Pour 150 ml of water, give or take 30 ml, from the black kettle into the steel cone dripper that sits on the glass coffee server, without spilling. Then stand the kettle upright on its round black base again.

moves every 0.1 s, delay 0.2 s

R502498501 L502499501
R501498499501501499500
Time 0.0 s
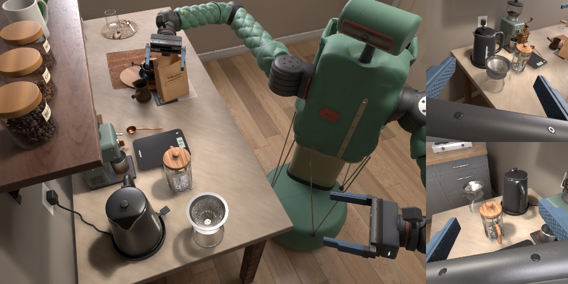C549 R459662469502527404401486494110e528688620 L564657326410526534537507593110e692740316

R501498496502503498495
R500499491505507496500 L501498500
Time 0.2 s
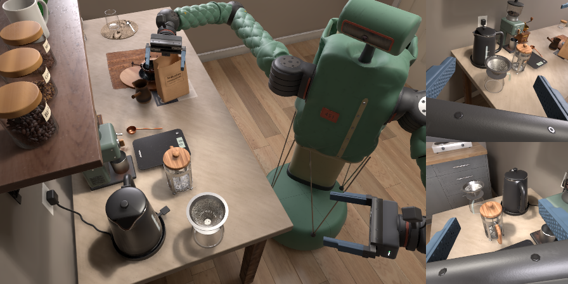C549 R459662470502527404401486494110e528688620 L564657326410526534537507593110e692740316

R500498486507512494489e503451498
R500498482509514493500e498448494
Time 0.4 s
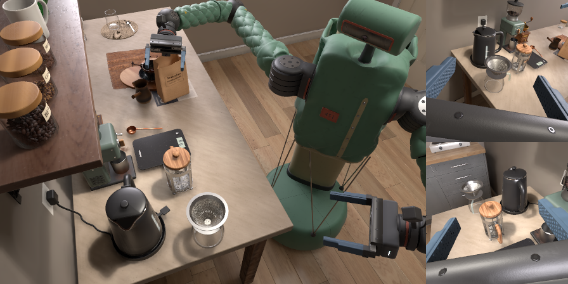C549 R459662468500528404401488496110e528686620 L564657326410526534537507593110e692740316

R500498480510515492495e493449490
R498499480510516492500e491448487
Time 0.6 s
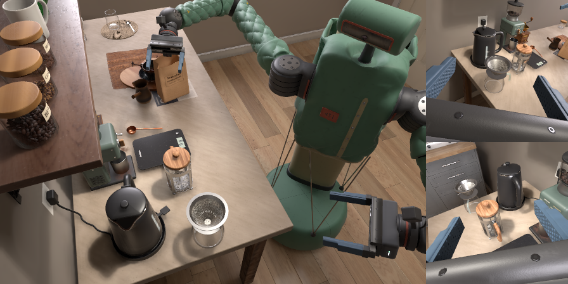C549 R459662465493534406400493505099e529676620 L564657326410526534537507593110e692740316

R498499479509516492494e490446484
R499499478509516492500e488444480
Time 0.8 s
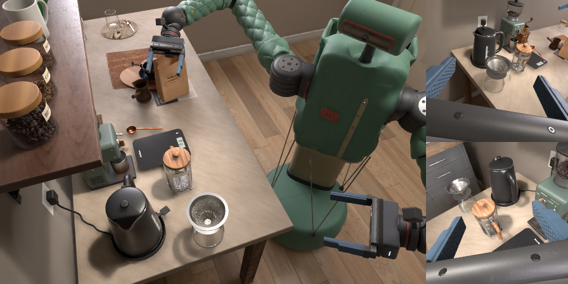C549 R458662461485542410401498515094e528666618 L564657326410526534537507593110e692740316

R500499477509516492495e485445476
R500500476509516493500e480449471
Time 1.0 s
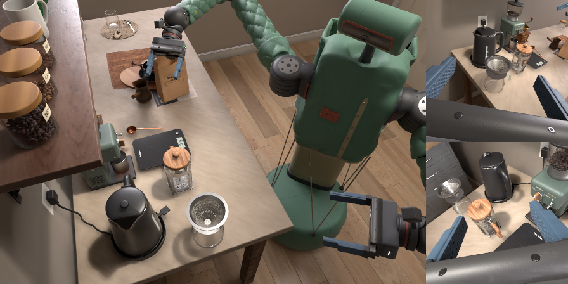C549 R457662456478549415404502527088e527655615 L564657326410526534537507593110e692740316

R499501474509517493494e474454468
R498502472508517493500e466462464
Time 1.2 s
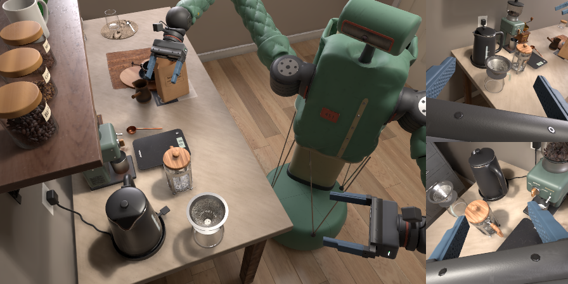C549 R457663451471556422408505538083e525644611 L564657326410526534537507593110e692740316

R498502469507517494495e457471460
R498503465507518495500e443485456
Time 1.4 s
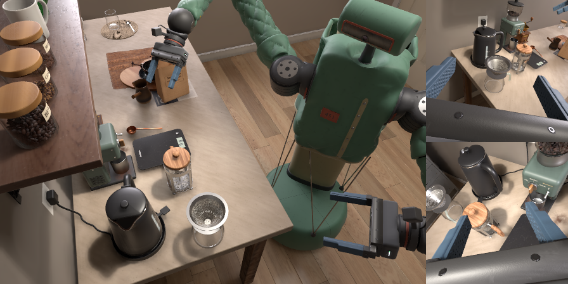C549 R457663446465562430413507549077e520635605 L564657326410526534537507593110e692740316

R498505462507518496500e429502450
R497506462505517497494e424516446
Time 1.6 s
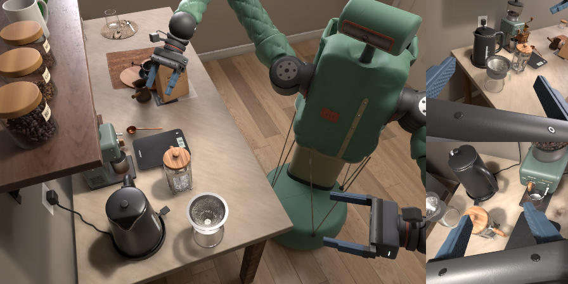C549 R456664439460567437420507559072e513629598 L564657326410526534537507593110e692740316

R497506464503514499500e427526446
R498506465503513500500e429532443 L503498501
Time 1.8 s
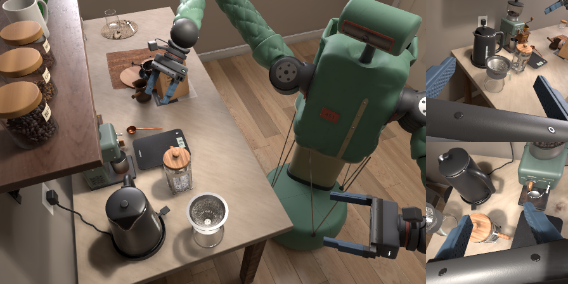C549 R455666431455571446428506569066e499628588 L564657326410526534537507593110e692740316

R498505468502511501495e437534444
R498504475501508502500e454528453
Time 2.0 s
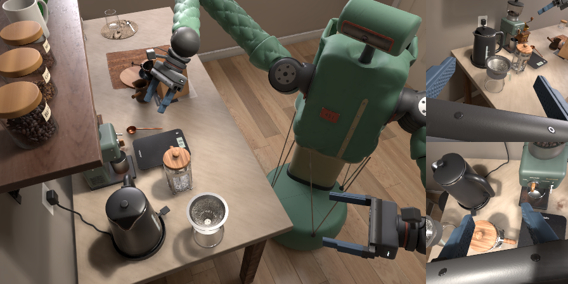C549 R454667423450573453435505576066e485633578 L563657326410526534537507593110e692740316

R499504479500506502500e469514462
R499503481500505502500 L502498502
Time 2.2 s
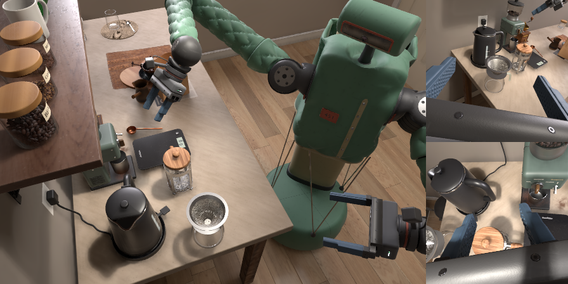C549 R453669417446573458441504581061e472640567 L564657326410526534537507593110e692740316

R499503481501505502500e492477469
R498504479501506502494e502458469
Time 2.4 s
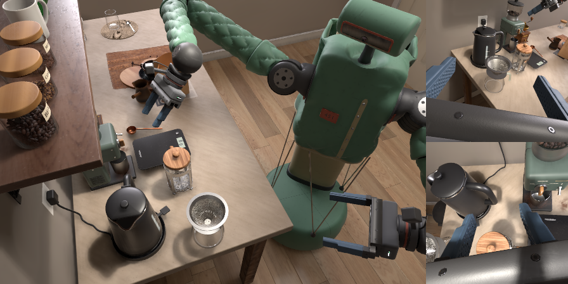C549 R452670412444573460445503583061e466643560 L564657326410526534537507593110e692740316

R497507477501507502500e511441464
R496510474501508502500e516433457
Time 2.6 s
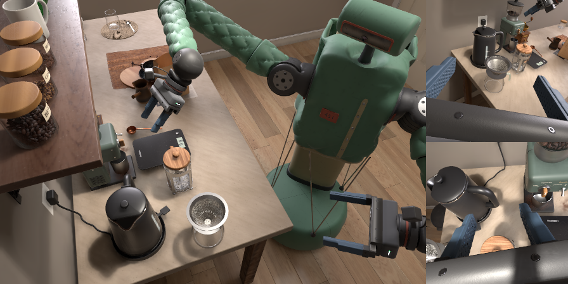C549 R452671408441572463448501585055e464639555 L564657326410526534537507593110e692740316

R495511474501508502495e514442451
R493516474501509502500e506459447
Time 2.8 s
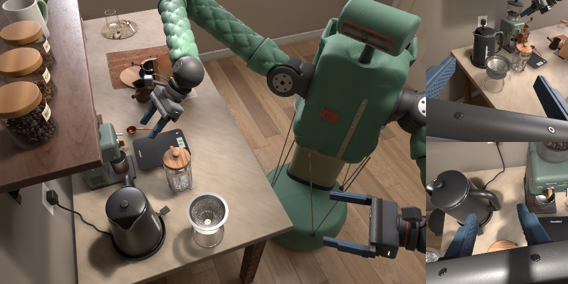C549 R451673403438572467453500588055e467628548 L564657326410526534537507593110e692740316

R488523475502511501500e499471440
R485529477502512500500e496479438
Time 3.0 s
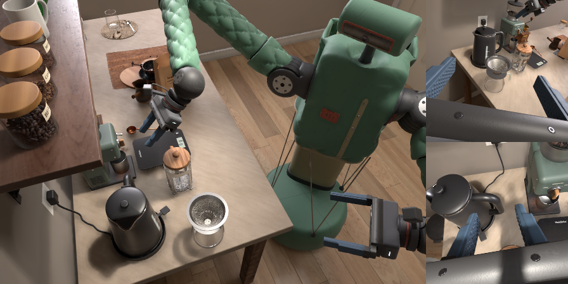C549 R449676397436571472458498591050e470615539 L564657326410526534537507593110e692740316

R484531484502511499500
R486530492503510499500 L502498501
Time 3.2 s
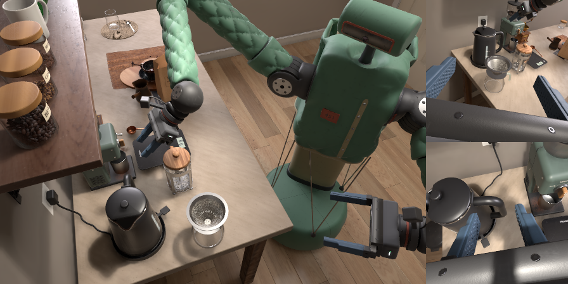C549 R446681392433571478466496594050e471609528 L564657326410526534537507593110e692740316

R490520499502507499500
R495511501501504499500
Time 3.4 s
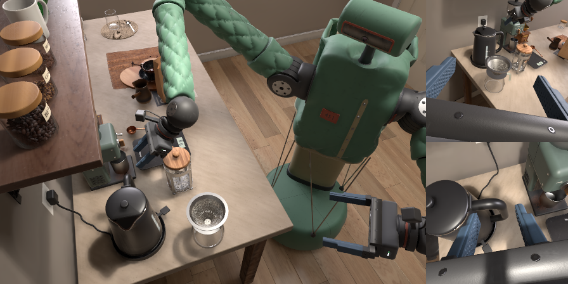C549 R443688389432572485474495596050e470606518 L563657326410526534537507593110e692740316

R498503502
R500500501500501500500
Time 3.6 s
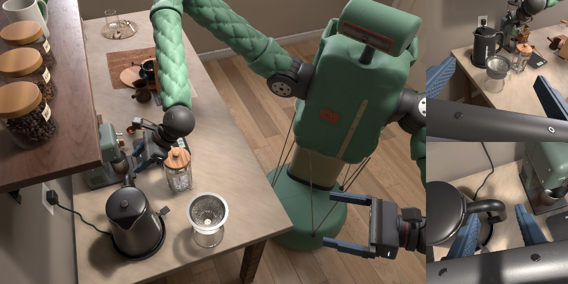C549 R441693388432573489478494597050e469606513 L564657326410526534537507593110e692739316

hold
hold
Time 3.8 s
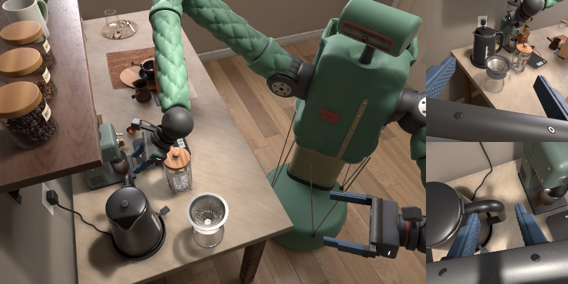C549 R440693389433573490479494597050e468606512 L564657326410526534537507593110e692739316

hold
hold
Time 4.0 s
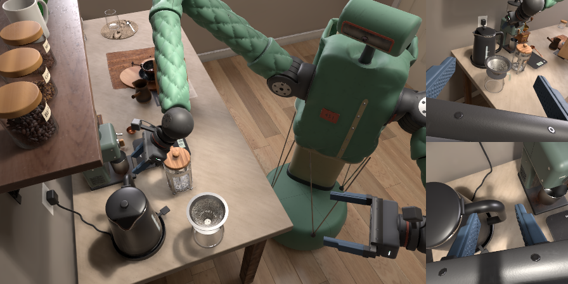C549 R440694388432573490479494598050e468606512 L564657326410526534537507593110e692739316

R502497502
R502496502
R502496502
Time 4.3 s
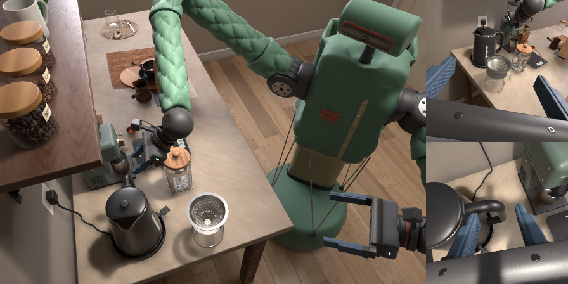C549 R440694388432573490479494598050e468606512 L564657326410526534537507593110e692739316

hold
hold
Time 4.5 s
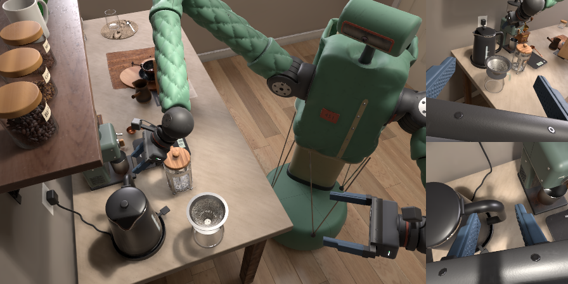C549 R440693389432573490479494598050e468606512 L564657326410526534537507593110e692739316

R501503500
R500508500
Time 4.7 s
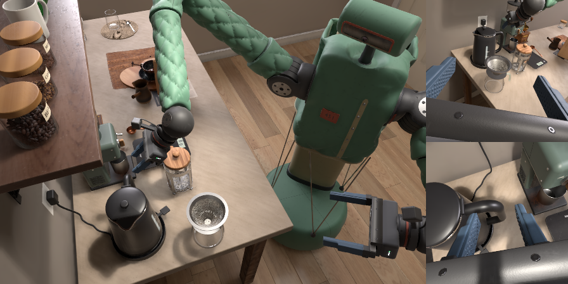C549 R440693389432573490479494598050e468606513 L564657326410526534537507593110e692739316

R498518500
R496525500
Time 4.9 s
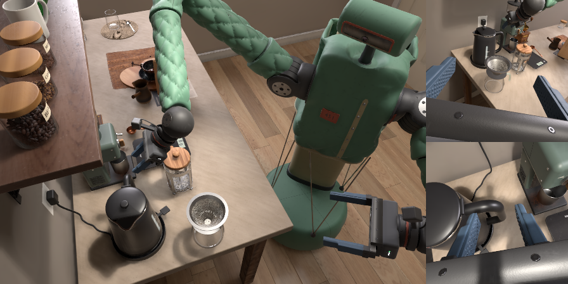C549 R440693389432573490479494598050e468606512 L564657326410526534537507593110e692739316

R494531500
R492533500
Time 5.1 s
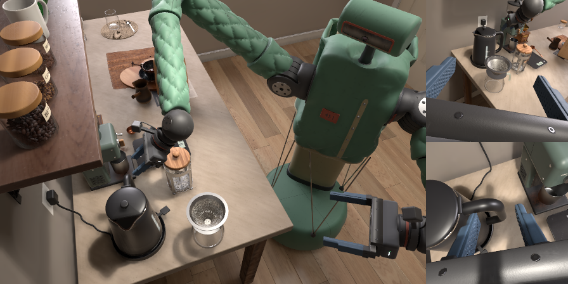C549 R440697389432573490479494598050e467607511 L564657326410526534537507593110e692739316

R491529500
R489524499
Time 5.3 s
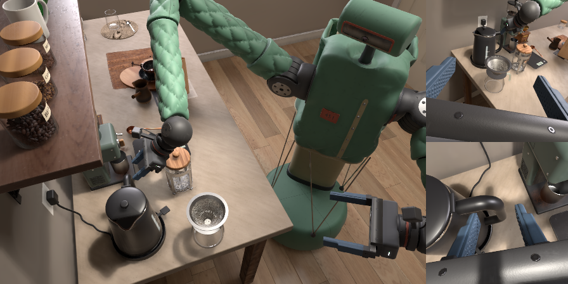C549 R438704388432573490479494598050e465610509 L564657326410526534537507593110e692739316

R488520499
R487518499
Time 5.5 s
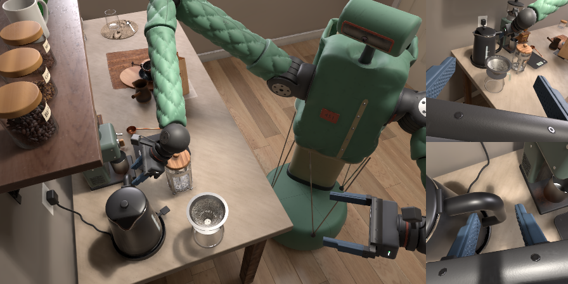C549 R436711388432573490479494598050e463613507 L564657326410526534537507593110e692739316

R489513499
R492508499
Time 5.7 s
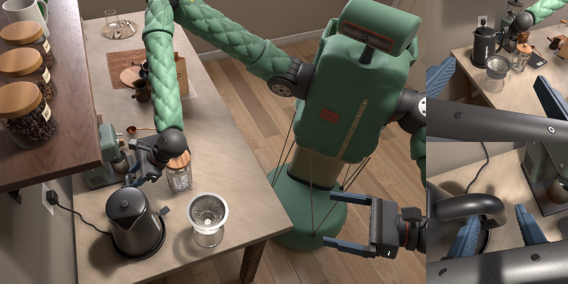C549 R433715388432573490479494598050e461615505 L564657326410526534537507593110e692739316

R496503500
hold
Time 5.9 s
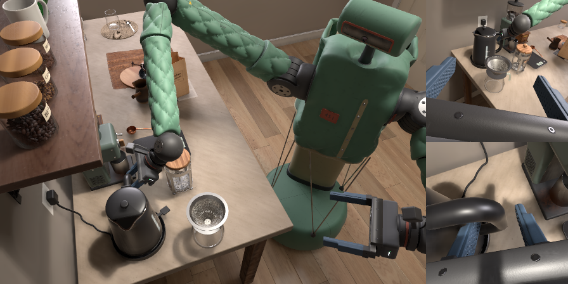C549 R431719388432573490479494598050e460617504 L564657326410526534537507593110e692739316

hold
R502497500500500500460
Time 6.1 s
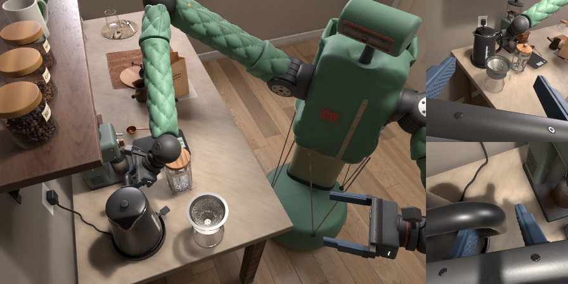C549 R429720387433573490479494598050e459618504 L564657326410526534537507593110e692739316

R502497500500500500460
R501498501500500500460
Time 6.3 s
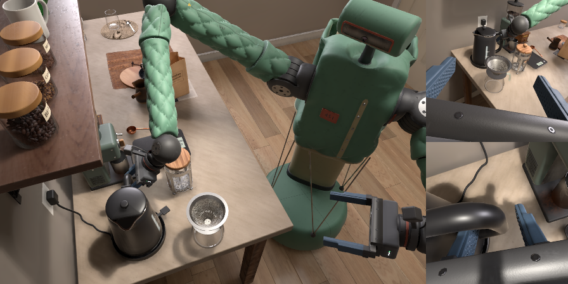C549 R429720387432573490479494598050e459618504 L564657326410526534537507593110e692739316

R501498501500500500460
R501498501500500500477
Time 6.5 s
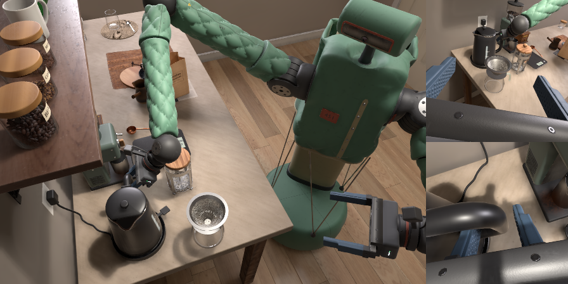C549 R429720387433573490479494598033e459618504 L564657326410526534537507593110e692739316

hold
hold
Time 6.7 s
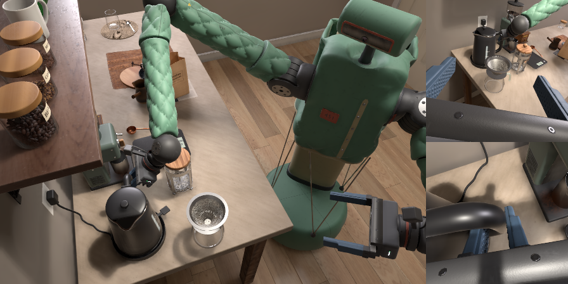C549 R429720387433573490479494598023e459618504 L564657326410526534537507593110e692739316

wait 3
R502496499501500501500
R502493497503500501500e504491482
R503488493506500502500e508484472
R504483490509500502500e512479465
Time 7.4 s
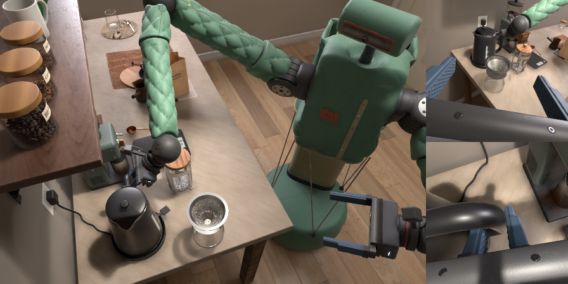C549 R429720387433573490479494598023e459618504 L564657326410526534537507593110e692739316

R505478486512500503500e515477457
R505475482514499504500e511485456
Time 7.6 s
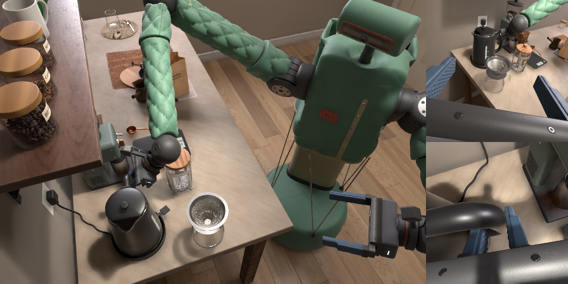C549 R429718386432573493479490597023e461615501 L564657326410526534537507593110e692740316

R505473478516499504500e502499458
R506475477515500504500e495510461
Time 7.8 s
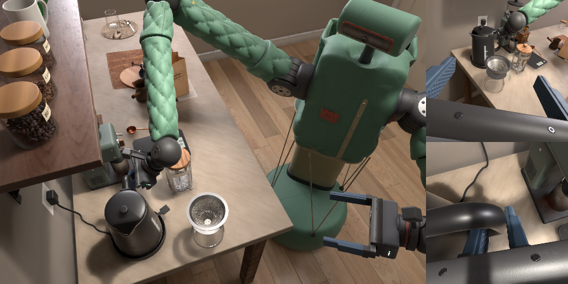C549 R430715384431573499479482596023e464610494 L564657326410526534537507593110e692740316

R506476477515500504500e494514459
R506476476515500504500e496515457
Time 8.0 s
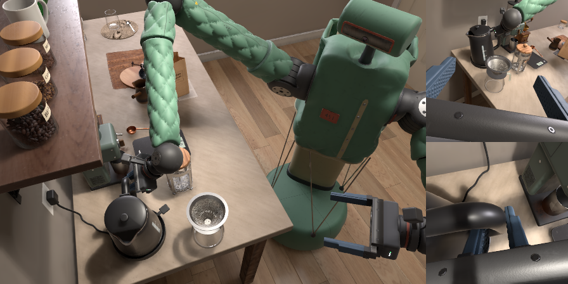C549 R431710379429571506479471593023e465609487 L564657326410526534537507593110e692740316

R507474475516500504500e501510453
R507471475515500504500e511498451
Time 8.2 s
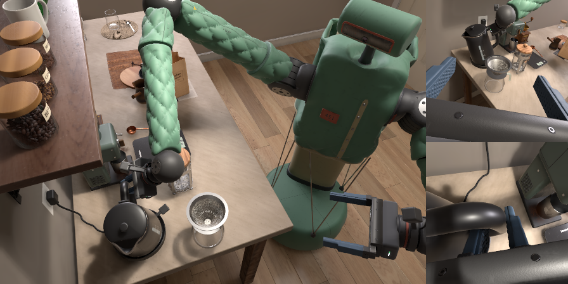C549 R432706374428568514480461590023e464611481 L564657326410526534537507593110e692739316

R508461478513499504500e516490460
R507454483508497504500e507498478
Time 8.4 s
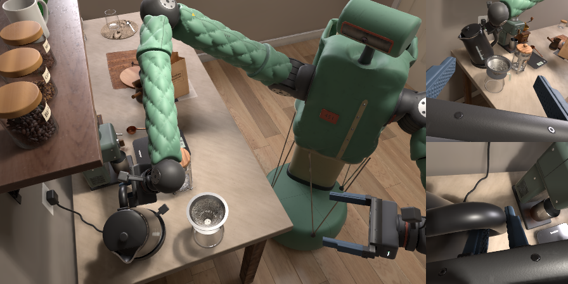C549 R433701369427565522481450584023e463613473 L563657326410526534537507593110e692739316

R506457489502492503500e499502498
R504467496500487502500e497500509
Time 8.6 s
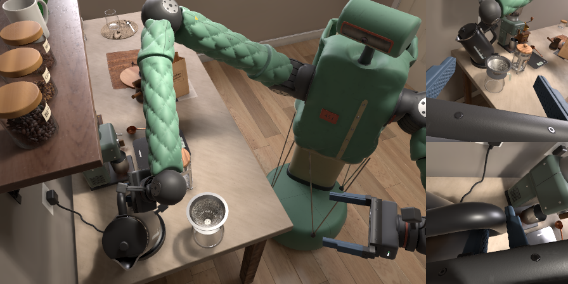C549 R434696364425559530482438577023e467611465 L563657326410526534537507593110e692739316

R503478501501485502500
R504484502501484502500
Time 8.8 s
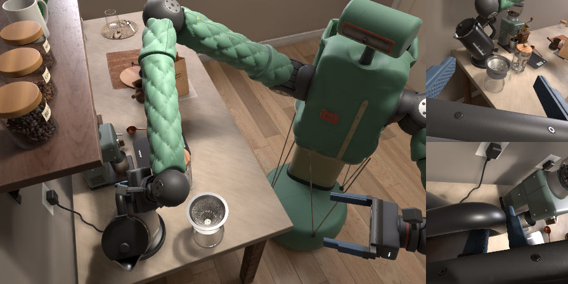C549 R435687361423556529480435573023e467610465 L564657326410526534537507593110e692739316

R504489501499484502500
R504490502499484501500
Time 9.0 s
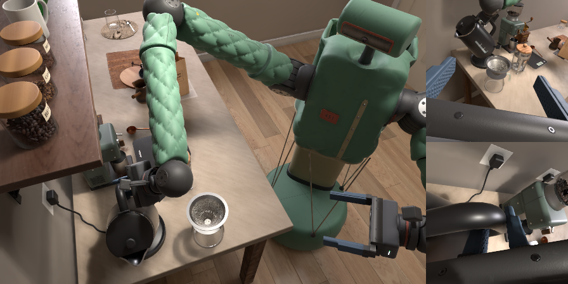C549 R435683362419555521473433569023e467609470 L564657326410526534537507593110e692739316

R503491504500485501500
R504490505500485501500
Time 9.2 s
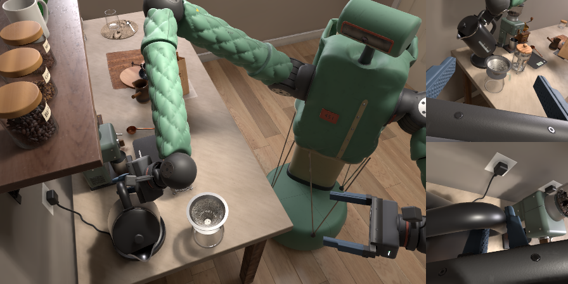C549 R435682362416553512466432565023e466609475 L564657326410526534537507593110e692739316

R504491504499484501500
R505491504500484501500
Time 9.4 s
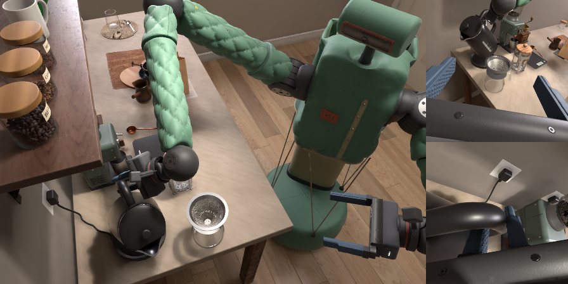C549 R435681362415553503459431560023e465609480 L564657326410526534537507593110e692739316

R505491504500484502500
R505491504500485501500
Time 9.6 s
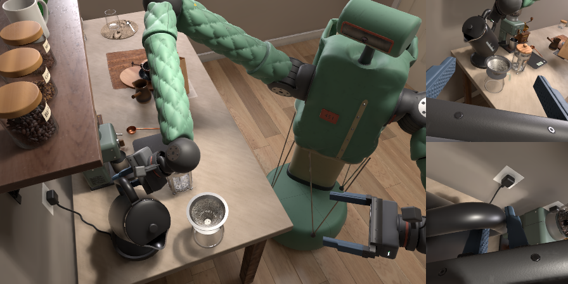C549 R436680363415552494454430555023e464610486 L564657326410526534537507593110e692739316

R505491503499485501500
R505492504500484501500e490518523
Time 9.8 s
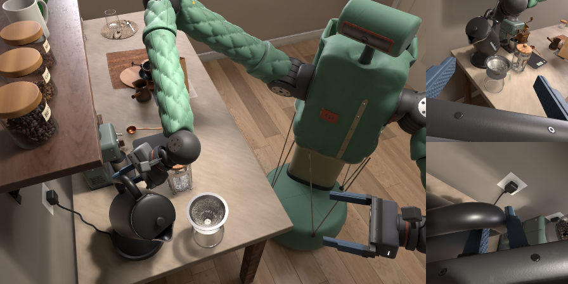C549 R436679364415550484449428547023e463611492 L564657326410526534537507593110e692739316

R505491504500484501500e490519523
R505491505501484501500e491519523
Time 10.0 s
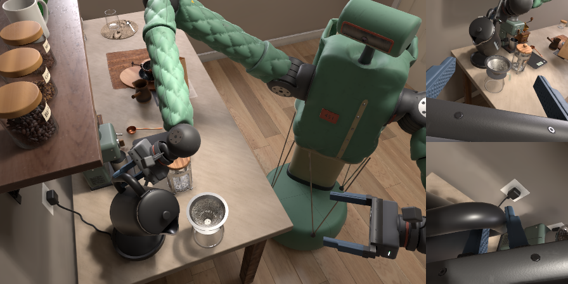C549 R437678364417550475445428541023e461614498 L564657326410526534537507593110e692739316

R505490505500484501500
R506491505500485501500
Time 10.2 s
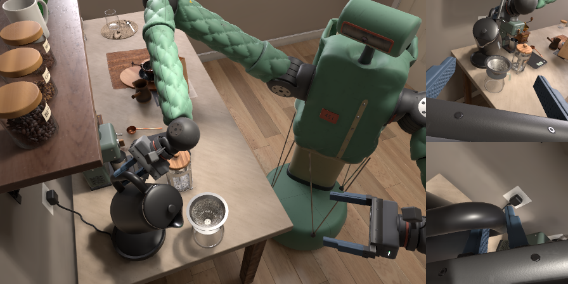C549 R437678365420549466441426534023e459618504 L564657326410526534537507593110e692739316

R506491504500486500500
R506491504500487501500
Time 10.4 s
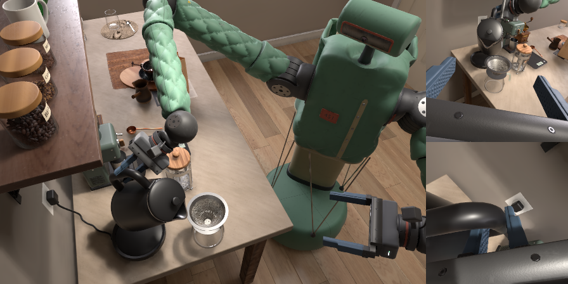C549 R438677366423548458439425526023e458622511 L564657326410526534537507593110e692739316

R505493503500490501500
R504494503500494500500
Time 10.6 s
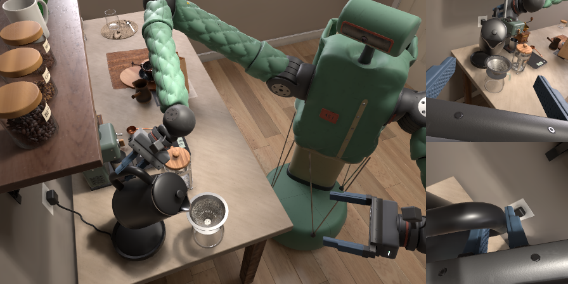C549 R439676366428549450437425518023e457626517 L564657326410526534537507593110e692739316

R503494502499497499500
hold
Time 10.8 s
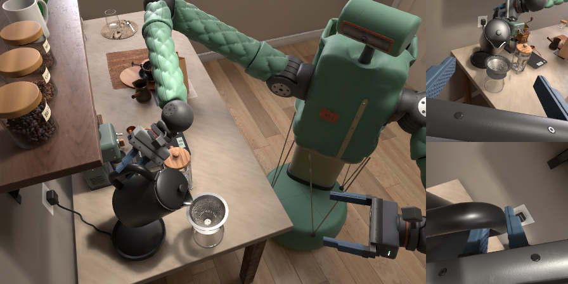C549 R439675367431548445437424513023e456629521 L564657326410526534537507593110e693739316

R502495501499500499500
hold
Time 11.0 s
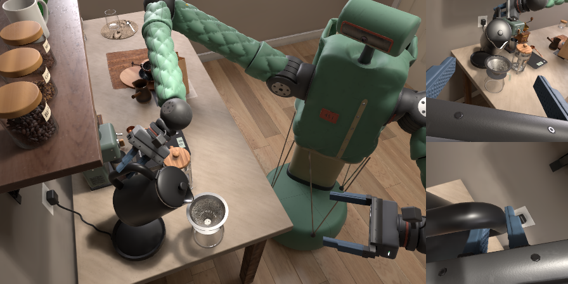C549 R439675367433548443436424511023e455630522 L564657326410526534537507593110e693739316

hold
hold
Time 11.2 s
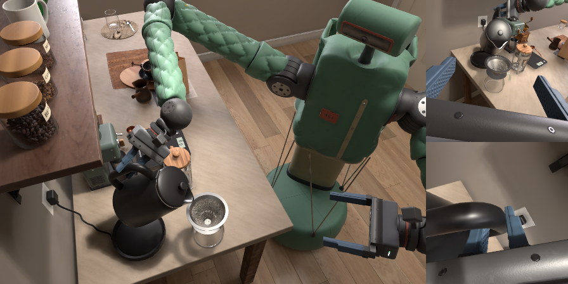C549 R439675367433548443436424511023e455631522 L564657326410526534537507593110e693740316

hold
hold
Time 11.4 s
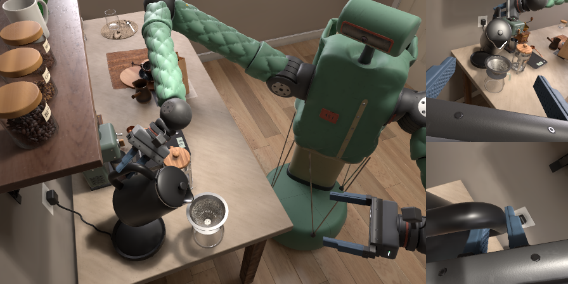C549 R439675367433548443436424511023e455631522 L564657326410526534537507593110e692739316

R503495501
hold
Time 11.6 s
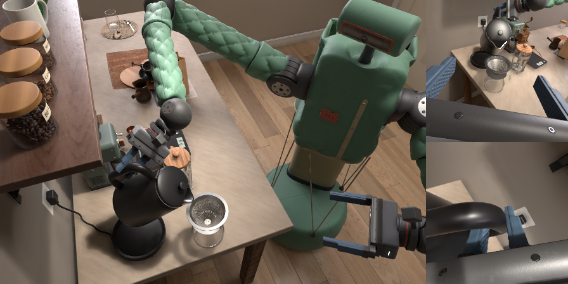C549 R439675367433548443436424511023e455631522 L564657326410526534537507593110e692739316

hold
hold
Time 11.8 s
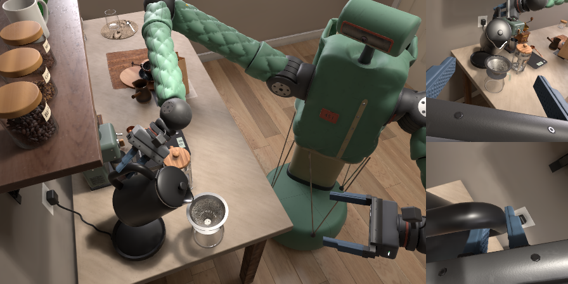C549 R439675367433548443436424511023e455631522 L564657326410526534537507593110e692739316

R505493501500500501500 L500502501500501501500
R509492500500500504500 L498506500501502501500
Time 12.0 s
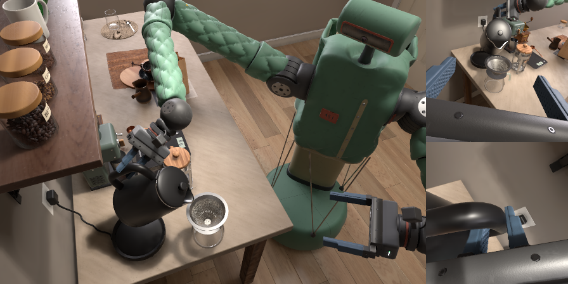C549 R439675367433548443436424511023e455631522 L564657326410526534537507593110e693739316

R513490499501500506500 L496513499501503501500
R516490498501500507500 L494518499501504501500
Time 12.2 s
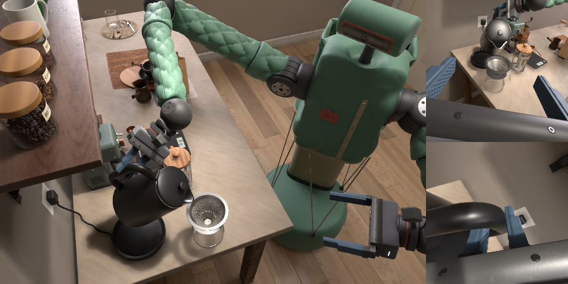C549 R440675367432547444437423511023e456630522 L564657326410525534537507592110e692740316

R518489498502500508500 L489526499502506502500
R518489498501499509500 L486532499503507502500
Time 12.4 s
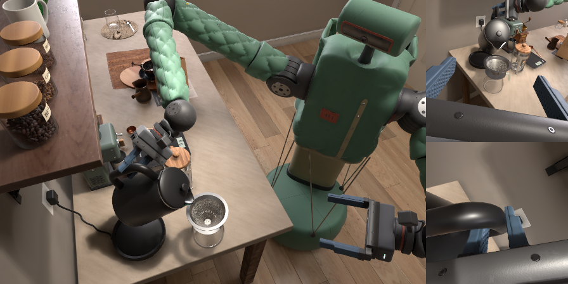C549 R441674366430544444441420510023e456628520 L562660326410525537539507592110e692742317

R518490499501499509500 L483537498504508502500
R518490499502500509500 L483539498504509503500
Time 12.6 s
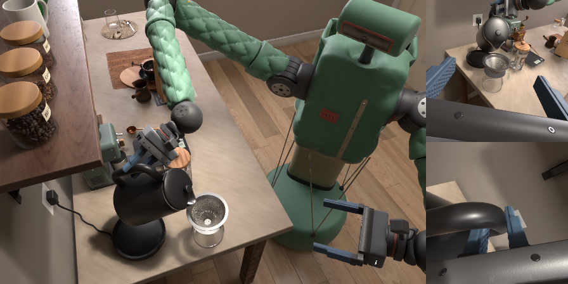C549 R445673366427540445447416509023e458624517 L560665325411523540543506590110e690746319

R518489498502500510500 L483539499503509503500
R517488498501500510500 L484539498503508503500e479529518
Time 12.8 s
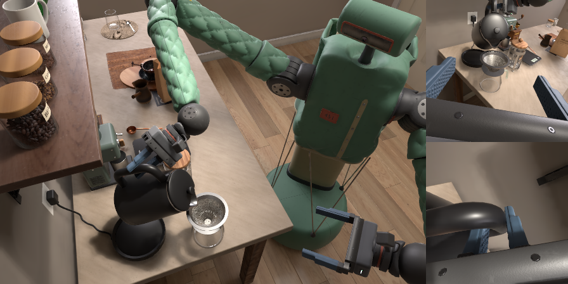C549 R448671365425536445453412508023e459621515 L556673325414521546548504588110e688752322

R515490499500500508500 L483540498503509503500
R512492500501500506500 L482540497504509503500
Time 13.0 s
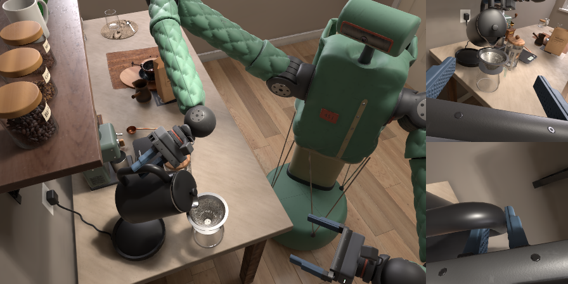C549 R451670364422532446459409506023e461616512 L553681324416518552553503585110e684758325

R509492500501500506500 L482539497504509503500
R508493500501500506500 L483539498503508502500
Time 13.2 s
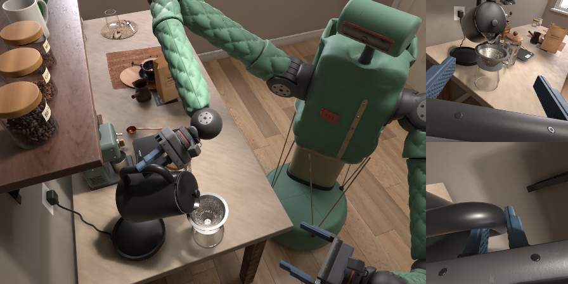C549 R454669364421528446464407505023e462614509 L549690324420515558558503581110e680764329

R507493500500500505500 L484539498503508502500
R506493500500500504500 L484540498503509503500
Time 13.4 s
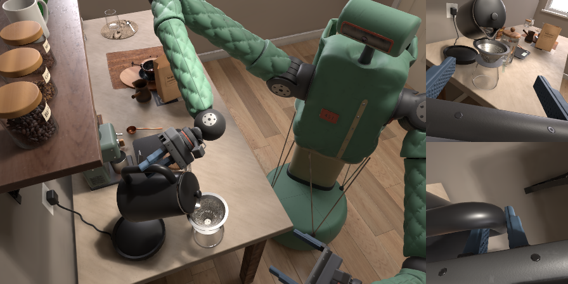C549 R455669364420525446467406504023e463612508 L545698323423511563564501577110e677769333

R504494500500500503500 L484539497503509503500
R503494500500500503500 L483539497503509503500e473511514
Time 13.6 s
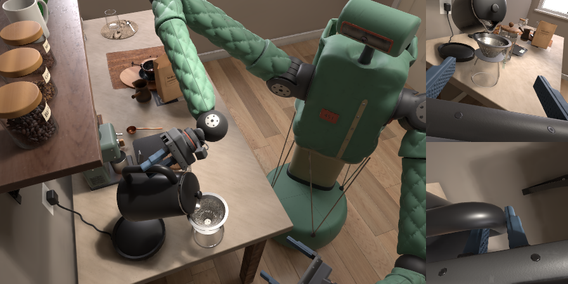C549 R457668363419523446470405504023e464611506 L541707323427509568568501573110e673772335

R503495501500500503500 L484538497503508502500e473509513
R503494501500500503500 L485535498503508502500
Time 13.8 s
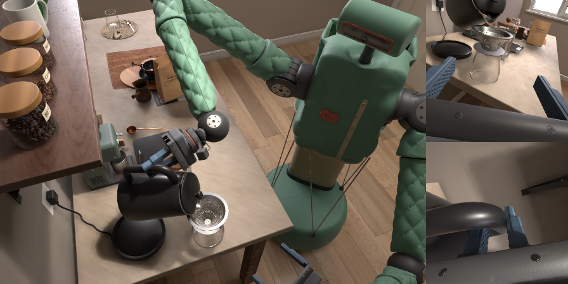C549 R457668363419522446471404504023e464610506 L537715322431505573573501569110e669775338

R503493501 L488528498503506502500
R503494501500500503500 L491522499502505502500
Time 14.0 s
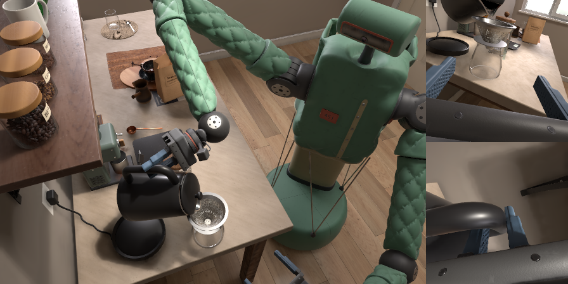C549 R457668363419522446472404503023e465610505 L534724321436502577577500564110e664777341

R503494501 L494514499501503501500
R504494501 L497508499500502500500
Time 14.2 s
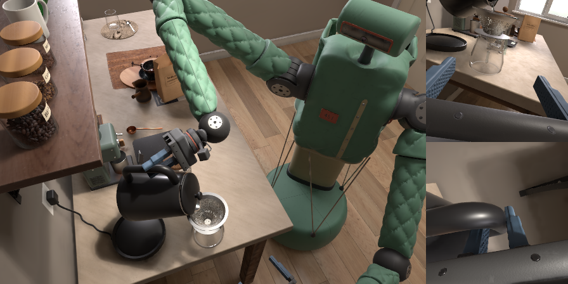C549 R457668363418521446473404504023e465609505 L531730321440499580580500560110e660778343

R504494501500500502500 L499503500500501500500
R503494501500500503500
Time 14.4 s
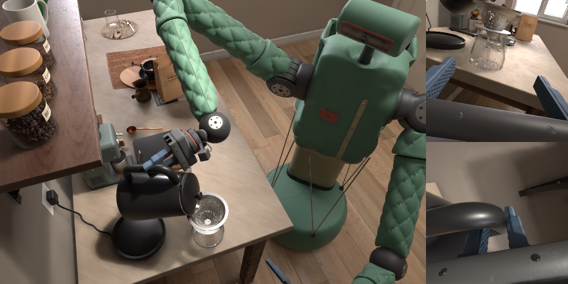C549 R458667363418520446474404503023e465609504 L529734320442498582582500558110e658778344

R503494501
R503495501500500503500
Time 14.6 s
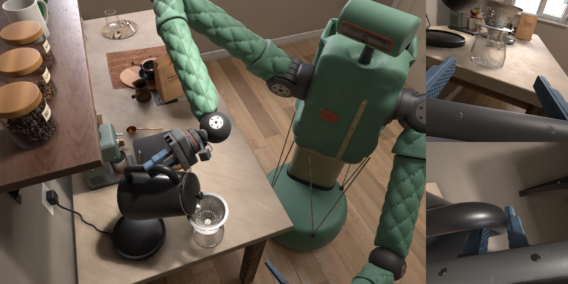C549 R458667363418521446474404503023e465609504 L529735320443498582582500557110e657778344

hold
R503494500
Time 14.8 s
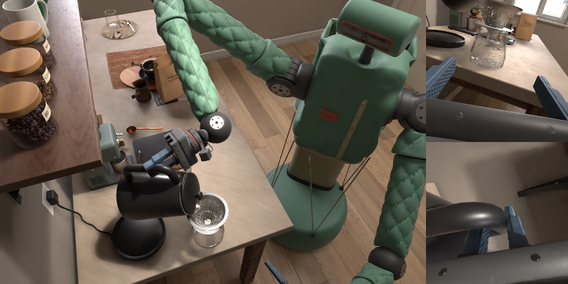C549 R458667363418520446475403503023e465609504 L529735320443498582582500557110e657778344

R503494501500500502500
R503494501500500503500
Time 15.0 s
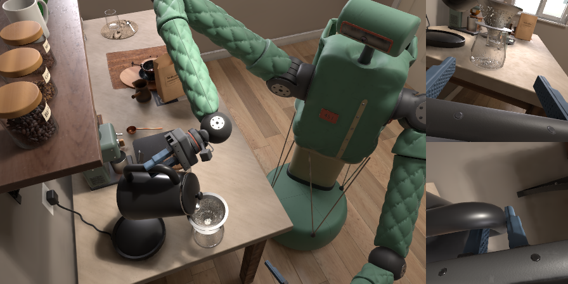C549 R458667363418519446476403503023e466608504 L529735320443498582582500557110e657778344

R503495501
R504495500
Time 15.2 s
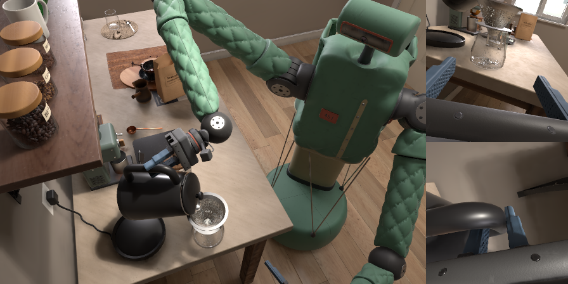C549 R459667363418519446475403503023e466608504 L529735320443498582582500557110e657778344

R504494500500500503500
R503494501
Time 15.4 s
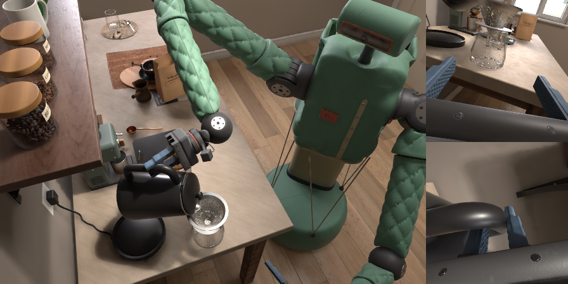C549 R459667363418519447476403503023e466608503 L529735320443498582582500557110e657778344

R503495501500500503500
R503494501
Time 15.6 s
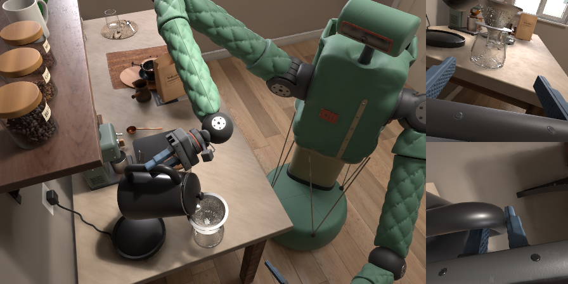C549 R459666363417518447477403502023e466607503 L529735320443498582582500557110e657778344

R503494501500500503500
R503494501
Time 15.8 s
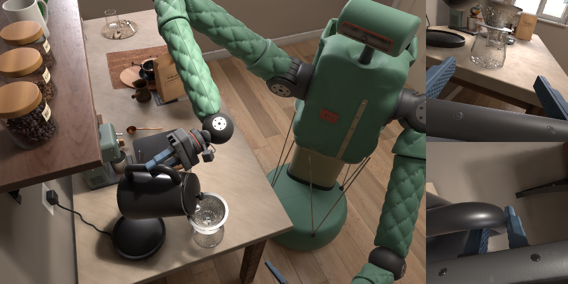C549 R459666363417518447478403502023e466607503 L529735320443498582582500557110e657778344

R503495501500500503500
hold
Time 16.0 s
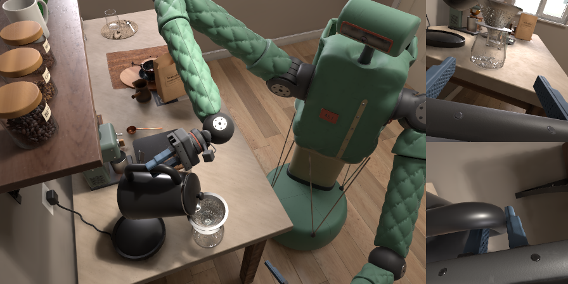C549 R460666363417517447478402502023e466607503 L529735320443498582582500557110e657778344

R499497502499500500500
R495498502499500498500
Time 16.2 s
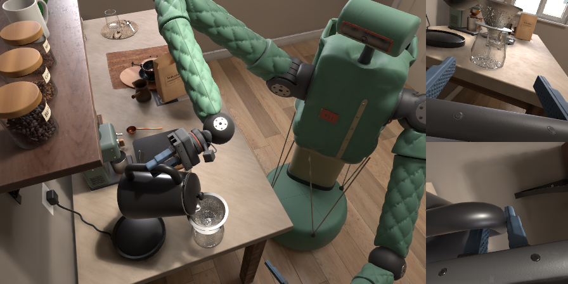C549 R460666363417517447479402502023e467606502 L529735320443498582582500557110e657778344

R492500503499500496500
R491500503499500495500
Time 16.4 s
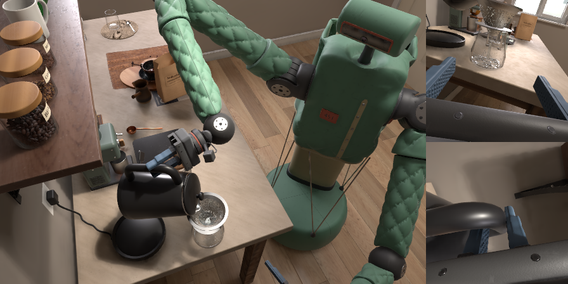C549 R460666363417518446478403502023e466607503 L529735320443498582582500557110e657778344

R491500503498500496500
R493498503498500497500
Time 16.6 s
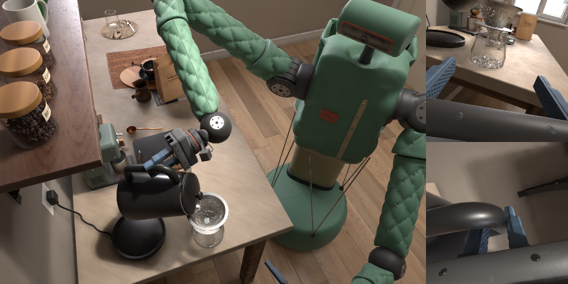C549 R458667363418521446474404503023e465609505 L529735320443498582582500557110e657778344

hold
R501495501
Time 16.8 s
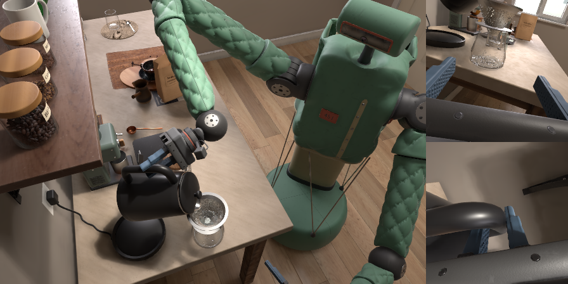C549 R455668364419524446469405504023e463612507 L529735320443498582582500557110e657778344

hold
hold
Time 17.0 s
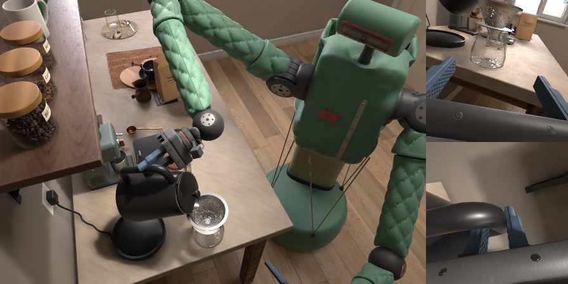C549 R454669364420526446466406504023e463613508 L529735320443498582582500557110e657778344

hold
R502495502499500501500
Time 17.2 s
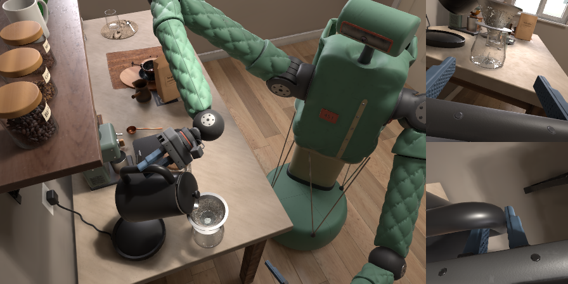C549 R454669364420525446467406505023e463613508 L529735320443498582582500557110e657778344

L502497501
R502495501
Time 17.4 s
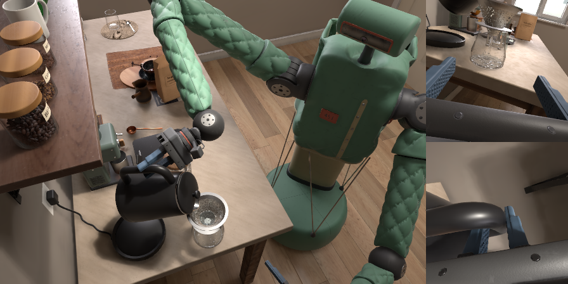C549 R454669364420525446467406505023e463613508 L529735320443498582582500557110e657778344

L502497501
R502495501500500501500
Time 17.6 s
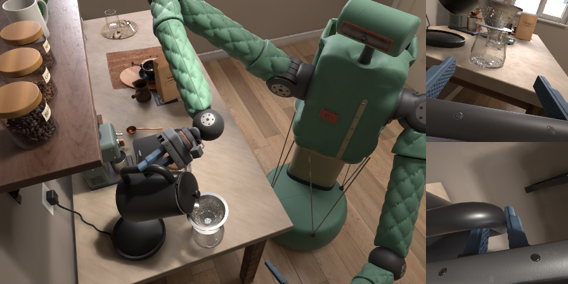C549 R454669364420526446466406505023e463613508 L529735320443498582582500557110e657778344

R502495501
hold
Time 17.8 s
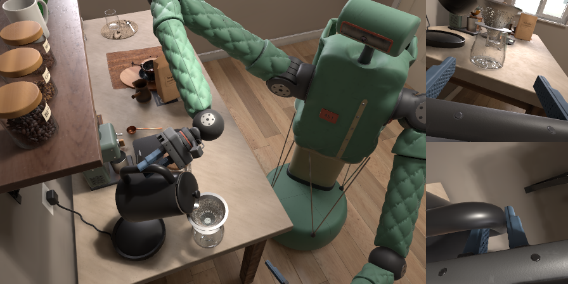C549 R454669364420526446466406505023e463613508 L529735320443498582582500557110e658778344

hold
hold
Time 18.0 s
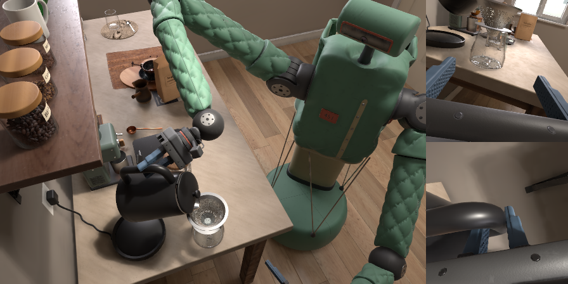C549 R454669364420526446466406505023e463613508 L529735320443498582582500557110e658778344

hold
hold
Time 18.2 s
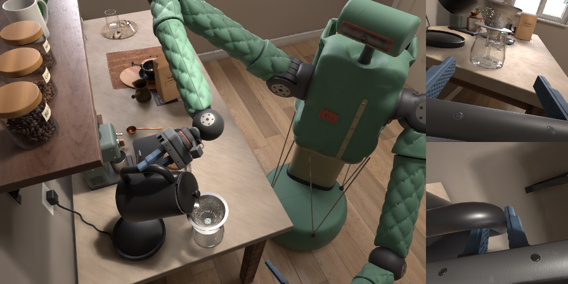C549 R454669364420526446466406505023e463613508 L529735320443498582582500557110e658778344

hold
hold
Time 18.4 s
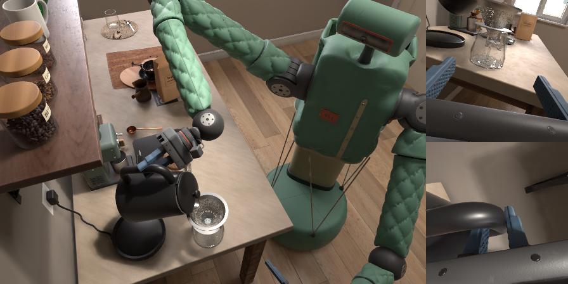C549 R454669364420526446466406505023e463613508 L529735320443498582582500557110e658778344

hold
hold
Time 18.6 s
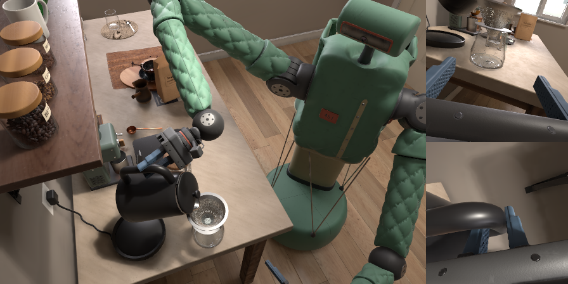C549 R454669364420526446466406505023e463613508 L529735320443498582582500557110e658778344

hold
hold
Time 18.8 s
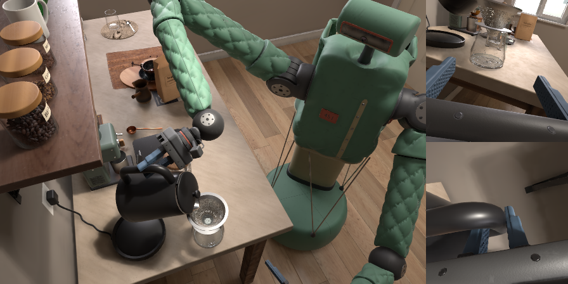C549 R454669364420526446466406505023e463613508 L529735320443498582582500557110e658778344

hold
hold
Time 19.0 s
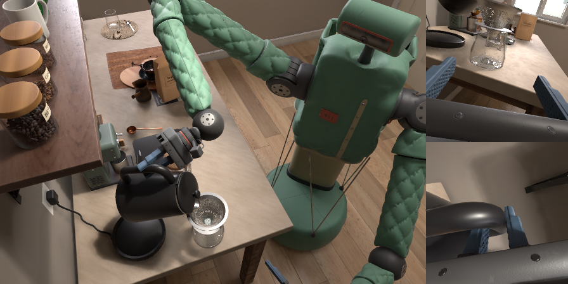C549 R454669364420526446466406505023e463613508 L529735320443498582582500557110e658778344

hold
hold
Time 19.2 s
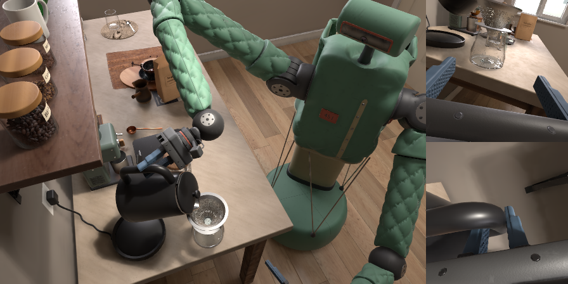C549 R454669364420526446466406505023e463613508 L529735320443498582582500557110e658778344

hold
hold
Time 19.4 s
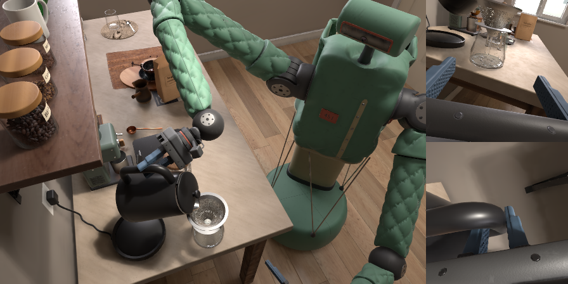C549 R454669364420526446466406505023e463613508 L529735320443498582582500557110e658778344

hold
hold
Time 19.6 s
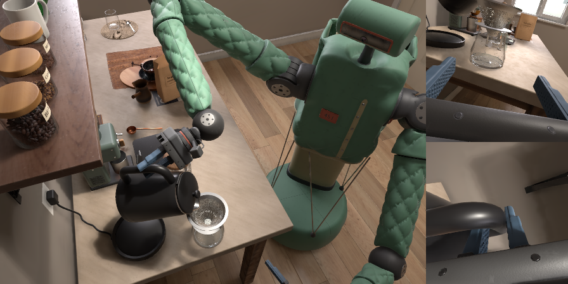C549 R454669364420526446466406505023e463613508 L529735320443498582582500557110e658778344

hold
hold
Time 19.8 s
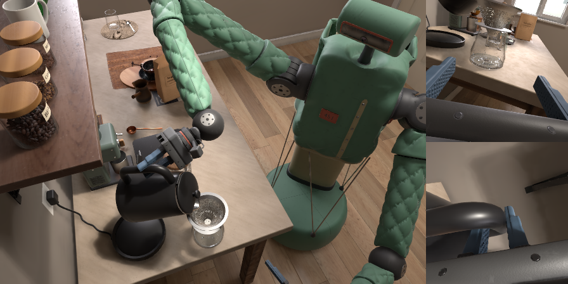C549 R454669364420526446466406505023e463613508 L529735320443498582582500557110e658778344

hold
hold
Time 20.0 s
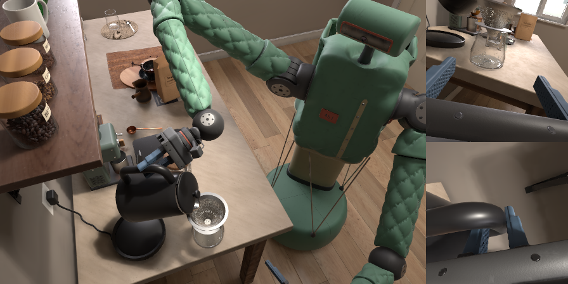C549 R454669364420526446466406505023e463613508 L529735320443498582582500557110e658778344

hold
hold
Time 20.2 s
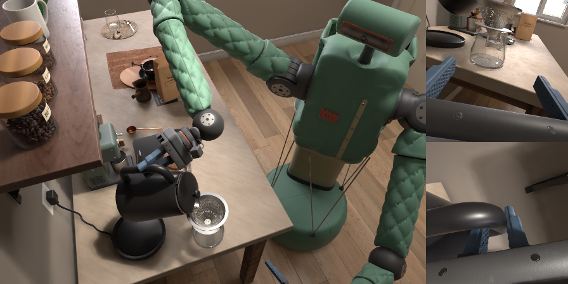C549 R454669364420526446466406505023e463613508 L529735320443498582582500557110e658778344

hold
hold
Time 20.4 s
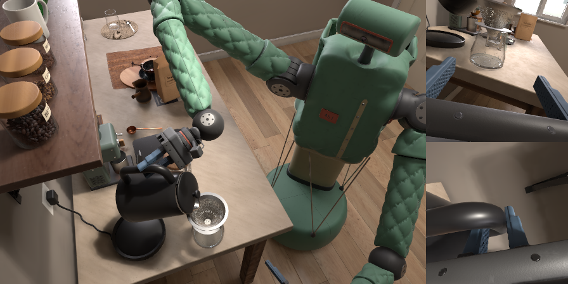C549 R454669364420526446466406505023e463613508 L529735320443498582582500557110e658778344

hold
hold
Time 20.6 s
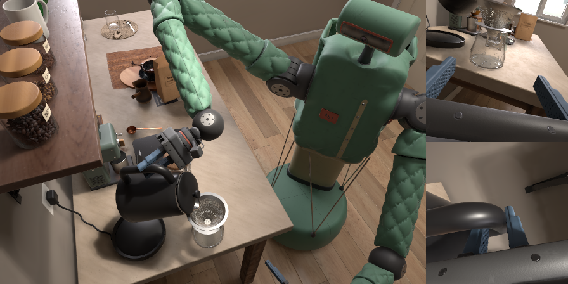C549 R454669364420526446466406505023e463613508 L529735320443498582582500557110e658778344

hold
hold
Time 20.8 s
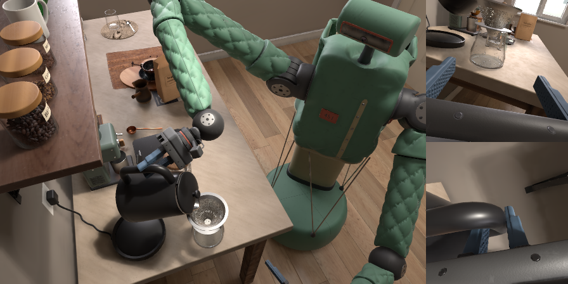C549 R454669364420526446466406505023e463613508 L529735320443498582582500557110e658778344

hold
hold
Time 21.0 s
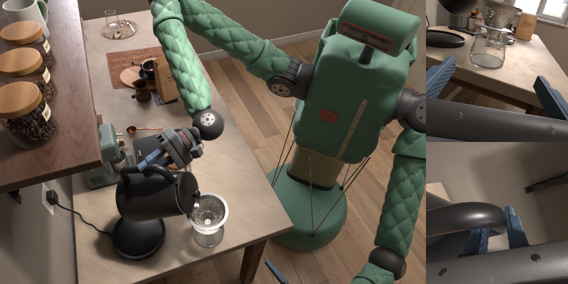C549 R454669364420526446466406505023e463613508 L529735320443498582582500557110e658778344

hold
hold
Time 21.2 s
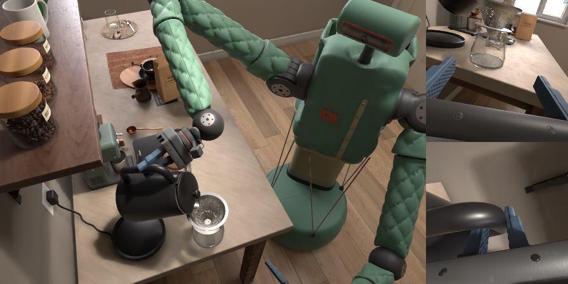C549 R454669364420526446466406505023e463613508 L529735320443498582582500557110e658778344

hold
hold
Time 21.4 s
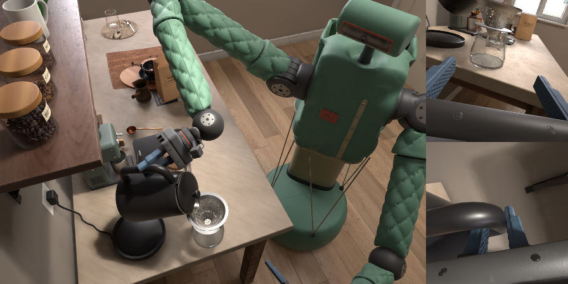C549 R454669364420526446466406505023e463613508 L529735320443498582582500557110e658778344

hold
hold
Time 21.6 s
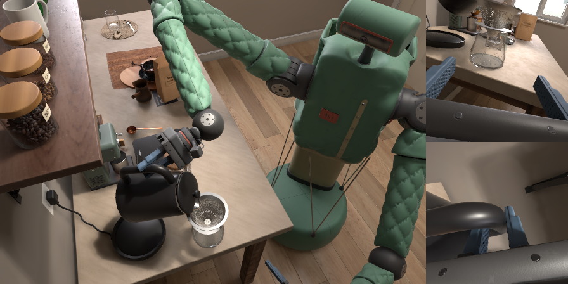C549 R454669364420526446466406505023e463613508 L529735320443498582582500557110e658778344

hold
R503495501
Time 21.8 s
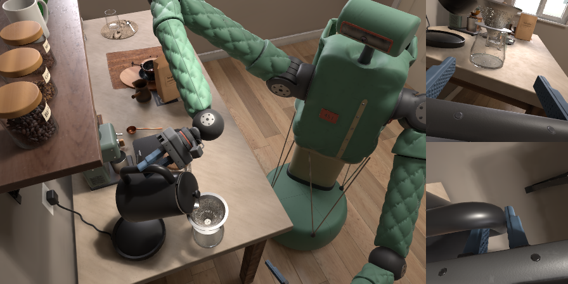C549 R454669364420526446466406505023e463613508 L529735320443498582582500557110e658778344

R506494501500500503500
R509492500500500506500
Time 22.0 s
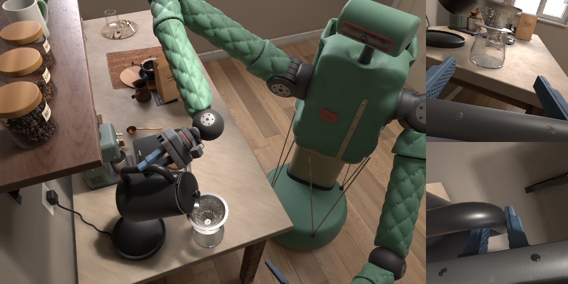C549 R454669364420526446466406505023e463613508 L529735320443498582582500557110e658778344

R510491499501500507500
R510491499501500506500
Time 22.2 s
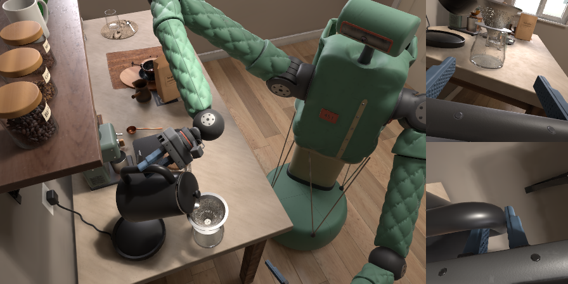C549 R455669364420526446467406505023e463613508 L529735320443498582582500557110e658778344

R509491499501500505500
R507492500500500505500
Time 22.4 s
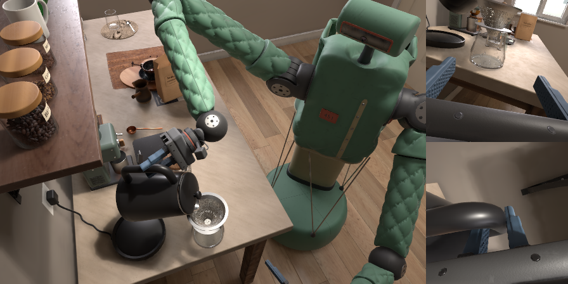C549 R456668364419522446471404504023e464611506 L529735320443498582582500557110e658778344

R506493501500500505500
R505494501500500504500
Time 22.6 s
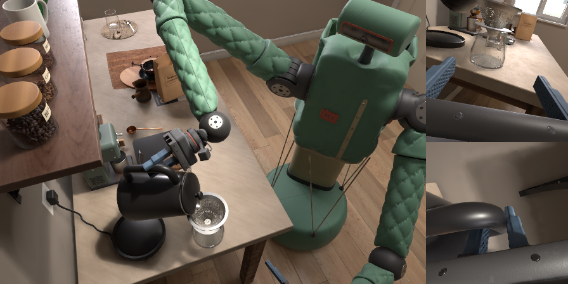C549 R458667363418521446474404503023e465609504 L529735320443498582582500557110e658778344

R505494501500500503500
R504493500500500503500
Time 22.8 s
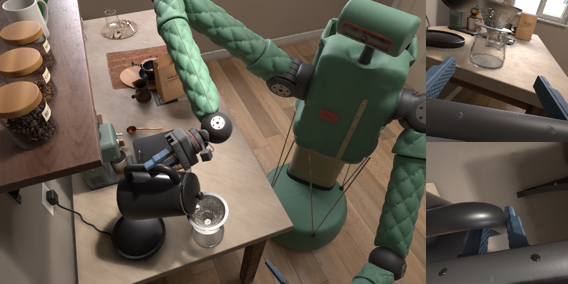C549 R459667363418518446476403503023e466608504 L529735320443498582582500557110e657778344

hold
R503495501500500503500
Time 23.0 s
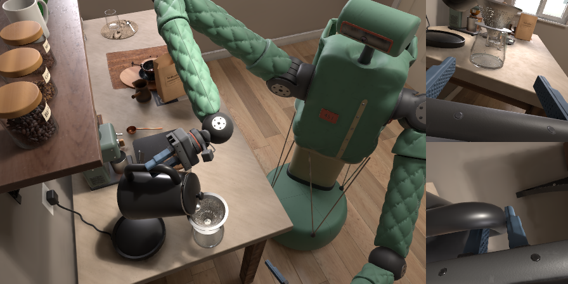C549 R459666363417518447477403503023e466607503 L529735320443498582582500557110e657778344

R503495501500500503500
R503495501
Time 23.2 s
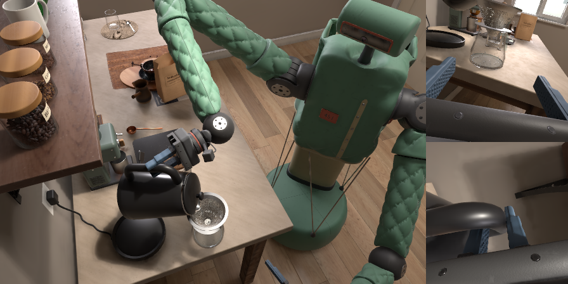C549 R460666363417518447478403502023e466607503 L529735320443498582582500557110e657778344

R503494500500500503500
hold
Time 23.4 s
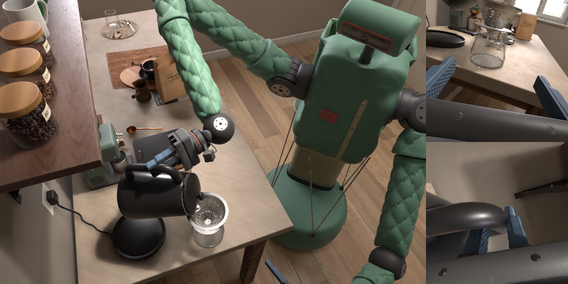C549 R460666363417517446479402502023e466607502 L529735320443498582582500557110e658778344

R503495501
R503495501
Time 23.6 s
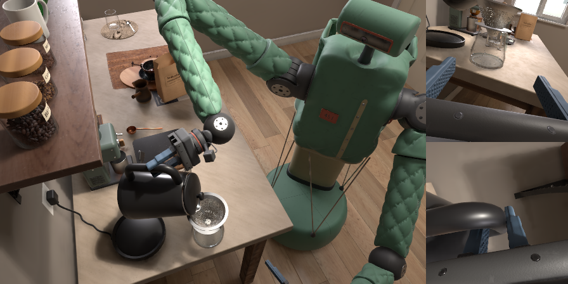C549 R460666363417516446479402502023e467606502 L529735320443498582582500557110e657778344

R503494501500500503500
R503494501
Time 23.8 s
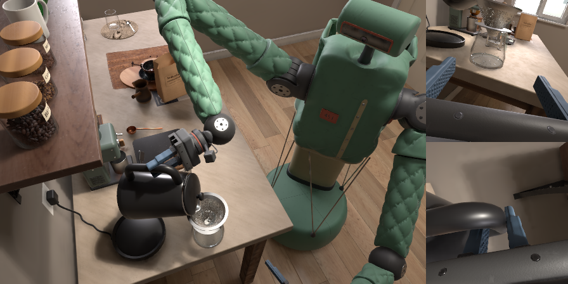C549 R460666363417516447479402502023e467606502 L529735320443498582582500557110e657778344

R503495501500500503500
R503494500
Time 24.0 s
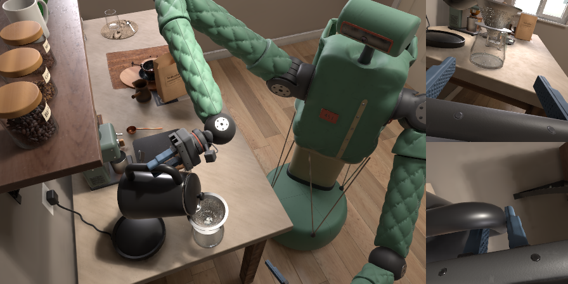C549 R461666363417516446480402502023e467606502 L529735320443498582582500557110e657778344

R503495500500500503500
hold
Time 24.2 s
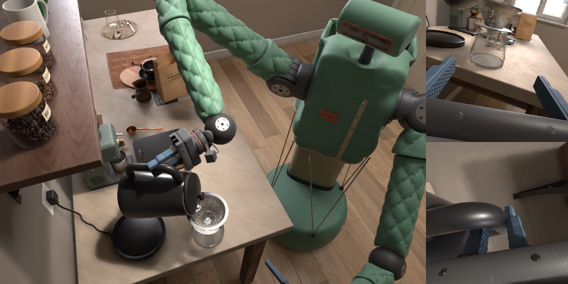C549 R461666363417516447480402502023e467606502 L529735320443498582582500557110e657778344

R503494501500500503500
R503494501500500503500
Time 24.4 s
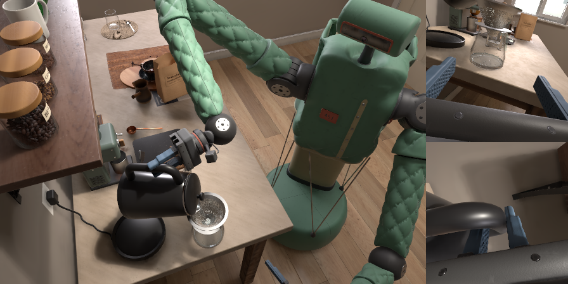C549 R461665362417515447481402502023e467605501 L529735320443498582582500557110e657778344

hold
hold
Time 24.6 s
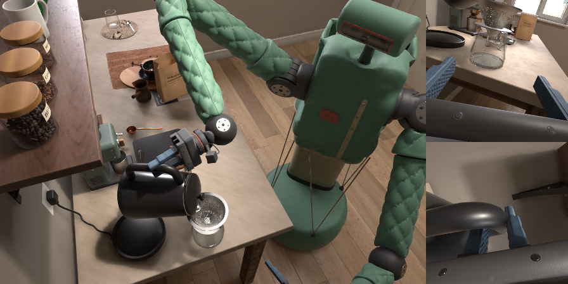C549 R461665362417515447481402502023e467605501 L529735320443498582582500557110e657778344

R499497501499500501500
R495499502499500498500
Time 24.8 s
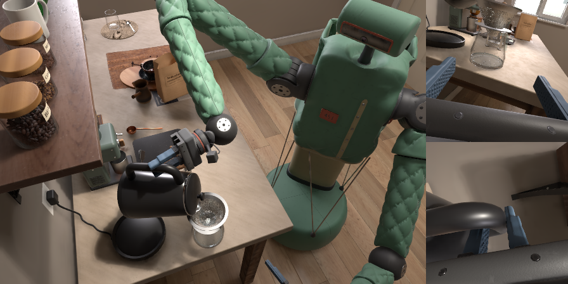C549 R461665362417514447482402502023e468605501 L529735320443498582582500557110e657778344

R492501503499500496500
R491501504499500495500
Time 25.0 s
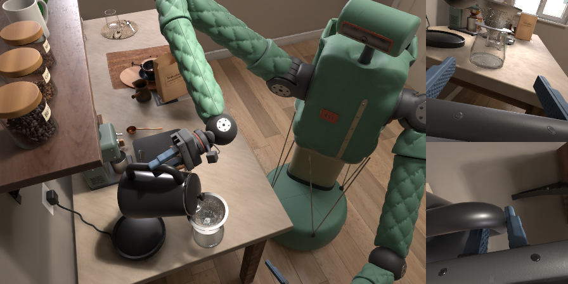C549 R461665362417514446482402502023e467605501 L529735320443498582582500557110e657778344

R492500503499500496500
R494499503499500497500
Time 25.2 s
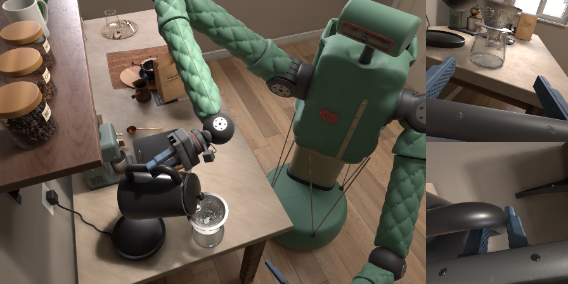C549 R459667363418518446477403503023e466608503 L529735320443498582582500557110e657778344

R497496501
hold
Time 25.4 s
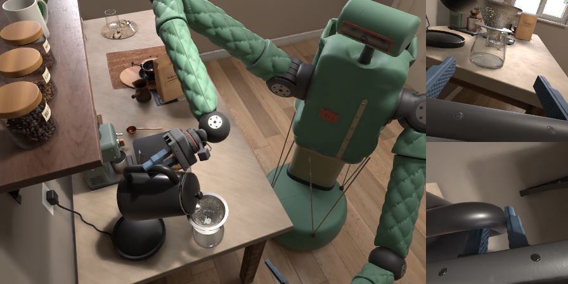C549 R457668363419522446472404503023e464610505 L529735320443498582582500557110e657778344

R502495501500500501500
hold
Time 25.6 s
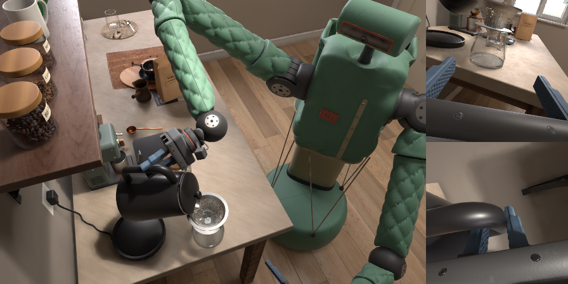C549 R456668364419523446470405504023e464611506 L529735320443498582582500557110e658778344

hold
hold
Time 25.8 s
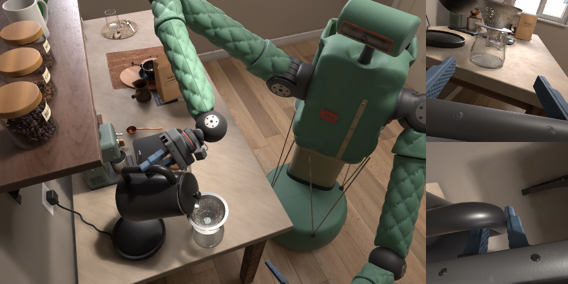C549 R456668363419523446470405504023e464611506 L529735320443498582582500557110e658778344

hold
hold
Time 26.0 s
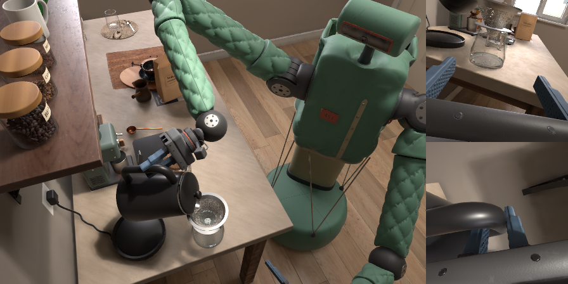C549 R456668364419523446470405504023e464611507 L529735320443498582582500557110e658778344

hold
R499496501499500500500
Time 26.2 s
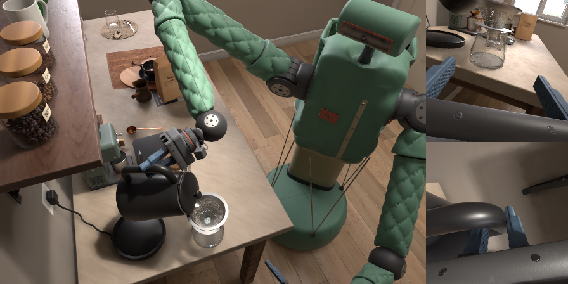C549 R456668364419523446470405504023e464611507 L529735320443498582582500557110e657778344

R496497502499500498500
R492499503499500494500
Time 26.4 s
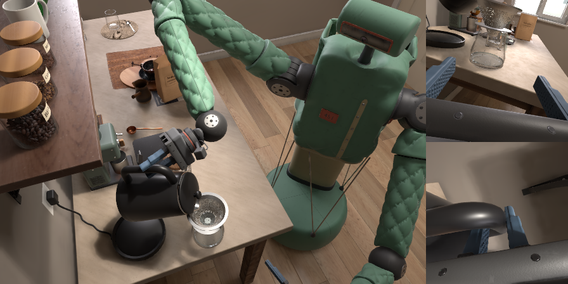C549 R456668364419523446470405504023e464611507 L529735320443498582582500557110e657778344

R488501504498500492500
R483503505497501489500
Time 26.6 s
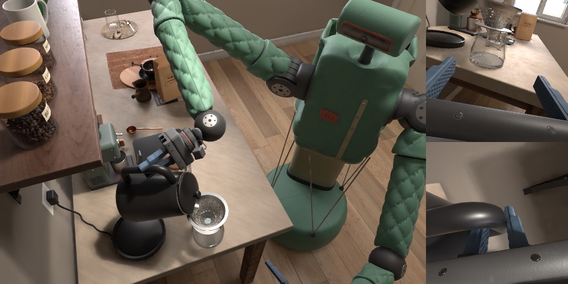C549 R455669364420525446468406504023e463613508 L529735320443498582582500557110e657778344

R479505506496502488500
R479505504496504487500
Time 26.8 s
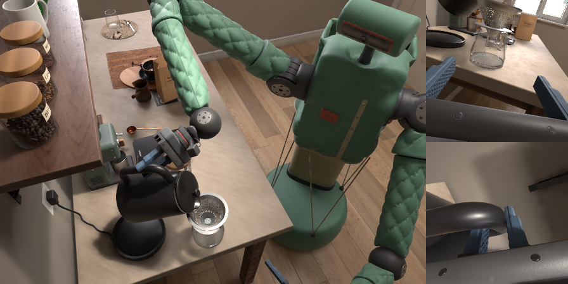C549 R452670364422530445461408505023e461616511 L529735320443498582582500557110e657778344

R481504503496506488500
R484503501496510490500
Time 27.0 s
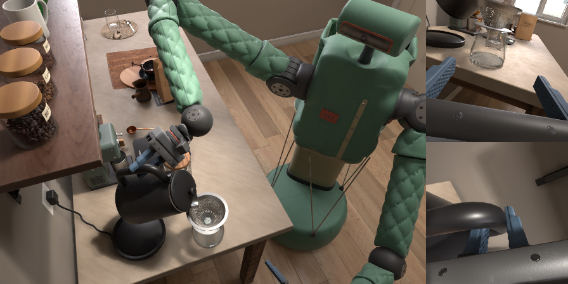C549 R447672365425537446451413508023e459621515 L529735320443498582582500557110e658778344

R488502501495513492500
R492503499496514494500
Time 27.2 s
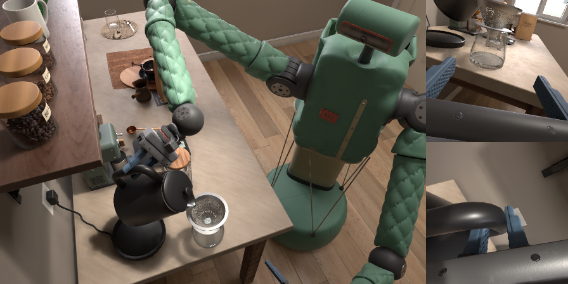C549 R443674366427543448443418512023e458623516 L529735320443498582582500557110e658778344

R495501499497515495500 L502498501
R497500498497516497500
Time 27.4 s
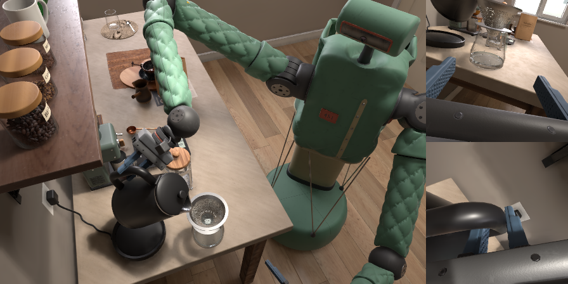C549 R440676365424545453441422520023e457623513 L529735320443498582582500557110e658778344

R499500498497516497500
R500500498497516497500
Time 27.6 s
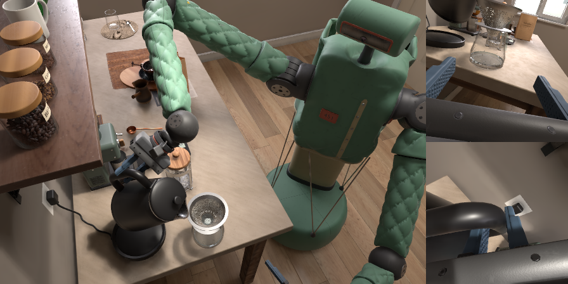C549 R438677365421547460441424528023e458620508 L529735320443498582582500557110e658778344

R500499498497516497500
R500499498497516498500 L501498501
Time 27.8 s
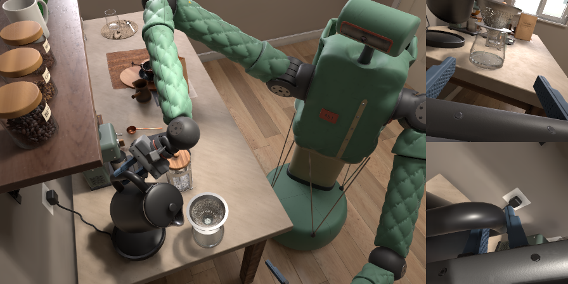C549 R437678364418548469443426535023e460617502 L529735320443498582582500557110e658778344

R500499498496516498500
R501500497496516498500
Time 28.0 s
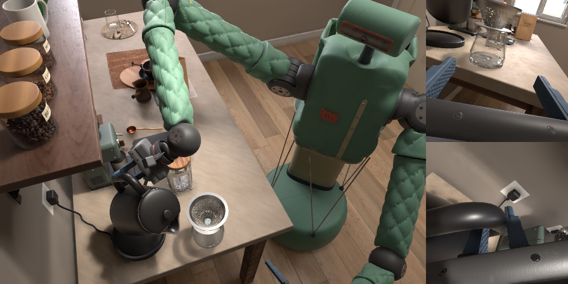C549 R437679364416550478446427543023e461614496 L529735320443498582582500557110e658778344

R501499497497516498500
R501499497497516498500
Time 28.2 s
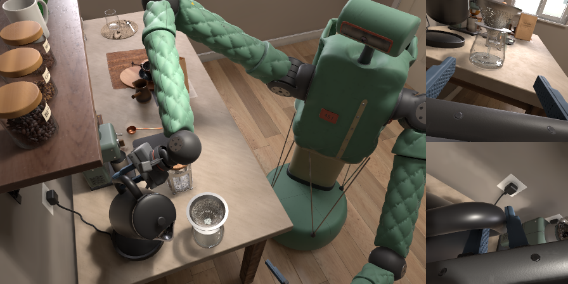C549 R436680363414550488451428550023e463611489 L529735320443498582582500557110e658778344

R501499497496516498500
R502499497496516498500
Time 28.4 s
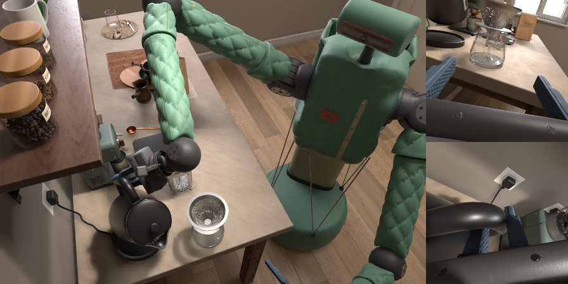C549 R436681363414551497456430556023e464610483 L529735320443498582582500557110e658778344

R502500498496516498500
R502501498496516498500
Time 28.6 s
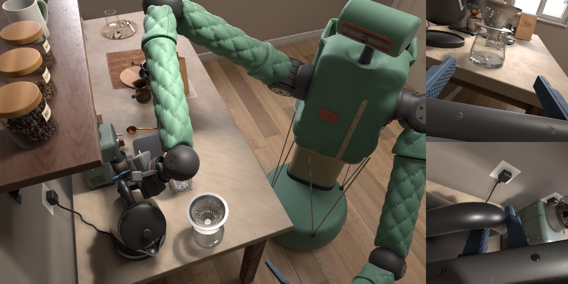C549 R435681362415552507463431562023e466609477 L529735320443498582582500557110e658778344

R501504499495516498500
R501509500494514498500e496514475
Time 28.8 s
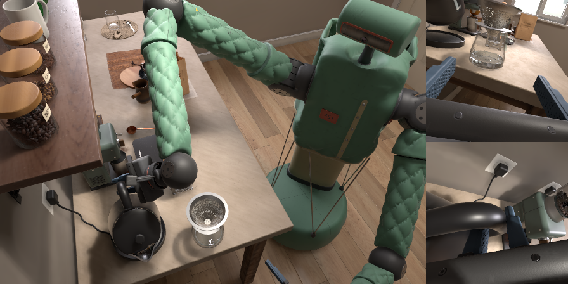C549 R435682361417553516469432567023e467608472 L529735321443498582582500557110e658778344

R501514503493510498500
R500518506493506498500
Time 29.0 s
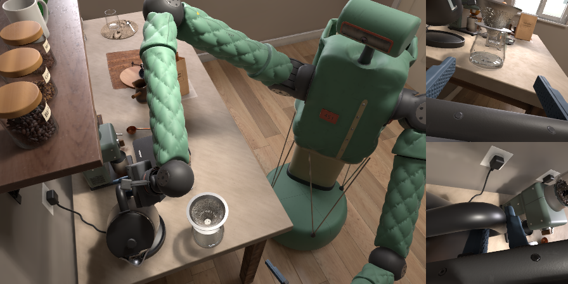C549 R435684361420555525476434571023e467609467 L529735321443498582582500557110e658778344

R500518508495503499500
R501518508495501499500
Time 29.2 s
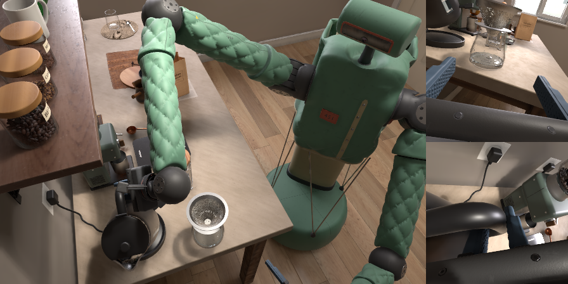C549 R435688361423557529481437576023e466612465 L529735320443498582582500557110e658778344

R501518509493500499500
R500516514490500498500
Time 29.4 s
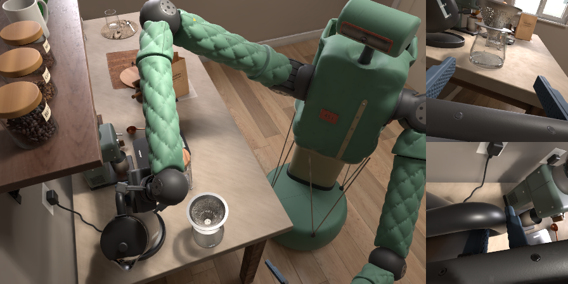C549 R434692363424559529483440578023e464613466 L529735321443498582582500557110e658778344

R499513520487500497500
R498512525485500496500e480525535
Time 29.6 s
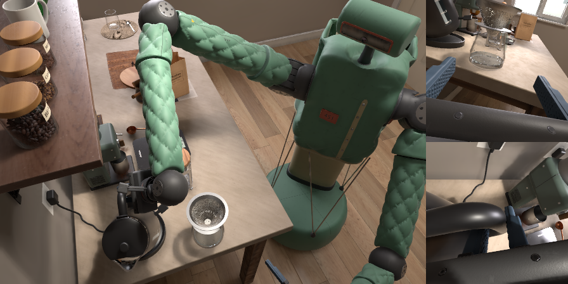C549 R434697364425560527483442580023e463616468 L529735320443498582582500557110e658778344

R497513527484500497500e479531539
R497516527483500497500e480534542
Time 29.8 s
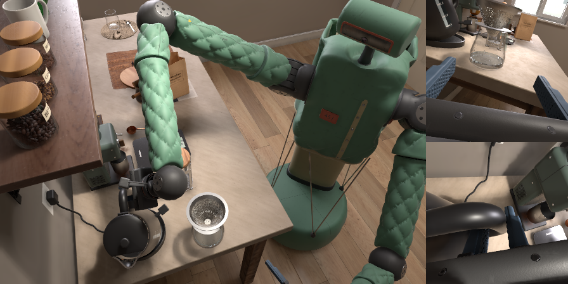C549 R433701368426564522482450585023e459619474 L529735320443498582582500557110e658778344

R497518525483500497500
R497520523484500497500
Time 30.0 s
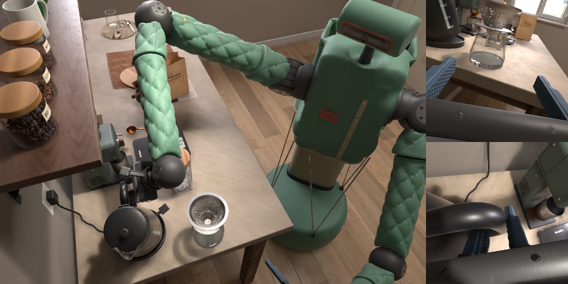C549 R432705373427567514481460590023e455624485 L529735321443498582582500557110e658778344

R498521521485500497500
R499518518487500497500
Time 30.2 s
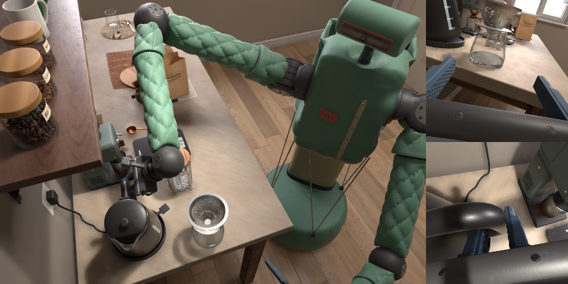C549 R431709378429570506480471594023e451631495 L529735321443498582582500557110e658778344

R499514514490500497500
R500509510493500498500
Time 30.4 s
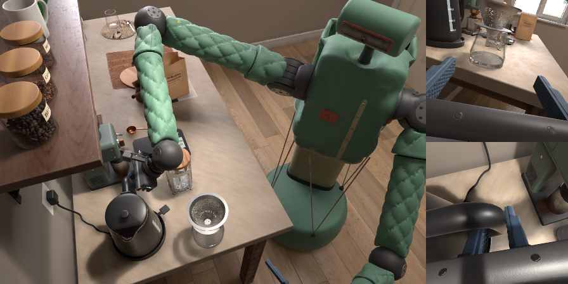C549 R430714383430572498479483596023e449639505 L529735321443498582582500557110e658778344

R501504506495500499500
hold
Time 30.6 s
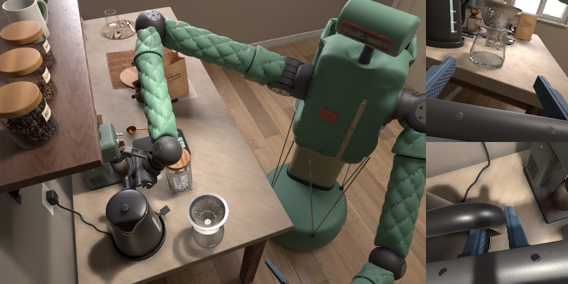C549 R430718386432573492479491597023e447646511 L529735321443498582582500557110e658778344

R502497502 L502498500
hold
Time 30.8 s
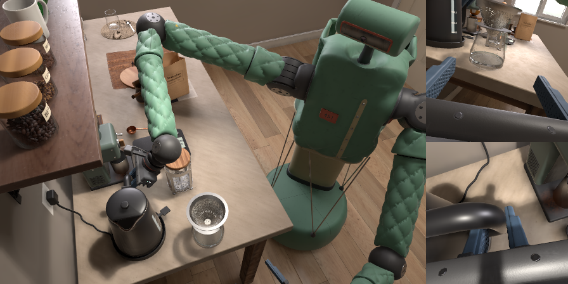C549 R430720387433573490479495598023e447649514 L529735321443498582582500557110e658778344

hold
R501499501501500500527
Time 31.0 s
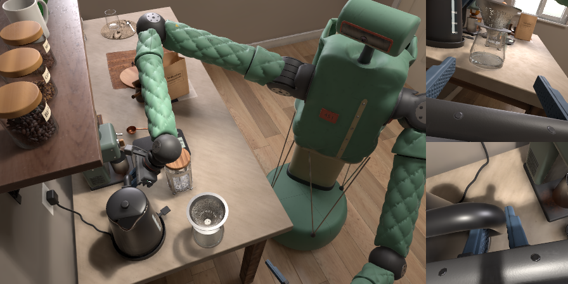C549 R430720387432573490479494598023e447649514 L529735320443498582582500557110e658778344

hold
hold
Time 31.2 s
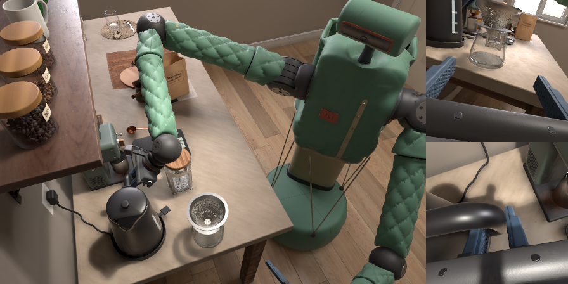C549 R430720387432573490479494598023e447649515 L529735320443498582582500557110e658778344

hold
hold
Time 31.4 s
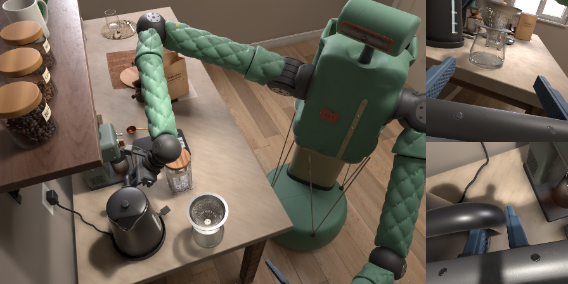C549 R430720387433573490479494598031e447649514 L529735321443498582582500557110e658778344

L501498500
hold
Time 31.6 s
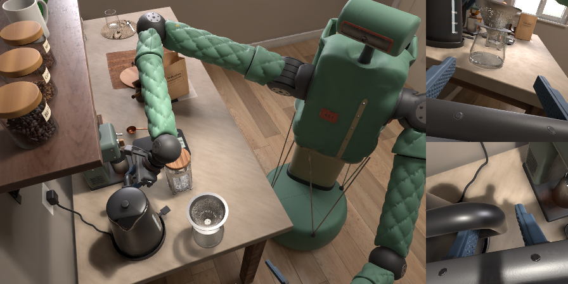C549 R430720387433573490479494598050e447649514 L529735321443498582582500557110e658778344

R504494501
R509489502
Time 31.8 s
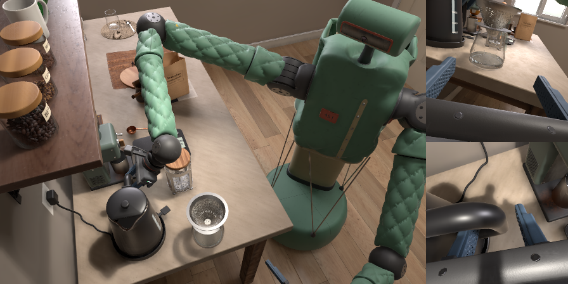C549 R430720387433573490479493598050e447649514 L529735320443498582582500557110e658778344

R516481503
R521476504
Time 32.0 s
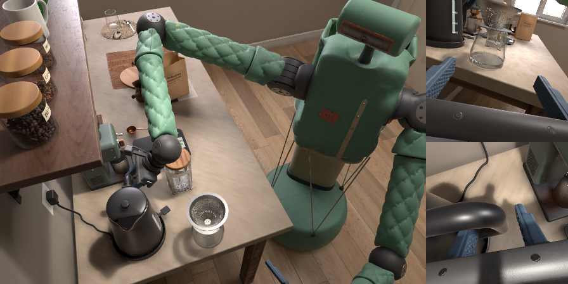C549 R430720387433573490479493598050e447648514 L529735320443498582582500557110e658778344

R523471504
R522466504e503490497
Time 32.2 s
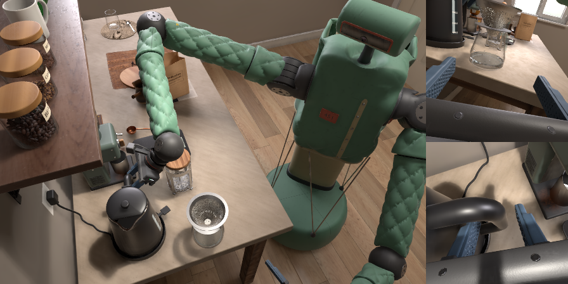C549 R433717388432573490479493597050e447647514 L529735320443498582582500557110e658778344

R521460503
R520455504
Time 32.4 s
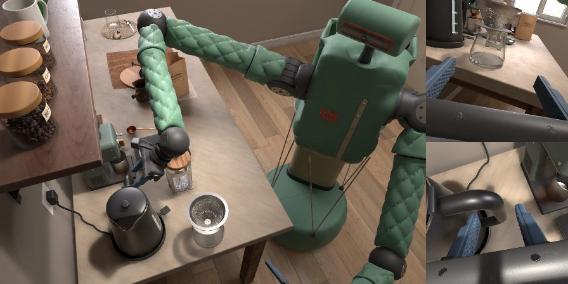C549 R437711388432573490479493597050e448645515 L529735320443498582582500557110e658778344

R519454503
R516460503
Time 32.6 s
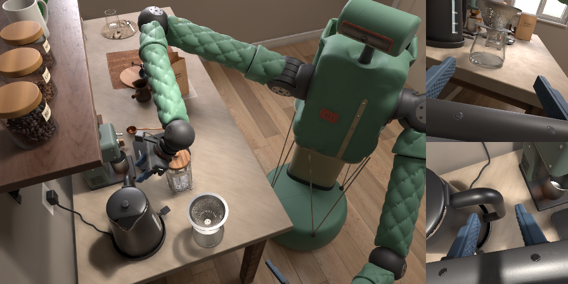C549 R441704389433573490479493597050e449644516 L529735320443498582582500557110e658778344

R512470502
R507481502
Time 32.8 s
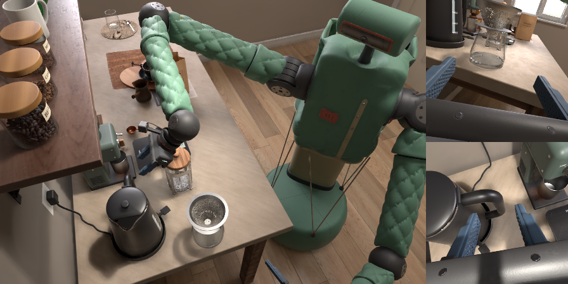C549 R445695389433573490479493597050e450640517 L529735320443498582582500557110e657778344

R503491501
R502496501
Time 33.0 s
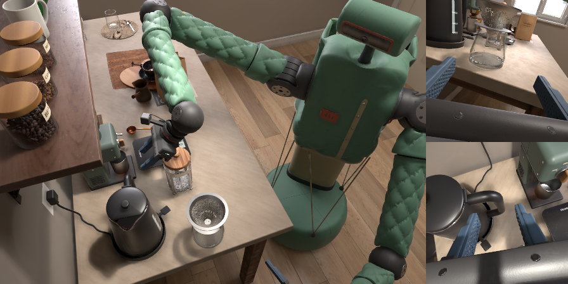C549 R448688390432573490479493597050e452637517 L529735320443498582582500557110e657778344

hold
hold
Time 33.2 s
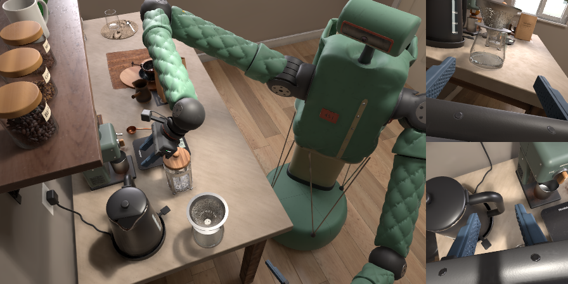C549 R448686390433573490479493598050e452636517 L529735320443498582582500557110e657778344

hold
hold
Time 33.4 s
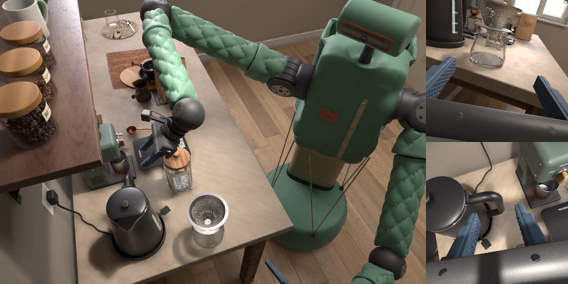C549 R448686390433573490479493598050e452636517 L529735320443498582582500557110e657778344

hold
hold
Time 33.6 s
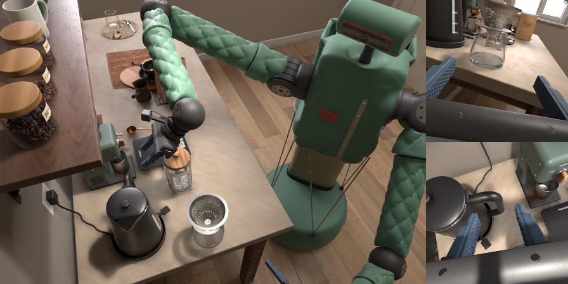C549 R448686390433573490479493598050e452636517 L529735320443498582582500557110e657778344

hold
hold
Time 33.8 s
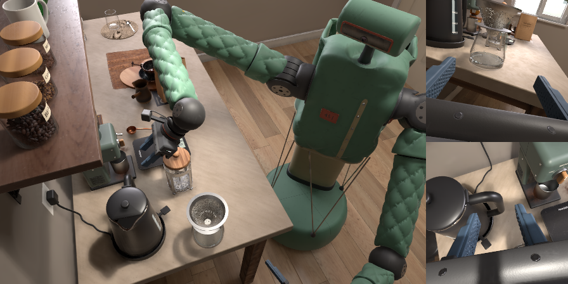C549 R448686390433573490479493598050e452636517 L529735320443498582582500557110e657778344

hold
hold
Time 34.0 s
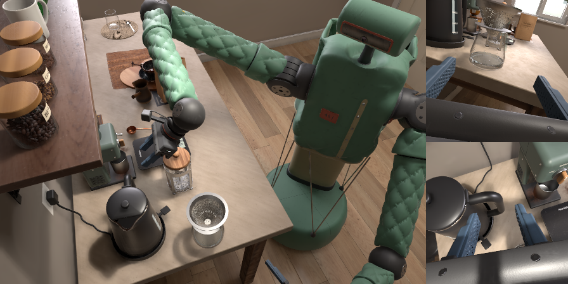C549 R448686390433573490479493598050e452636517 L529735320443498582582500557110e657778344

hold
hold
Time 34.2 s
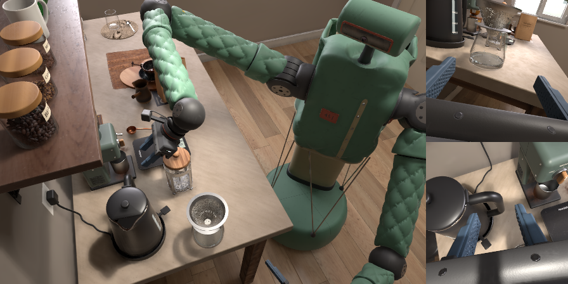C549 R448686390433573490479493598050e452636517 L529735320443498582582500557110e657778344

hold
hold
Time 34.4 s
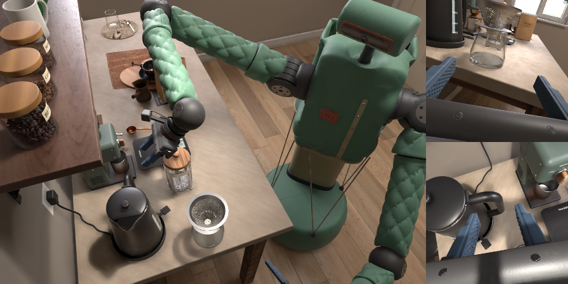C549 R448686390433573490479493598050e452636517 L529735320443498582582500557110e657778344

hold
hold
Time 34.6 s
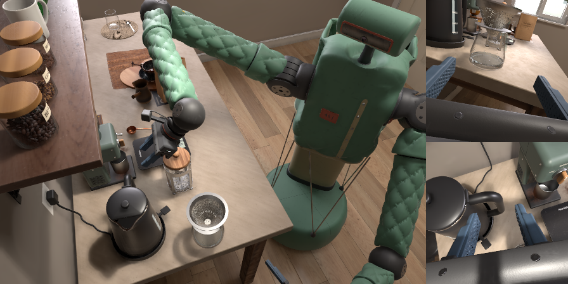C549 R448686390433573490479493598050e452636517 L529735320443498582582500557110e657778344

done
